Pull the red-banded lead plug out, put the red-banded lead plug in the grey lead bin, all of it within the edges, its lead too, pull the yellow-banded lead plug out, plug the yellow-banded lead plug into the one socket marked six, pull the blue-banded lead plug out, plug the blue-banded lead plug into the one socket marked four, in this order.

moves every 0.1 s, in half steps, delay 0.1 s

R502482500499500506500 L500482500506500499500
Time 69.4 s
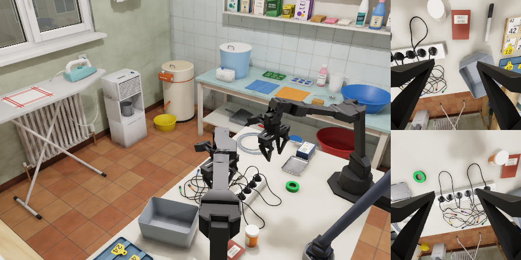C531 R571674497502600501431502427066 L522682465500600498430498428066

R508482510
R520482526
R525480531
R521476530
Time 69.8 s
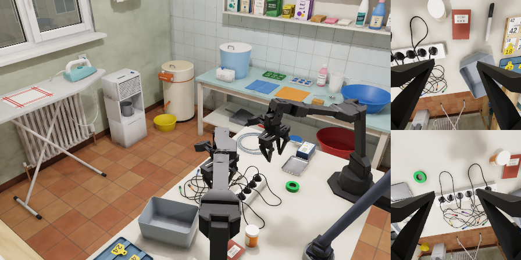C531 R572675497502600501432502427066 L522682465500600498430499428066

hold
hold
L502488502506498501489
L508514522513492508500
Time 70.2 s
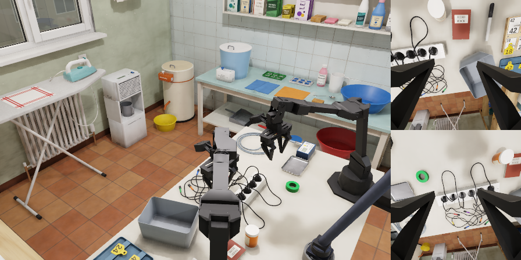C531 R573675500502600501431502427066 L522682465500600498430499428066

L516544547521484518479
L527566568528480525500
L537578579529480529487
L541580578530482527500
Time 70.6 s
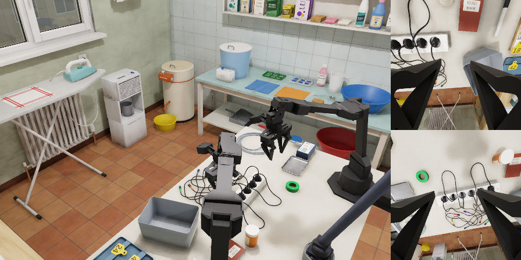C531 R573675500502600501431502427066 L523690472490599507438500422041

L540580572530484527496
L537580559525488521500
L531578544520494516500
L522574528512498510500
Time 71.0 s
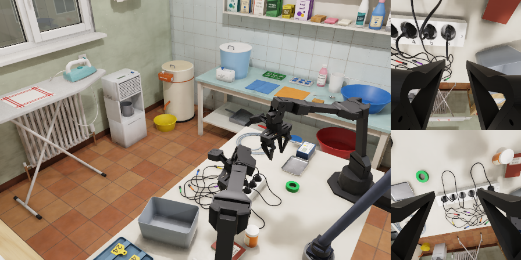C531 R573675500502600501431502427066 L529704483476595519446503416032

L510568514
L505546507
hold
L504502503
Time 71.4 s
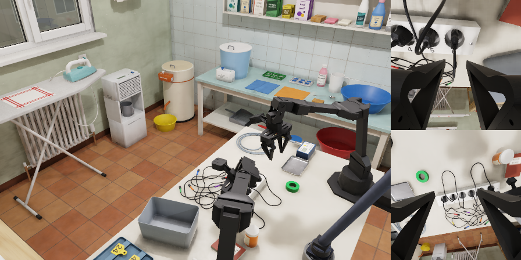C531 R573675500502600501431502427066 L530716485472594521446503416032

hold
hold
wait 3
L511510498505502497496
L517528497507502495500
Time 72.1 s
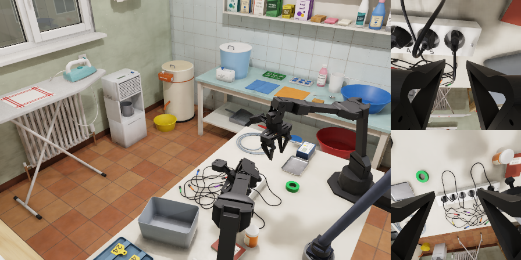C531 R573675500502600501431502427066 L530716485472594521446503416032

L519538497
L518536499507502497500
L514530500
L508526501
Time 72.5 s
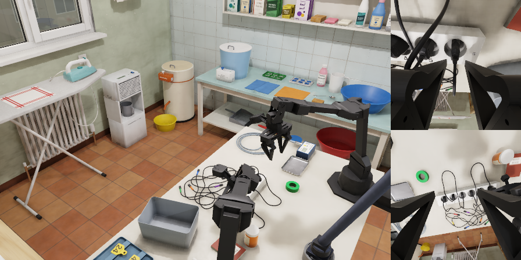C531 R573675500502600501431502427066 L532722485474594523446506416028

L506514503
hold
hold
hold
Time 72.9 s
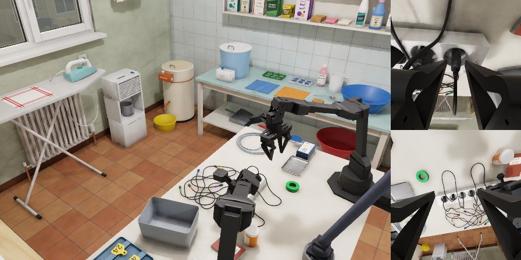C531 R573675500502600501431502427066 L532727485474594523445506416028

L504492501504502501472
hold
hold
hold
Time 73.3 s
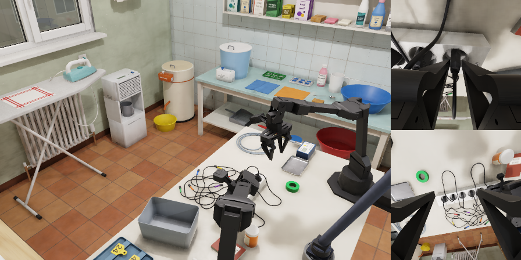C531 R573675500502600501431502427066 L532728485474594524445506417014

L506488501502500498500
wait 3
L507452517513500498500
L507422532521500496500
L508406536525502496500
L508396538525502494500
L508390538
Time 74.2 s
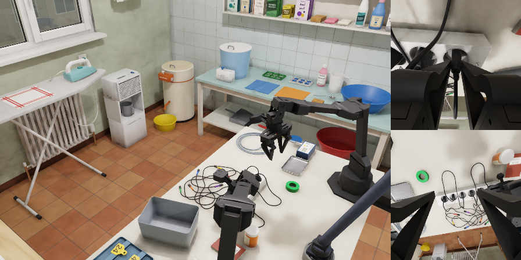C531 R573675500502600501431502427066 L532727485474594524445506417013

L508386536
L506384534
L507386530525502496500
L506396525521500496500
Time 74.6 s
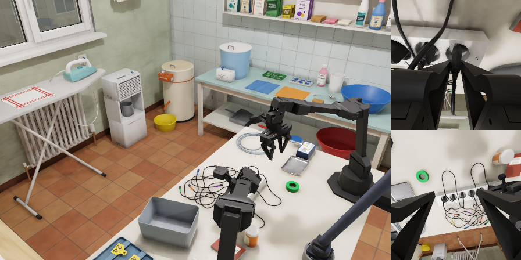C531 R573675500502600501431502427066 L533723486475593525445507417014

L504422511511500498500
L502436498502500498500
L503434496500500498500
L504436499502500498500
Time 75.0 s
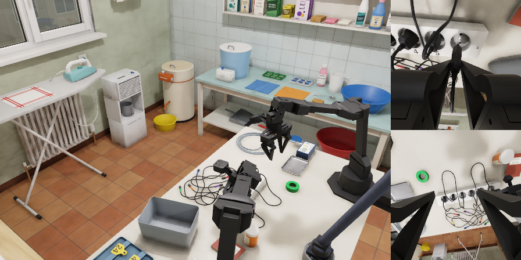C531 R573675500502600501431502427066 L533716486474593526445509417013

hold
hold
hold
hold
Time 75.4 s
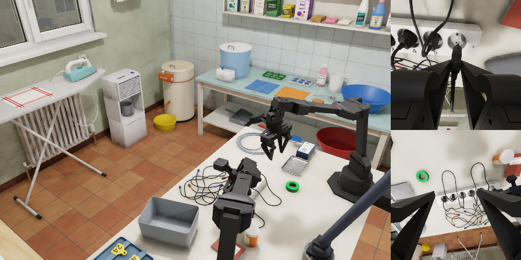C531 R573675500502600501431502427066 L532714485474594523446506416013

L497434518519506495500
L487410526528512493500
L471380538538518490500
L454362543544522489500
L444350545549522488500
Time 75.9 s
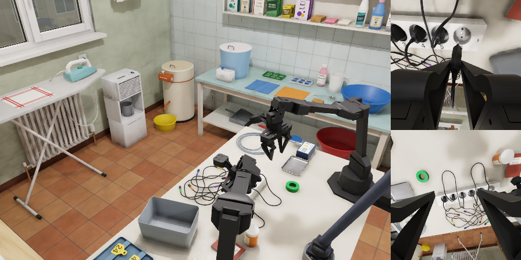C531 R573675500502600501431502427066 L532708488478592532441513420013

L444344543553524487500
L448340542553524487500
L452340541553524489500
L455342537554522493500
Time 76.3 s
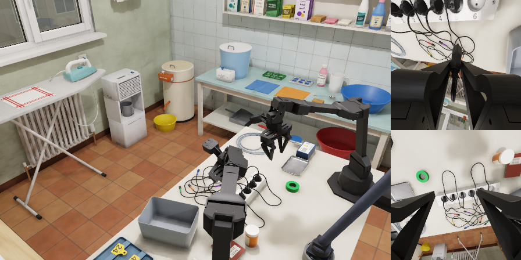C531 R573675500502600501431502427066 L523688496490582557431536437013

L458336533555522497500
L463328528558520504500
L468324521559518510500
L475324514558514516500
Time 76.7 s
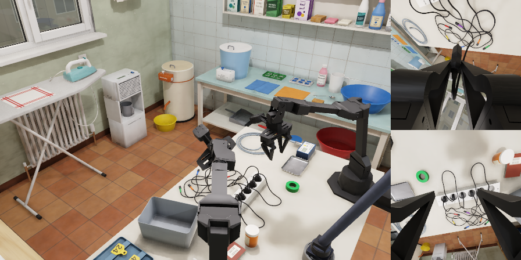C531 R573675500502600501431502427066 L518674501498569572425547454013

L481326507557514522500
L483328503557512524500
L482328501556510526500
L478330498556508528500
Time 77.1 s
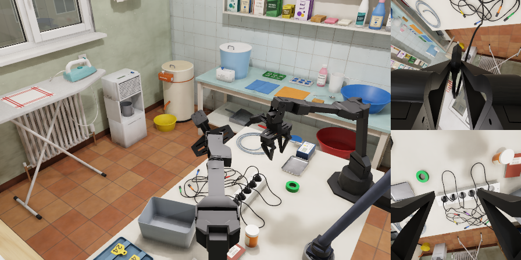C531 R573675500502600501431502427066 L515655504499549587417548472013

L477332494554508530500
L475334490553506532500
L476336486551504533500
L481340481551502535500
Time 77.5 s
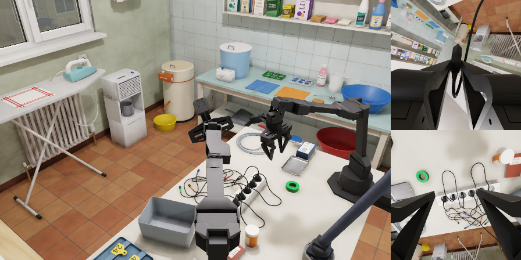C531 R573675500502600501431502427066 L513636506498526597408536489013

L484342477548502539500
L489344472548500541500
L489346468546498540500
L488348463546496540500
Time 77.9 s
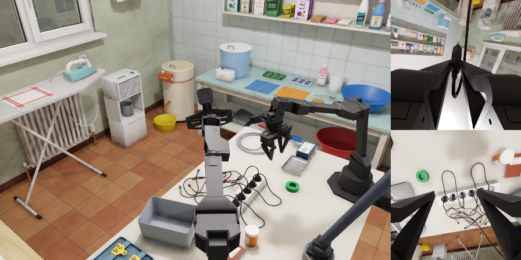C531 R573675500502600501431502427066 L511623506497509600402520495013

L487348459544494542500
L485350457543494544500
L482350454541492546500
L480352452539490545500
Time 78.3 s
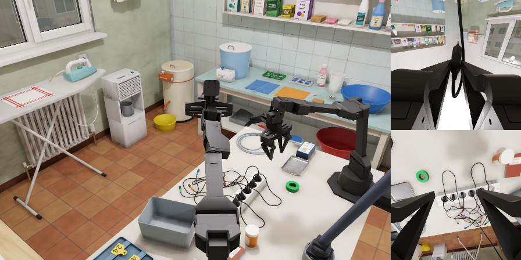C531 R573675500502600501431502427066 L510608504496491599400499496013

L478358450537488543500
L477368447533486542500
L473376447529484544500
L469382444527480545500
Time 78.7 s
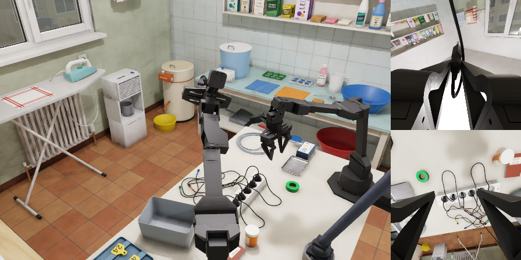C531 R573675500502600501431502427066 L508591500495474596405472487013

L465384441525478543500
L464388439523476543500
L462390437521476544500
L459394432519474544500
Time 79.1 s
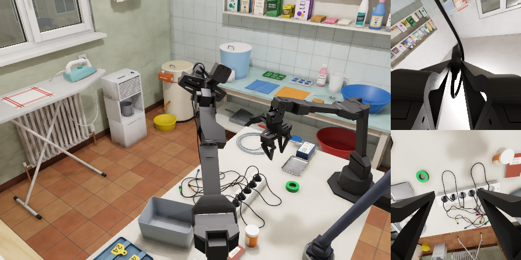C531 R573675500502600501431502427066 L504580495493465593415454476013

L455398429518474540500
L450404422516472537500
L446406414514470539500
L442410403512468537500
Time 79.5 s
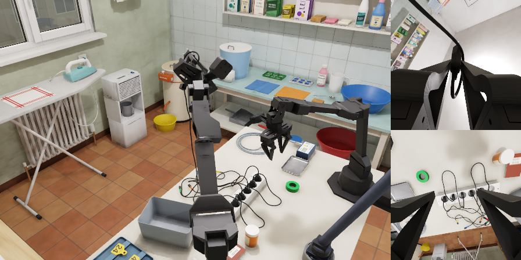C531 R573675500502600501431502427066 L498569489489458590433436462013

L440408388512466535500
L441412382511466530500
L443420383509466530500
L445428385507466530500
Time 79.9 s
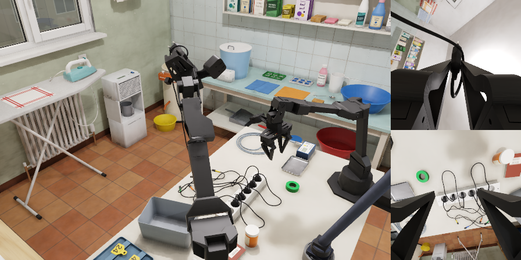C531 R573675500502600501431502427066 L487560478481455587456425451013

L446432389507468528500
L452440400506472523500
L462450416505476519500
L477460435
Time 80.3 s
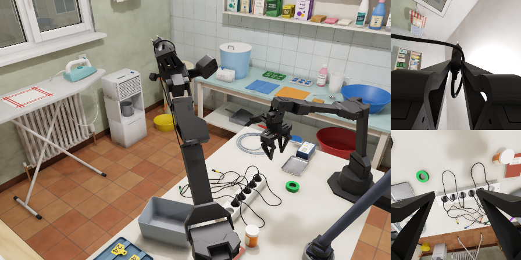C531 R573675500502600501431502427066 L480554467475451584474420446013

hold
L501466458507496505500
hold
hold
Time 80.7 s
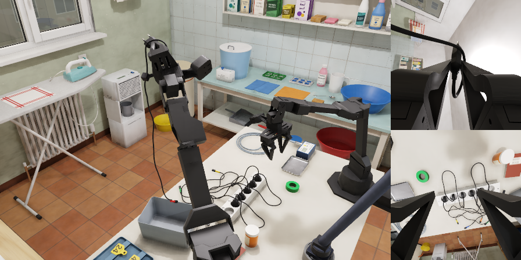C531 R573675500502600501431502427066 L476553463472452583480418446013

hold
hold
hold
hold
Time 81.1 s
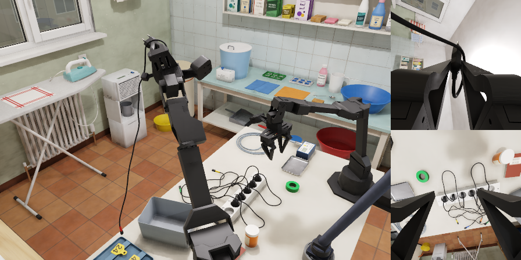C531 R573675500502600501431502427066 L476553463472452583481418446013

hold
hold
hold
hold
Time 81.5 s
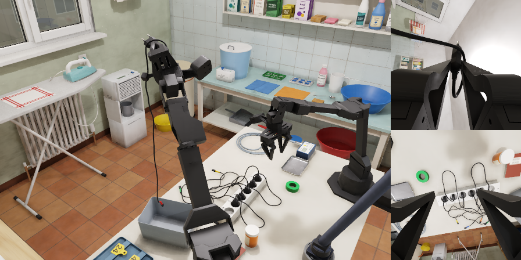C531 R573675500502600501431502427066 L476553463472452583481418446013

hold
hold
hold
hold
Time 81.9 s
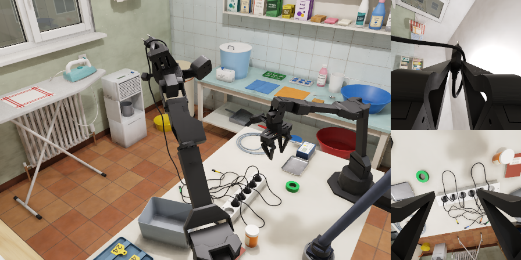C531 R573675500502600501431502427066 L476553463472452583481418446013

hold
hold
hold
hold
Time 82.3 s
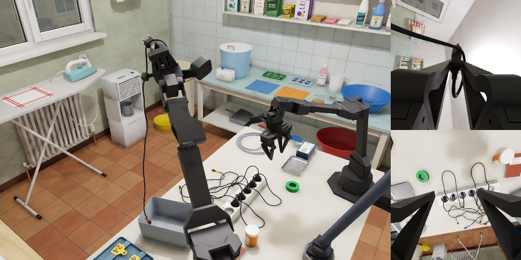C531 R573675500502600501431502427066 L476553463472452583481418446013

hold
hold
hold
hold
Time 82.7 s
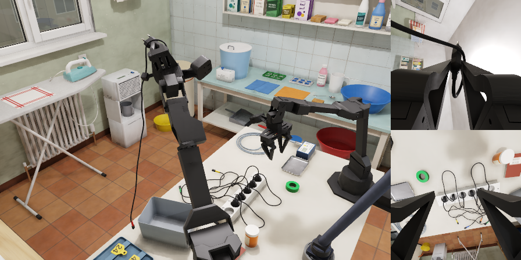C531 R573675500502600501431502427066 L476553463472452583481418446013

hold
hold
hold
hold
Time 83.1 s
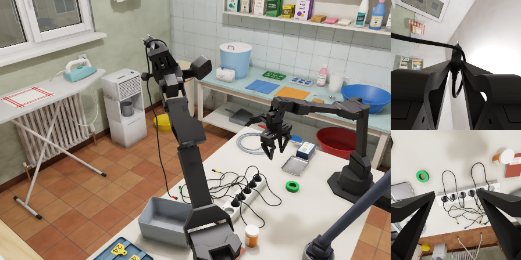C531 R573675500502600501431502427066 L476553463472452583481418446013

hold
hold
hold
hold
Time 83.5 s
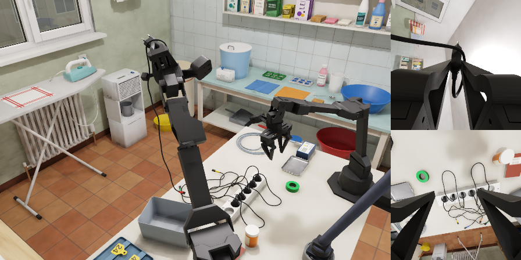C531 R573675500502600501431502427066 L476553463472452583481418446013

hold
hold
hold
hold
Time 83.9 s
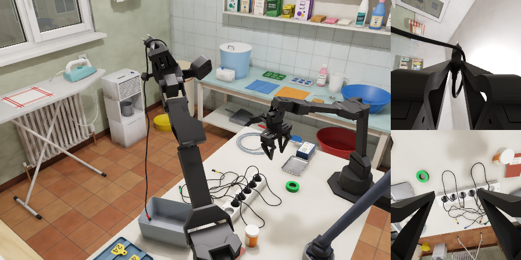C531 R574675500502600501431502427066 L476553463472452583481418446013

hold
hold
hold
hold
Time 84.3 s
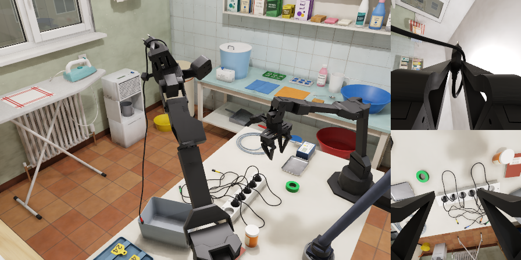C531 R574675500502600501431502427066 L476553463472452583481418446013

hold
hold
hold
hold
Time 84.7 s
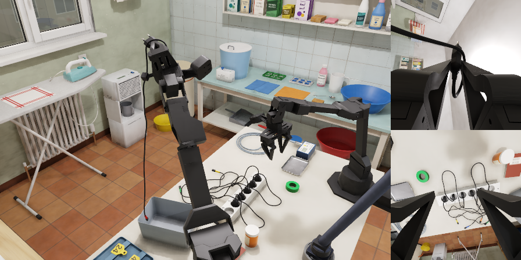C531 R574675500502600501431502427066 L476553462472452583481418446013

hold
hold
hold
hold
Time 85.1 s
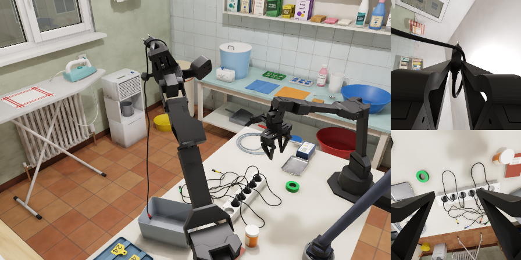C531 R574675500502600501431502427066 L476553462472452583481418446013

hold
hold
hold
hold
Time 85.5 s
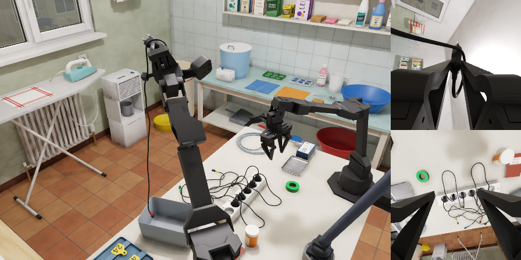C531 R574675500502600501431502427066 L476553462472452583481418446013

hold
hold
hold
hold
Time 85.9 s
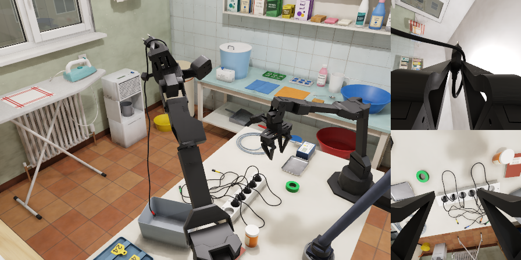C531 R574675500502600501431502427066 L476553462472452583481418446013

hold
hold
hold
hold
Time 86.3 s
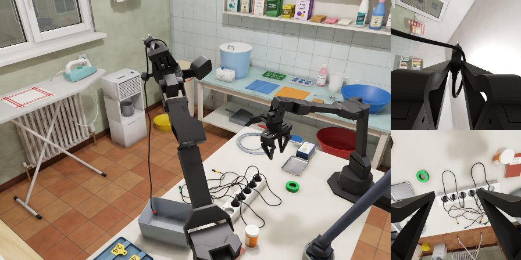C531 R574675500502600501431502427066 L476553462472452583481418446013

hold
hold
hold
hold
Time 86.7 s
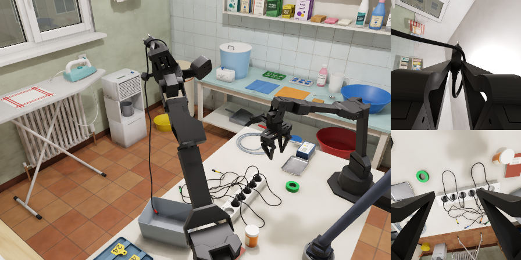C531 R574675500502600501431502427066 L476553462472452583481418446013

hold
hold
hold
hold
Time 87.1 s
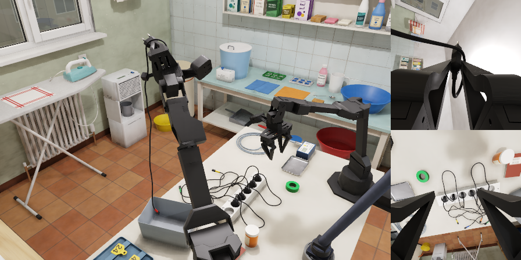C531 R574675500502600501431502427066 L476553462472452583481418446013

L507472469
hold
hold
hold
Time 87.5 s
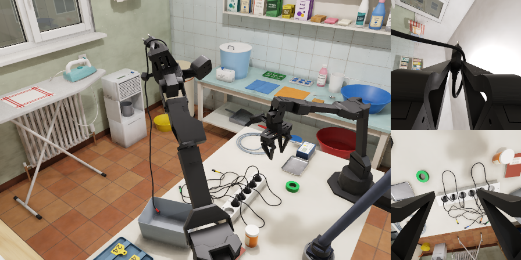C531 R574675500502600501431502427066 L476553462472451583481418446013

hold
hold
hold
hold
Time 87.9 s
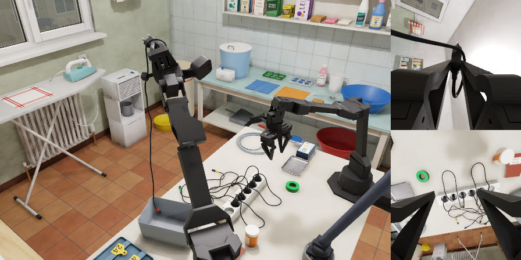C531 R574675500502600501431502427066 L476553462472451583481418446013

hold
hold
hold
hold
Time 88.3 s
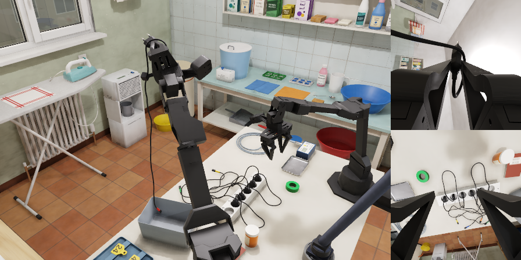C531 R574675500502600501431502427066 L476553462472451583481418446013

hold
hold
hold
hold
hold
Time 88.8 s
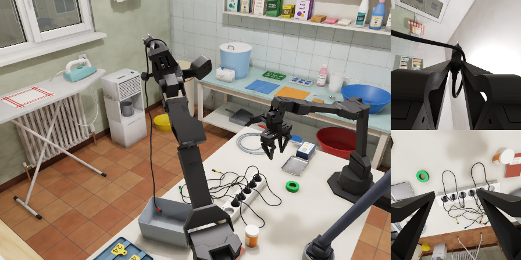C531 R574675500502600501431502427066 L476553462472451583481418446013

L515490474500502500500
L522510479488504498500
L534538490475508494500
L545558500465510490500
L550572505459512489500
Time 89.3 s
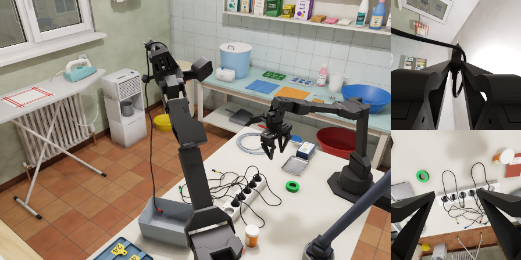C531 R574675500502600501431502427066 L476556462472458586479415451013

L546580502458510487500
L535586496456508486500
L524590492456506486500
L514594488453504488500
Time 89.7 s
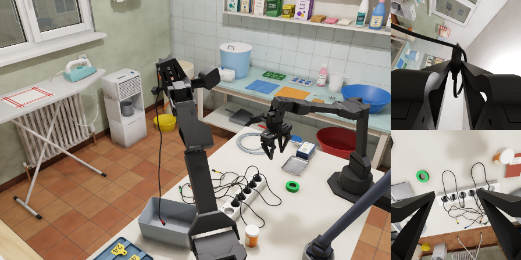C531 R574675500502600501431502427066 L482571466474483595471408476013

L508596487453502488500
L502600486453502488500
L499602484453500488500
L494606485455500488500
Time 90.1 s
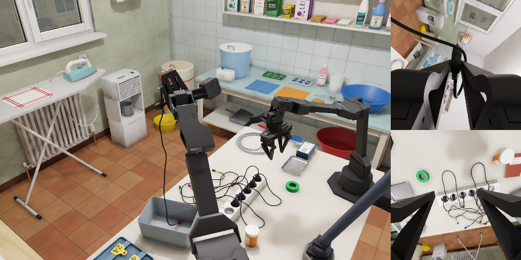C531 R574675500502600501431502427066 L483589467476512596463407502013

L491610484455498490500
L490618486453498490500
L490624486453498490500
L490630490453496488500
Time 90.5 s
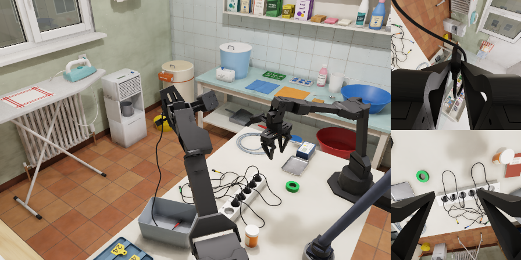C531 R574675500502600501431502427066 L482609467478539589457414527013

L487638494453496488500
L486640498455496488500
L486636498457496489500
L486620498463496490500
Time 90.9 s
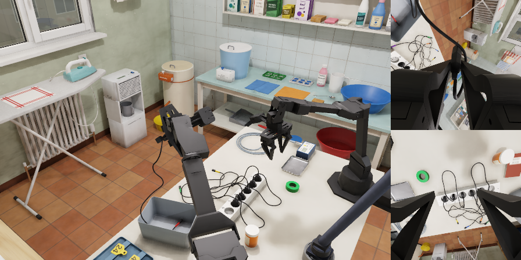C531 R574675500502600501431502427066 L482631467480562576451427548013

L489596496469496491500
L490560496481496495500
hold
L492506497
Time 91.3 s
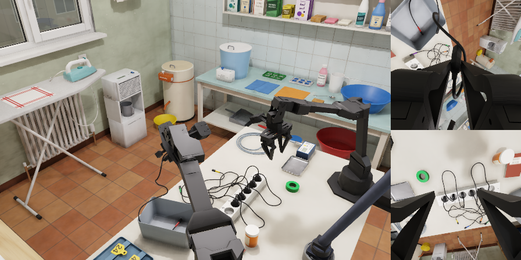C531 R574675500502600501431502427066 L480649467483577561447441561013

hold
hold
L494494497
hold
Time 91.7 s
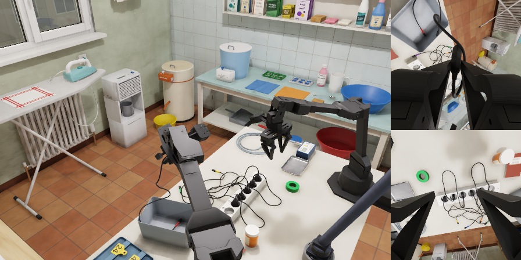C531 R574675500502600501431502427066 L480650467483578560447441561013

hold
L514504488500502500500
L536518480496506497500
L558540469492512497500
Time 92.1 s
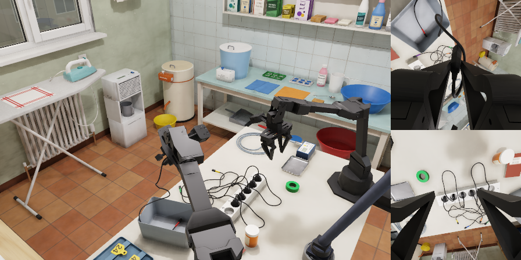C531 R574675500502600501431502427066 L480652466484579559447443562013

L571554466489516496500
L558578471485512495500
L534594481480508497500
L514592490480502497500
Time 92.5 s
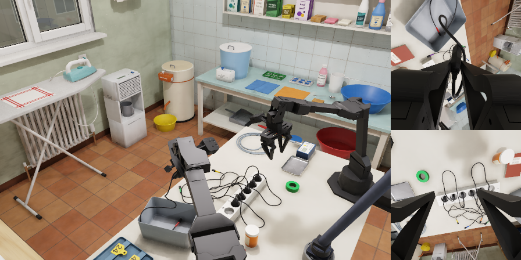C531 R574675500502600501431502427066 L489664462490585552449451571013

L503578494482500497500
L502554500
L502526500
hold
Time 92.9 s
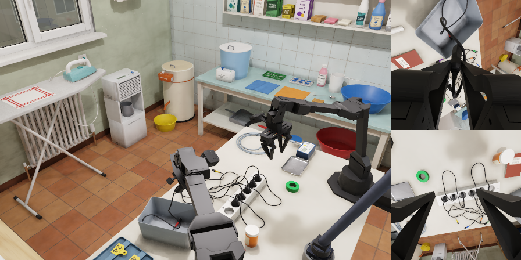C531 R574675500502600501431502427066 L490677461492590543449459576013

hold
hold
hold
hold
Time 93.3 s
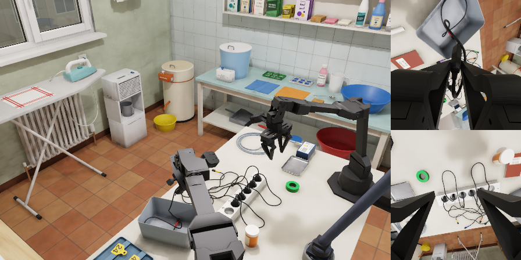C531 R574675500502600501431502427066 L490678461492590543449459576013

hold
hold
hold
hold
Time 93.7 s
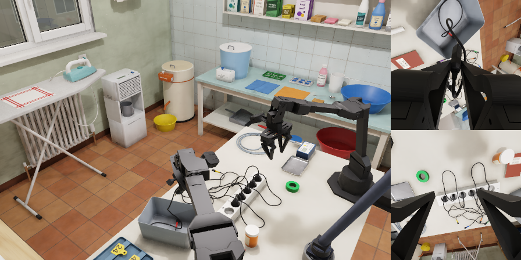C531 R574675500502600501431502427066 L490678461492590543449459576013

hold
hold
hold
hold
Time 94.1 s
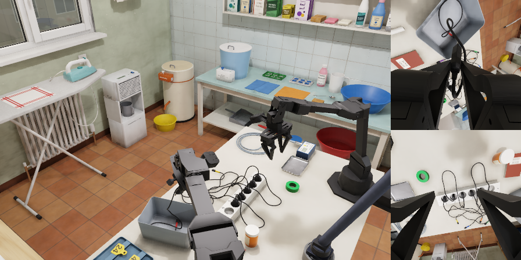C531 R574675500502600501431502427066 L490678461492590543449459576013

hold
L475516514496494499500
L449540526490488496500
L425560536487482496500
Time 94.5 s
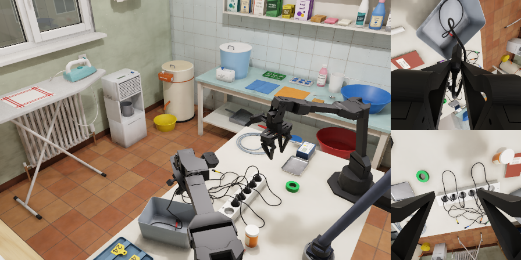C531 R574675500502600501431502427066 L489680462492591541449461576013

L412564538487480496500
L421574533487482496500
L438584528485486495500
L458592521483490495500
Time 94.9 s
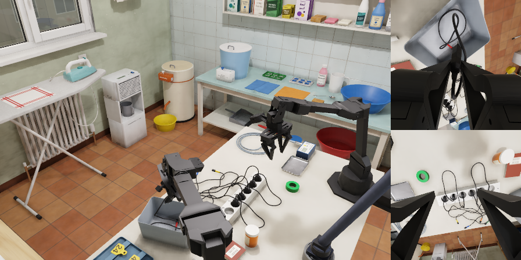C531 R574675500502600501431502427066 L478694466492595530441471575013

L477594516483494495500
L488586512487496496500
L492576511490498496500
L493570507492498497500
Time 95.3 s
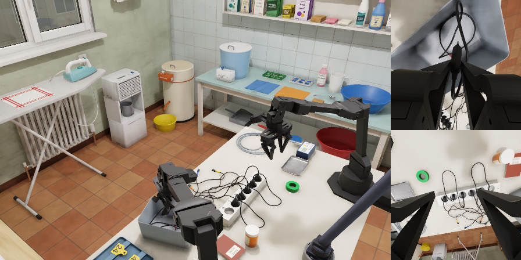C531 R574675500502600501431502427066 L474711468494598519438482576013

L495568503492498497500
L496564501492498497500
L496558501494498497500
L496538501496498497500
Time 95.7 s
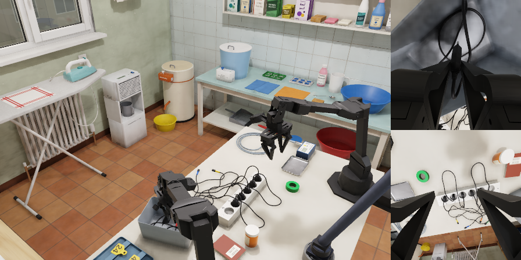C531 R574675500502600501431502427066 L474722468496599513437487577013

L496518501
hold
hold
L495492503502498500510
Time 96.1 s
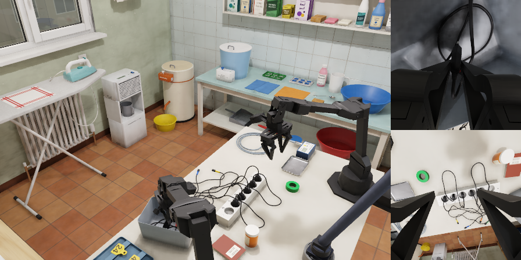C531 R574675500502600501431502427066 L474727468497599511437490577013

L495486503504498501517
L497458508506498501500
L496424511510498502500
L496388513
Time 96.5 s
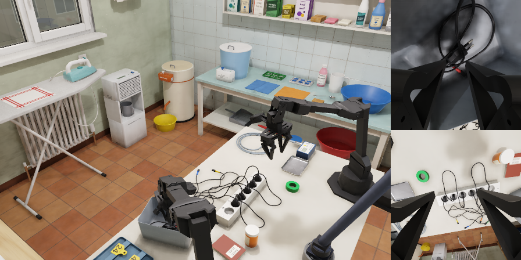C531 R574675500502600501431502427066 L475727468498599510437491577030

L493356515
L494338511
L493332503511496504500
L496332487514490502500
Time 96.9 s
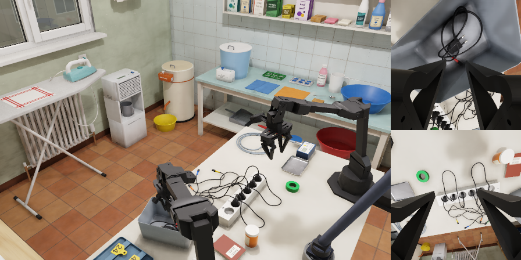C531 R574675500502600501431502427066 L475709468498599511437490577030

L500340467514482502500
L505374446514470500500
L510412431514462500500
L515444427514462500500
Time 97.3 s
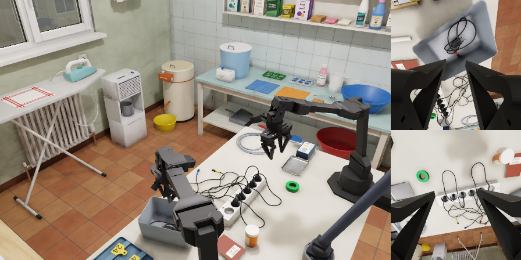C531 R574675500502600501431502427066 L476691462497599515427488568030

L513464435512468500500
L507472457
hold
hold
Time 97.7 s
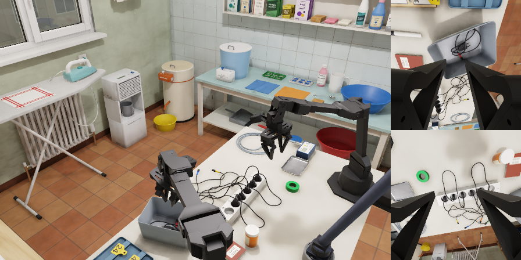C531 R574675500502600501431502427066 L478689455495598517420486558030

hold
R474512508509496516492 L495478495
R445544511520490526484
R423570511529488533500
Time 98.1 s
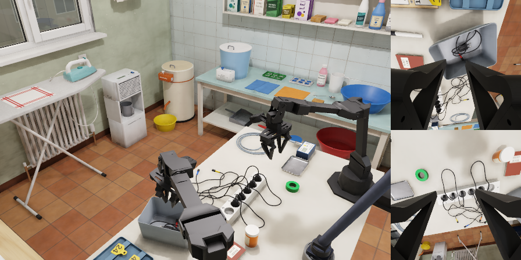C531 R572676501499600503431502427056 L478690454495598517419486557030

R416582504532484536492
R412582503532484538500
R412578503532484540492
R413578497532482540500
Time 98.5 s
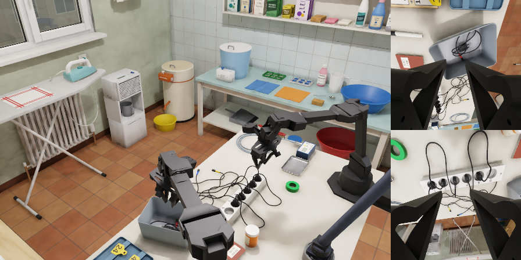C531 R559690503480596519437502423039 L478689454495598517419486557030

R418582492530482538497
R431584488527482533500
R445584491520486526500
R464580496513490517500
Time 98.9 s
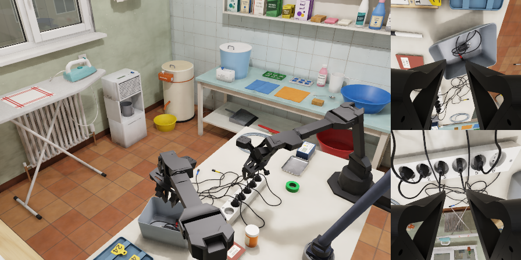C531 R547704503461587531442504418032 L478689454495598517419486557030

R480574499
R490550498
hold
R497502495
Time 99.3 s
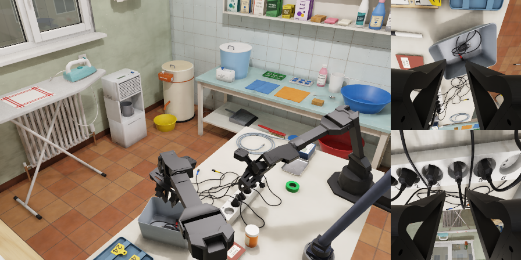C531 R543716503457584533445505417032 L478689454495598517419486557030

hold
hold
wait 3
R496504489501496504496
R495518483502492502500
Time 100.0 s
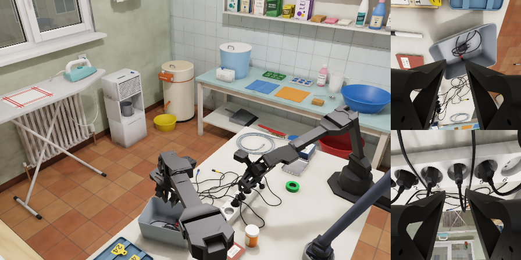C531 R543717503457584534445505417032 L478689454495598517419486557030

R495528481502490502500
R497528481
R498524487
R499522492
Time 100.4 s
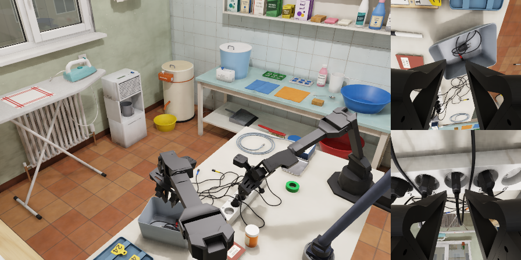C531 R543722501456584533448506415028 L478689454495598517419486557030

R499512494
hold
R497494493
hold
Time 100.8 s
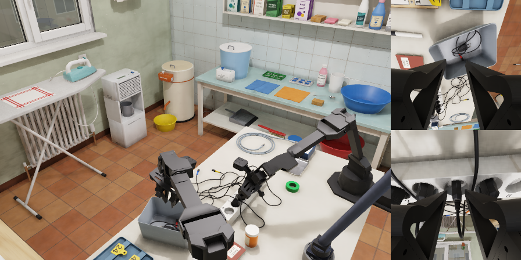C531 R543726501456583533448506415028 L478689454495598517419486557030

R497490493500498502472
R497490493
hold
hold
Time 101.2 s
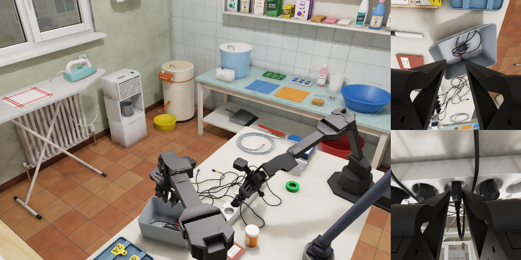C531 R543726501456583533448506415014 L478689454495598517419486557030

R499490496500500502500
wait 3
R483448493496498511500
R471412491494498521500
R466396488494498525500
R464386488493498527500
R463380490
R465376490
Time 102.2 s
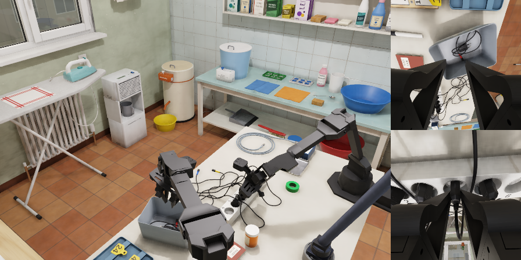C531 R543726501455583533448506415013 L478689454495598517419486557030

R467372490
R469370491492496525500
R475372492492498523500
R483392493493498517500
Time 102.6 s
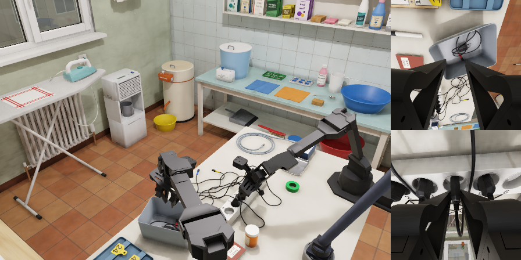C531 R542722501455583533448506415013 L478689454495598517419486557030

R500426498497500504500
R506434501498502500500
R502434500
hold
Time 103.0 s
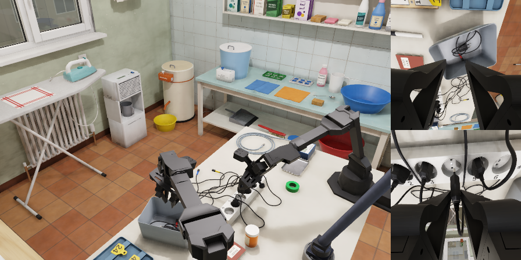C531 R542714501454583532449504414013 L478689454495598517419486557030

R492446497
R490450496496498510500
hold
hold
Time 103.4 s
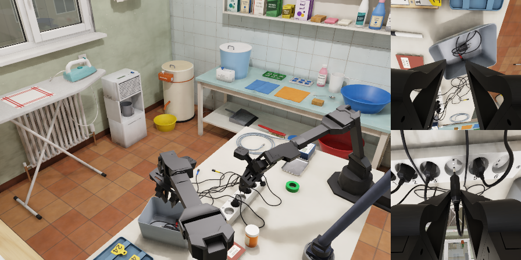C531 R543712501455583532448505415013 L478689454495598517419486557030

R490408488
R484372477
R459372452498500514500
R434402424499502518500
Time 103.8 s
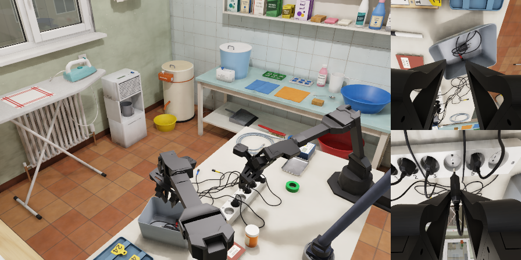C531 R541703499455583533447505415013 L478689454495598517419486557030

R422454401501500516500
R425502396504498515500
R448538412502496511500
R470564436501496508500
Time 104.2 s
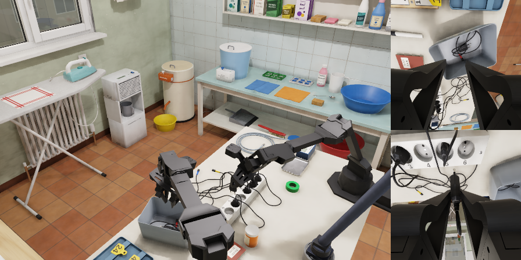C531 R531701487451580534447503415013 L478689454495598517419486557030

R486570463
R489558480499498506500
R495546493
R497530495
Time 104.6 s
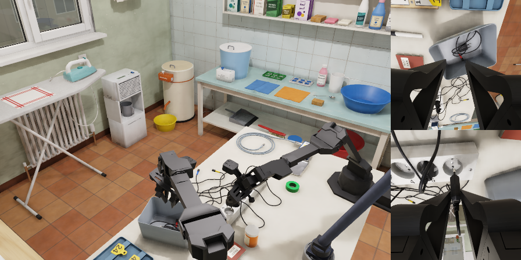C531 R529714481450580533448503414013 L478689454495598517419486557030

R499512496
hold
hold
hold
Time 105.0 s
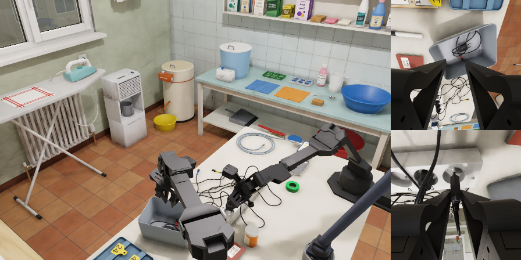C531 R529719481450580533449504414013 L478689454495598517419486557030

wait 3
R499490496499500506500
R498496498499502508500
R498500498
R499502496501502506500
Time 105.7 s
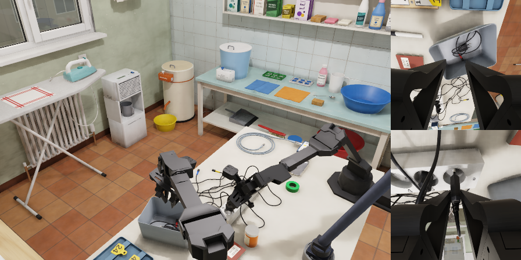C531 R529720481449579534448503415013 L478689454495598517419486557030

R500510498502502502500
R502518500500502498500
R502516502
hold
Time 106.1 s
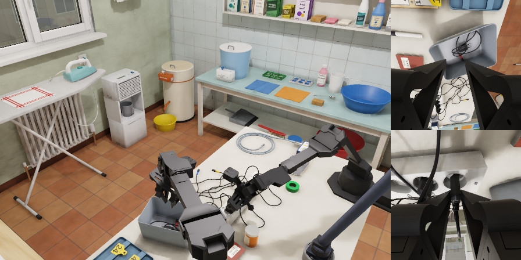C531 R529722481449579535447503415013 L478689454495598517419486557030

hold
hold
hold
R505518507500502498500
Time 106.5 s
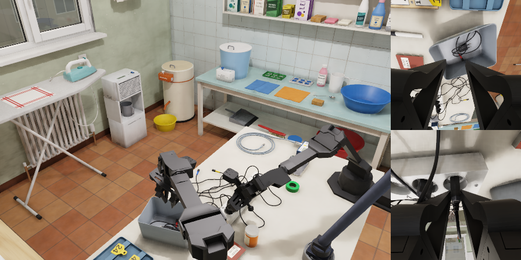C531 R529723481449579535447503415013 L478689454495598517419486557030

R506532511501504496500
R512548512501504492500
R516556515502504490500
R520566516502504486500
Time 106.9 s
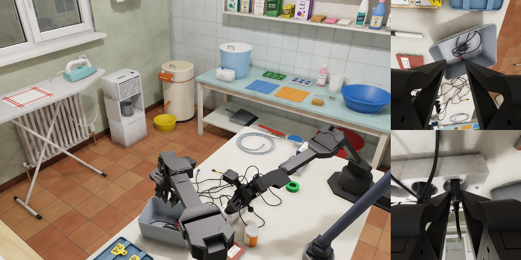C531 R529725481449579535447503415013 L478689454495598517419486557030

R524572514
R524566514
R522568512
hold
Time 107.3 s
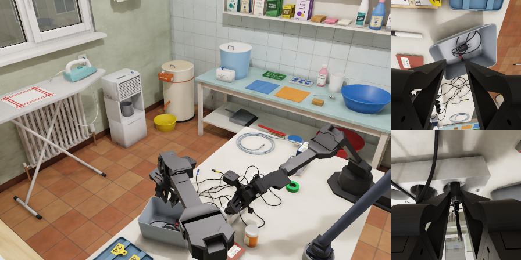C531 R529726481448578535447503415013 L478689454495598517419486557030

R519560509500504486500
R507520505499504494500
R494478499495502503500
R490458496495502507500
R487446496494500509500
R487444496
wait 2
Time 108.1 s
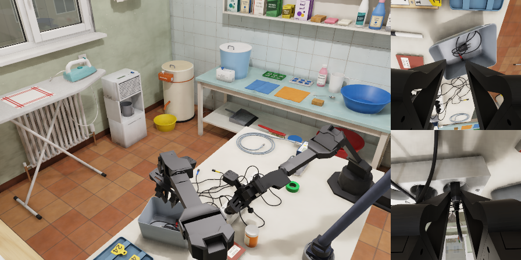C531 R529726481449579534447503415013 L478689454495598517419486557030

R489458496496500510515
R490464496497500508500
R490442496
R491408494496500510500
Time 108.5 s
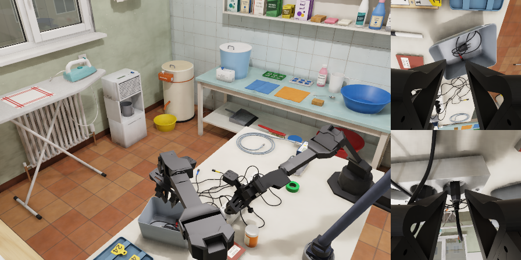C531 R529725481449579534447502415028 L478689454495598517419486557030

R490362496
R498328502494500511500
R520324524493500507500
R544350548492500501500
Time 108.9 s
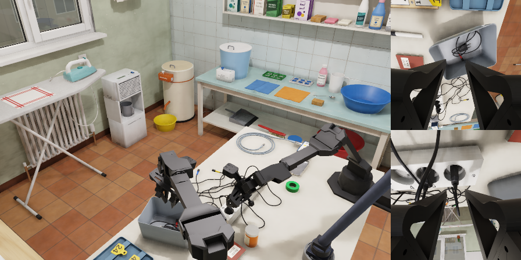C531 R530712482450579534447504415028 L478689454495598517419486557030

R563390582490500496500
R574432610491500492503
R580456623492502490500
R584466626490502490500
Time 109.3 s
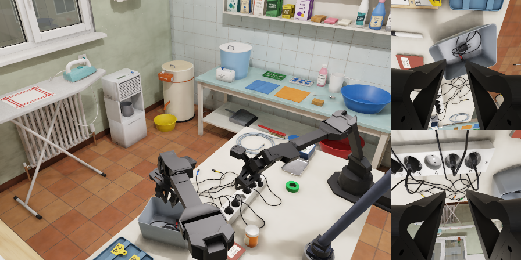C531 R539703492454583532448504414031 L478689454495598517419486557030

R586470624490502490500
R586472624489502492500
R584478624491502492500
R581486617491502492500
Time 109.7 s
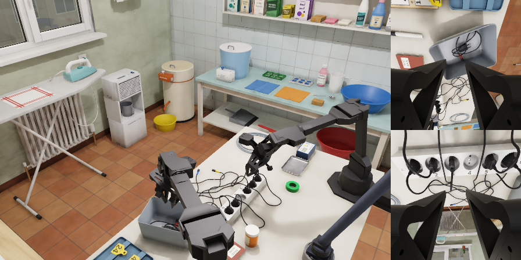C531 R553702512462588529448505415031 L478689454495598517419486557030

R568502599493502493500
R554522576495502495500
R534546550496502497500
R517562531498502500500
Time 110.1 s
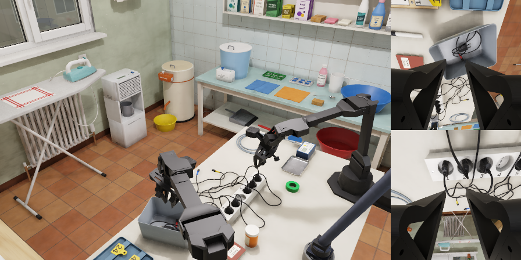C531 R563706527469591526447506415031 L478689454495598517419486557030

R505546517
R498528510
hold
R497498506
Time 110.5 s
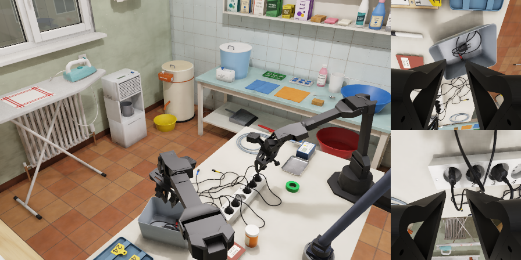C531 R565714529469592526448506415031 L478689454495598517419486557030

hold
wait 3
R498516512502500500497
R499538518502498498500
R499552520500500498500
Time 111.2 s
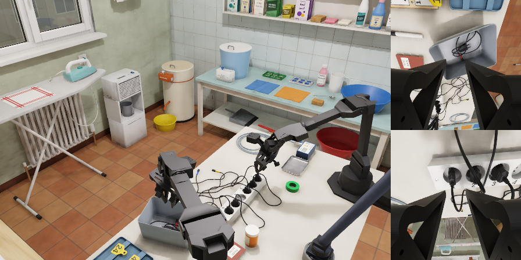C531 R565716529469592526448507415028 L478689454495598517419486557030

R499550518
R498542512
R497536508
R497524506
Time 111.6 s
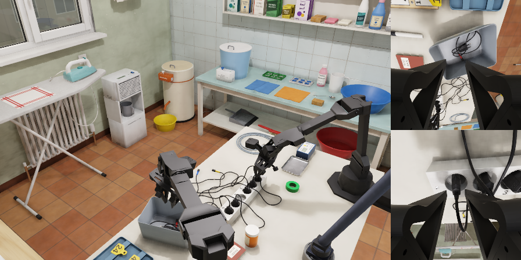C531 R565724531471592526448508415028 L478689454495598517419486557030

hold
hold
hold
hold
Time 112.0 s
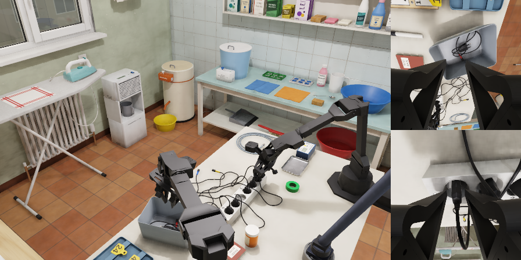C531 R565727531470592526449507415028 L478689454495598517419486557030

R497494506500502502472
hold
hold
hold
hold
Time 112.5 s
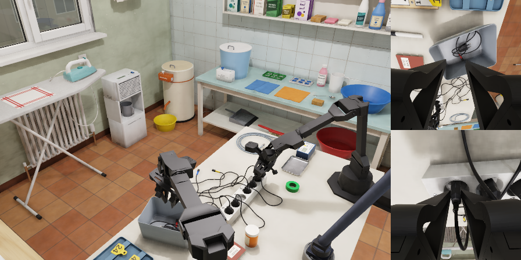C531 R564727531470592526449507414014 L478689454495598517419486557030

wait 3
R479464503500500512500
R462438499499498520500
R458424499498498524500
R454414498498498526500
R456406498
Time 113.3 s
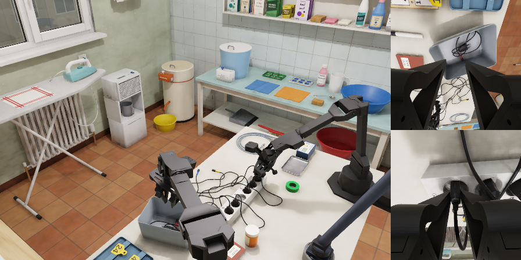C531 R564727531470592525449507414013 L478689454495598517419486557030

R458400499
R460396499
R464392500
R470398499498500522500
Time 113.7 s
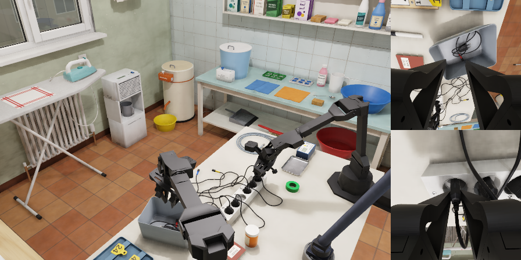C531 R564726531470592525449507414013 L478689454495598517419486557030

R480416499498500514500
R500436500500500502500
R504436501500500500500
R500438502500502502500
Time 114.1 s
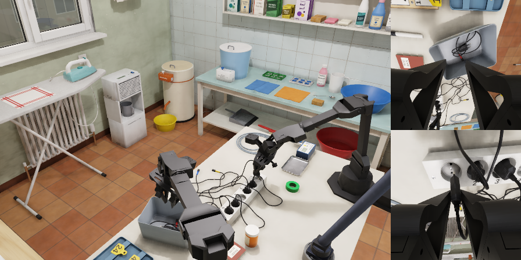C531 R563716531468591525449505414013 L478689454495598517419486557030

hold
R490458500499500508500
hold
hold
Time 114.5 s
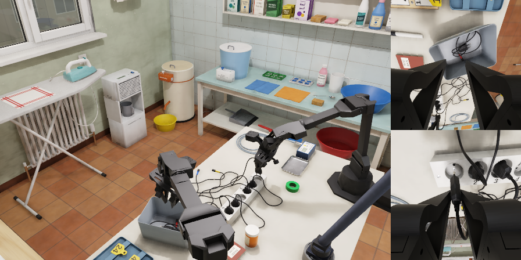C531 R564714531470592525448507415013 L478689454495598517419486557030

R485420491
R479382480
R457380454500500512500
R436408424500500514500
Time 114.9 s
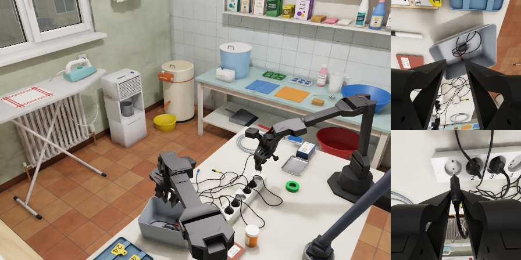C531 R563707530470592526447507415013 L478689454495598517419486557030

R416446396500500514500
R409474381500500514500
R407490380500498514500
R415506390500496514500
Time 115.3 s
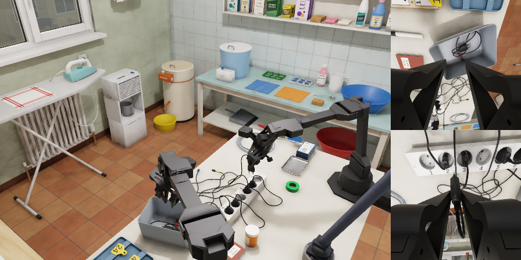C531 R552701516466591526446504416013 L478689454495598517419486557030

R439538418
R464566449501498506500
R483572471
R493566483501498504500
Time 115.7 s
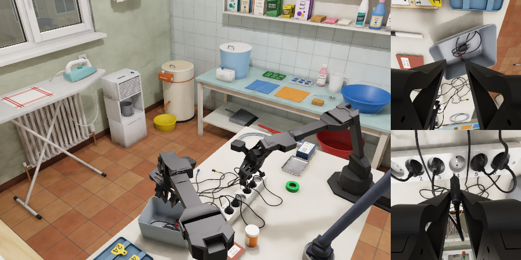C531 R543709504463589525447503415013 L478689454495598517419486557030

R498552486
R499534484499496504500
R500516486
hold
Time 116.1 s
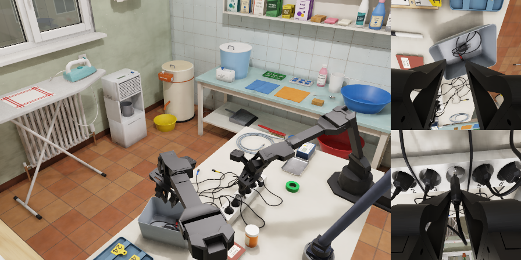C531 R543719502463589525448503414013 L478689454495598517419486557030

hold
R497492493
R497490493
hold
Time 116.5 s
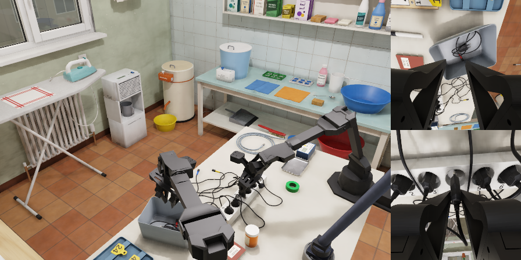C531 R543720502463589525448503414013 L478689454495598517419486557030

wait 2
R497492493
R495494493499500506500
R495496493
R495496491501502506500
hold
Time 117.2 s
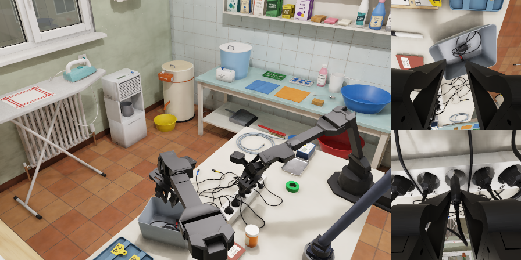C531 R543720502462589525448502415013 L478689454495598517419486557030

R497492491
hold
hold
R496494499
R496498501
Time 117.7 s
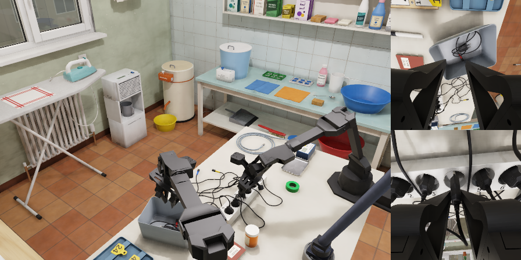C531 R543721502462589526447502415013 L478689454495598517419486557030

R495502503
R497506504
R501512504500502500500
R505518505500502498500
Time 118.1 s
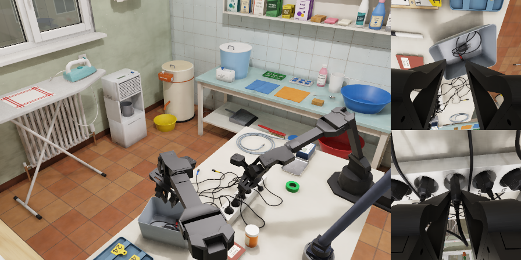C531 R543723501461588526448502415013 L478689453495598517419486557030

R505516505
hold
hold
hold
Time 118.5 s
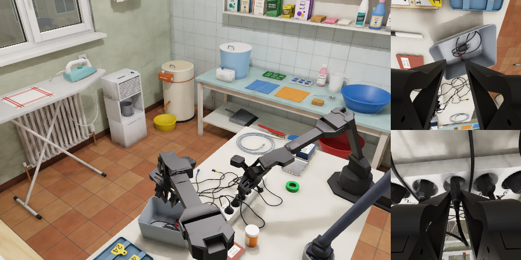C531 R543725501461589526448502415013 L478689453495598517419486557030

R508518514501504496500
R511530520501506494500
R514544523502506490500
R518552523502506488500
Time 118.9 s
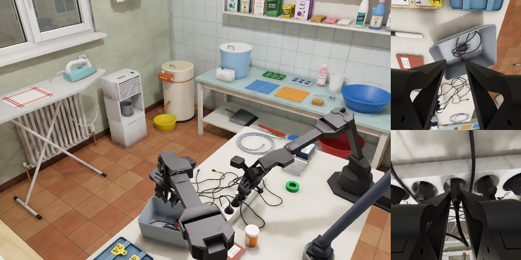C531 R543726501461589526448502415013 L478689453495598517419486557030

R520558524502506486500
R524562524
R524558524502508486500
R523558522
hold
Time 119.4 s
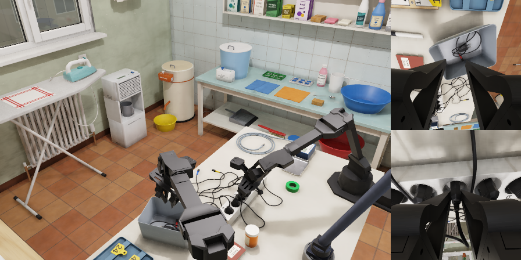C531 R543727501461589526448502415013 L478689453495598517419486557030

R517550519502506488500
R503512509501504496500
R490474498497502506500
R485462495496500510500
R483458495
R483456495
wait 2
R487468496497500508515
R490476498497500506500
R490464496497500508500
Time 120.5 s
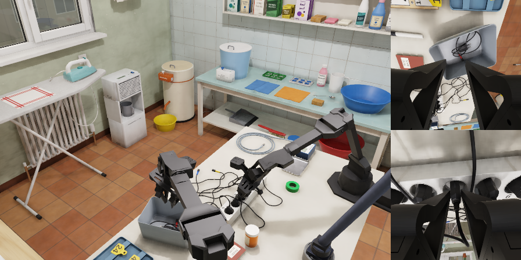C531 R543727501462589525448502415026 L478689453495598517419486557030

R489442496
R488412498496498510500
R486378498
R488346498
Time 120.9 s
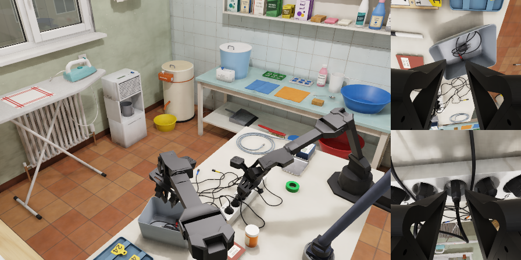C531 R543725501463589525448503414028 L478689453495598517419486557030

R498332500
R524336504496500510500
R545348508499500506500
R557368510
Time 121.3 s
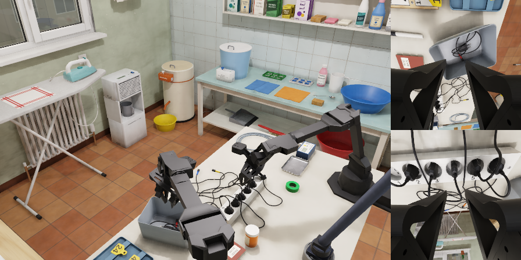C531 R545706502462589525448502414028 L478689453495598517419486557030

R556388508
R542420501
R527446498
hold
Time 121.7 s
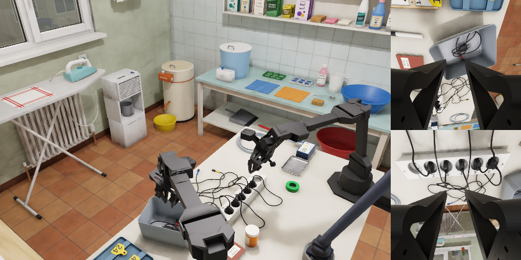C531 R552694504462589526448502415028 L478689453495598517419486557030

hold
L512486514502484500500
L524494526498468498500
L538502539492458497500
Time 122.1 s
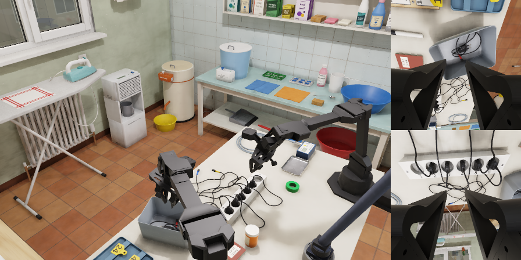C531 R553693504462589526448503415028 L478689453495599516416487553030

L549508545490458498497
L549510545490458498500
L549510545490458498500
L547510545490458498500
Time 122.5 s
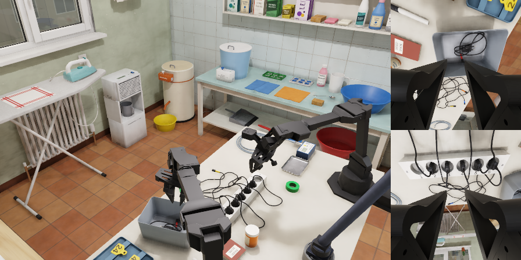C531 R553693504462589526448503415028 L485693459494600507405492531027

L547510545490456498500
L551510543490456498500
L555510544490456496500
L555508544489456496500
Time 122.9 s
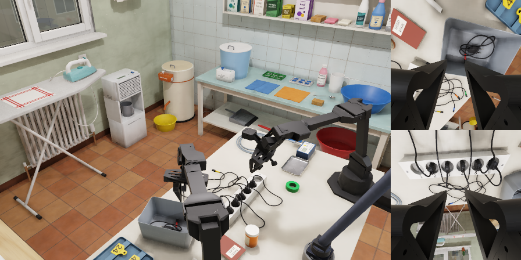C531 R553693504462589526448503415028 L492697465495600497400495506027

L553508544489456496500
L551508543489456496500
L551508545490458496497
L555508544490458496500
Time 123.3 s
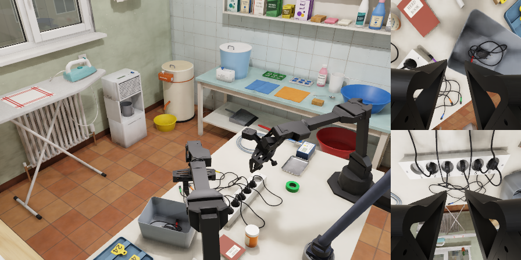C531 R553693504462589526448503415028 L500702471499599488402497480027

L559508545490458496500
L560512543490458496500
L556516540490458496500
L548522537490458496500
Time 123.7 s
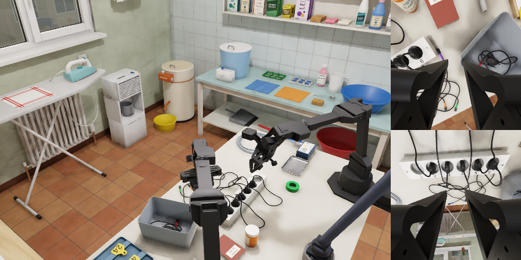C531 R553693504462589526448503415028 L508706477505598480410496457024

L541528533490456496500
L529540531490456496500
L520550528490454496500
L513562520490456496500
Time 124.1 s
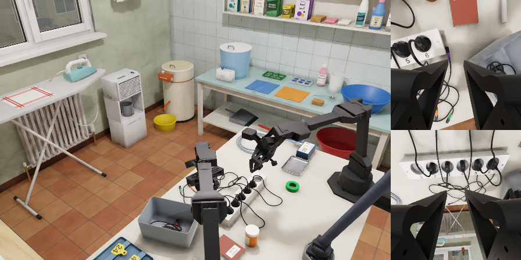C531 R553693504462589526448503415028 L513714481512596474423492436024

L508564512489458496500
L501544508492470497500
hold
hold
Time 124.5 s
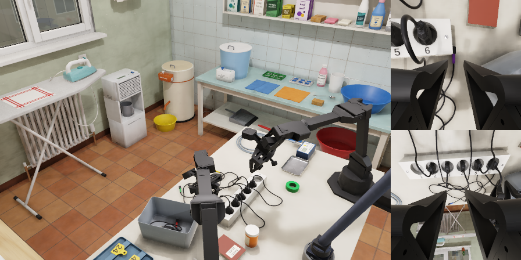C531 R553693504462589526448503415028 L515725483519594470438488423024

hold
L497490504
hold
hold
hold
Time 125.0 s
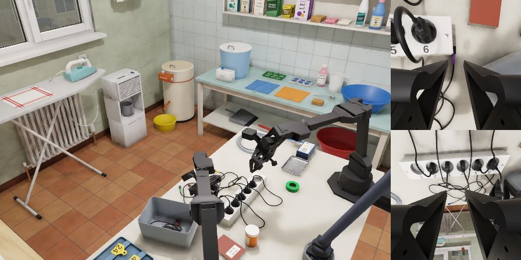C531 R553693504462589526448503415028 L515725483519593470438488422024

hold
L493512503500496510497
L491534503497494518500
L497548504496496522497
L511548504497500518500
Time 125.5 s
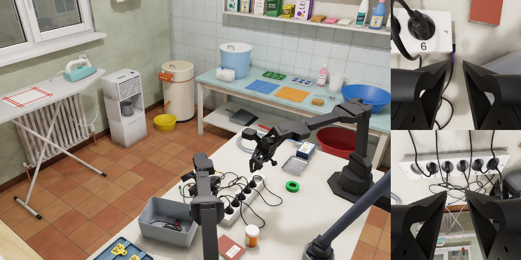C531 R553693504462589526448503415028 L513729483515594469441484421020

L517538505
L515530505501504504500
L508518503
hold
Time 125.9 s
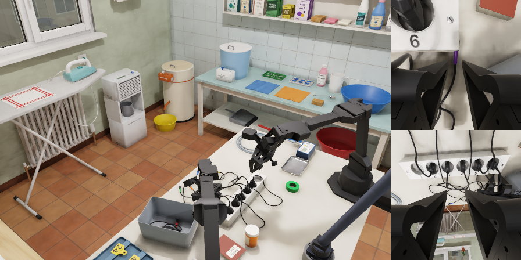C531 R553693504462589526448503415028 L515736483510594467441479422020

hold
hold
hold
R503470496 L502490502502502500480
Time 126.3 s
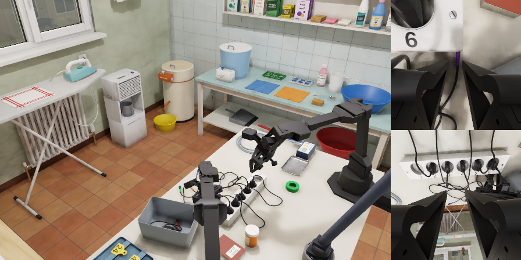C531 R553693504462589526448503415028 L515738483510594467441479422020

hold
hold
hold
hold
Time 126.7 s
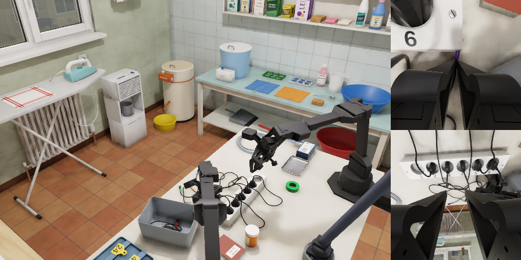C531 R553693504462589526448503415028 L515738483509594467441479422003

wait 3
L496450513506500499500
L488412522510498500500
L486390532513494498500
L485390538515486496500
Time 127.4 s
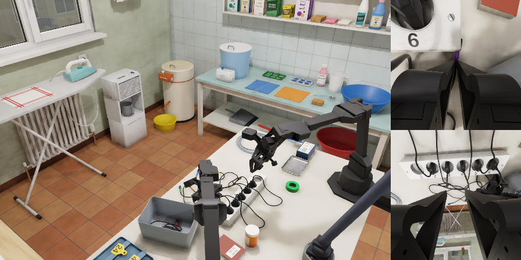C531 R553693504462589526448503415028 L515735484509594467441479422002

L490408547521476496500
L496426556529468495500
L502442561533464496500
L504452562536460494500
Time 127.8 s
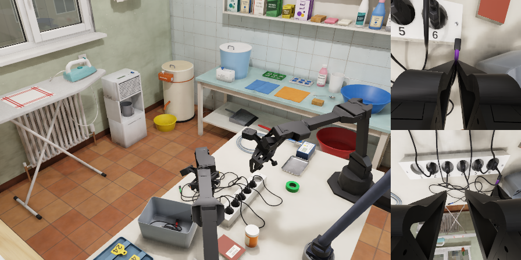C531 R553693504462589526448503415028 L513722489513596476449486415002

L503456563538460494500
L503454563539460495500
L509446564541460495500
L515444566541462495500
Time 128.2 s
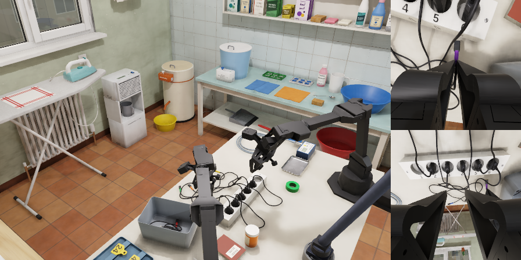C531 R553693504462589526448503415028 L515722498519598493468500405002

L517448566541462495500
L517450568541464495500
L518454570541464497500
L518458572541464497500
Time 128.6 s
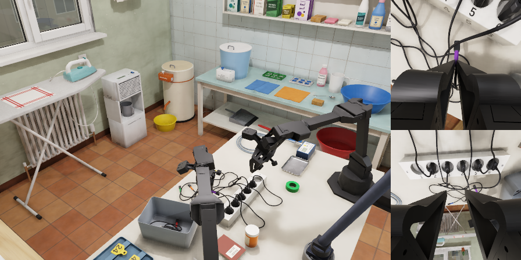C531 R553693504462589526448503415028 L516721508520597515490517402002

L520470572541464497500
L518482570539462497500
L514484571539462497500
L510482573539462497500
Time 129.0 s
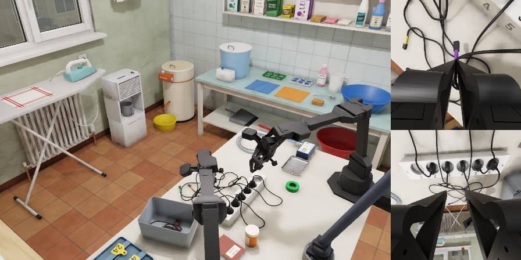C531 R553693504462589526448503415028 L518724518516593534511533406002

L514492569537466498500
L520514562533470498500
L517534545525480498500
L507538530
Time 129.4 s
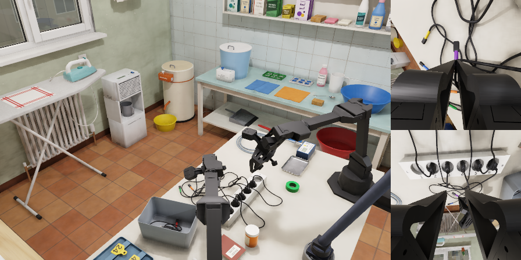C531 R553693504462589526448503415028 L520726528509585552529548417002

L491534519
L484528511
L484516511
hold
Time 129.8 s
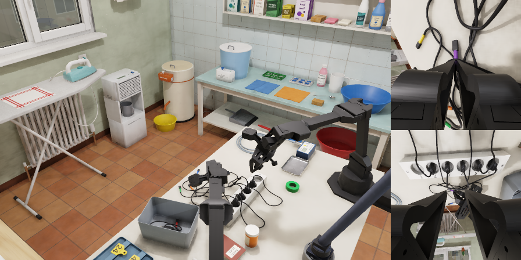C531 R553693504462589526448503415028 L523734531507582556532552421002

hold
hold
hold
L493494507504498501516
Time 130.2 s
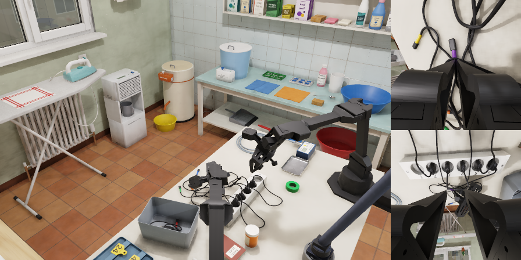C531 R553693504462589526448503415028 L523735531507582557532552421002

L499492506504500499500
L501492504
L499488504
L500472498
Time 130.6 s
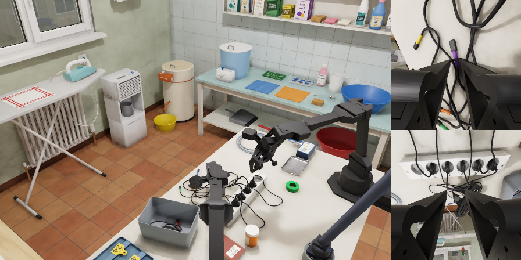C531 R553693504462589526448503415028 L524735531508581557532552421018

L499452494
L496440487504500501500
L495424483
L494400477
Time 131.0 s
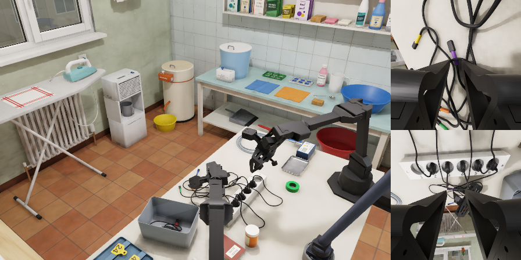C531 R553693503462589526448503415028 L524735530508583556532551420018

L492376474
L489356470
L484348465510500500503
L480350452
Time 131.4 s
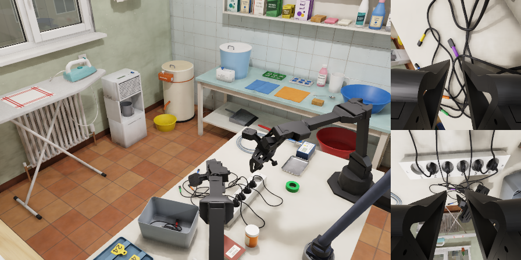C531 R553693503462589526448503415028 L523727525508583555532550420018

L474354439510498500506
L467362423
L463370410510498500503
L465382399510500500500
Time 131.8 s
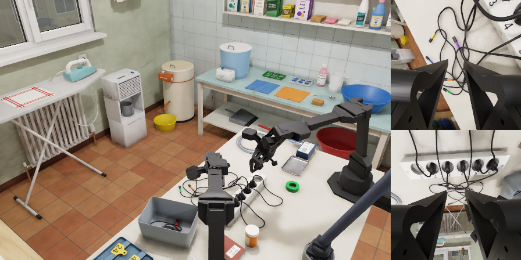C531 R553693503462589526448503415028 L521711516507583556532551420024

L469392395508502499503
L468404401508500499500
L468416417
L471434444
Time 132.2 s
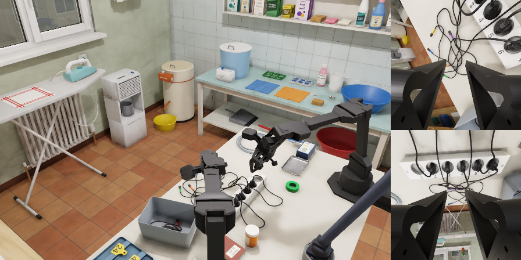C531 R553693503462589526448503415028 L517699500508582556532551420030

hold
L488462486
hold
R496474501497498508492
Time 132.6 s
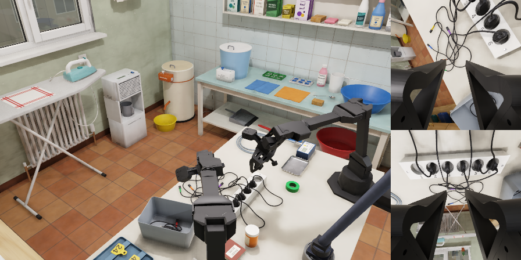C531 R553693503462589526448503415028 L514695493508582556532551420030

R470494523490496508500
R436516552482496509485
R410538588476498508500
R396552610472500507496
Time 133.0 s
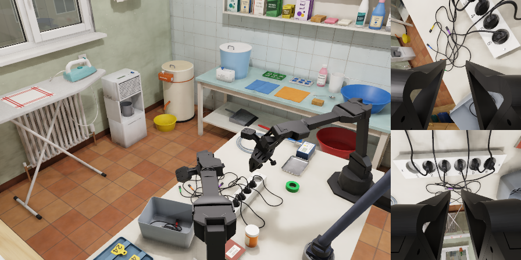C531 R551694504460589521451499413012 L514695493508582556532551420030

R392548611472500509500
R395546602474498512495
R408546586478498510500
R421548572482500509500
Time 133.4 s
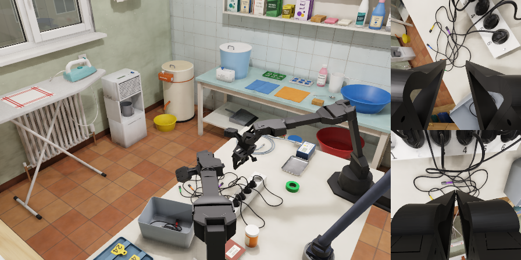C531 R534708523460591507452486413000 L514695493508582556532551420030

R435552558
R443554547492502509500
R452554541
R458550533
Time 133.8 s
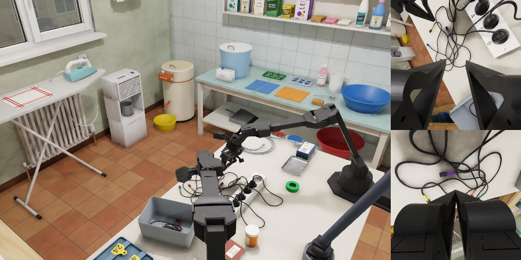C531 R526718531459591502452480415000 L514695493508582556532551420030

R467528525
R475504516
hold
hold
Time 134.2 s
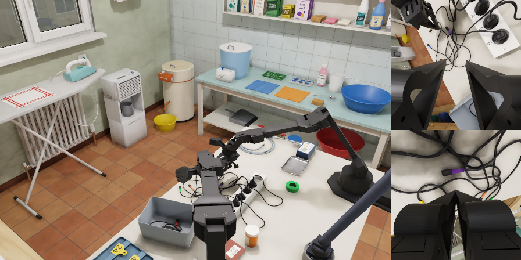C531 R523728535459591501451479415000 L514695493508582556532551420030

hold
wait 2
R493492505499500504500
R501508504
R505522505500500502500
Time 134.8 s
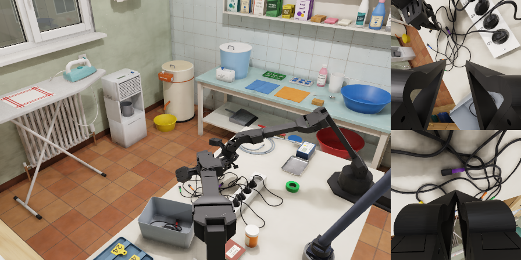C531 R522729535459591501452479415000 L514695493508583556532551420030

R509532506
R509532508
R509528506
R509506497501500506500
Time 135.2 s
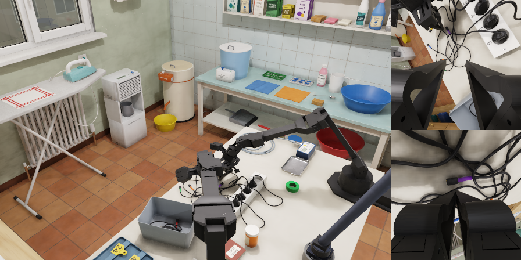C531 R524735535460591501451479415000 L514695493508583556532551420030

R508484487
R511472482501500508500
R515470474
R515470470
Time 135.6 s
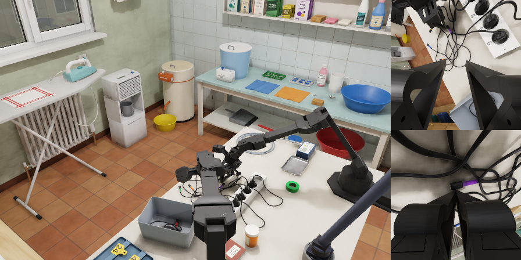C531 R526738534459591501451479415000 L514695493508583556532551420030

R513464470
R501440480
R489408492499498508500
R485366495
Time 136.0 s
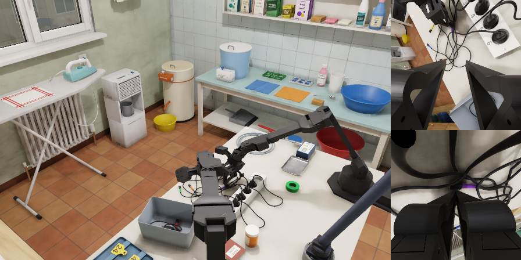C531 R530738532460592501451480415000 L514695493508583556532551420030

R487330494500500514510
R510320502500500512509
R537324508500500510521
R561334512501500508500
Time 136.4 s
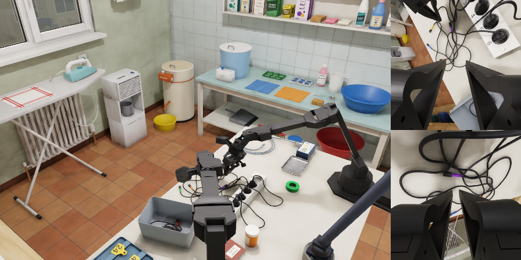C531 R531721531460592501451480415008 L514695493508583556532551420030

R577346515501500508520
R580366518
R570386516499502506500
R549416512
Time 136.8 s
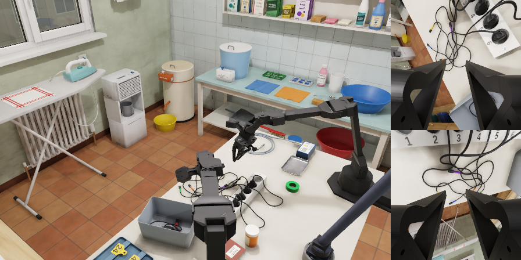C531 R542702532460591501452479415030 L514695493508583556532551420030

R527442509
hold
hold
hold
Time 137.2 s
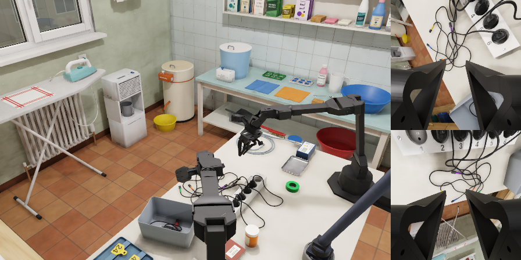C531 R546697533460592500451479416030 L514695493508583556532551420030

hold
hold
hold
hold
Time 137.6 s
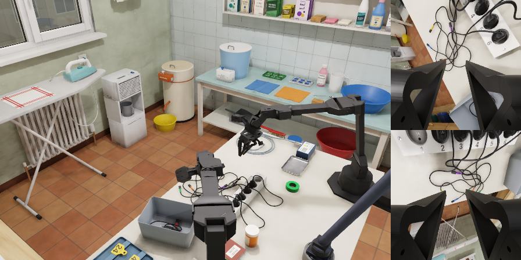C531 R546697533460592500451479416030 L514695493508583556532551420030

hold
hold
hold
hold
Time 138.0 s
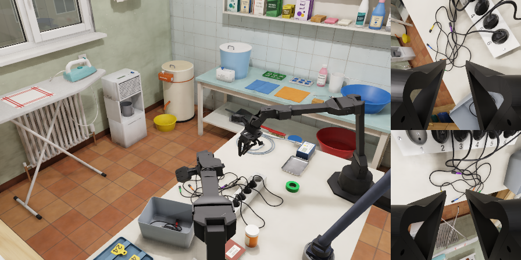C531 R546697533460592500451479416030 L514695493508583556532551420030

done
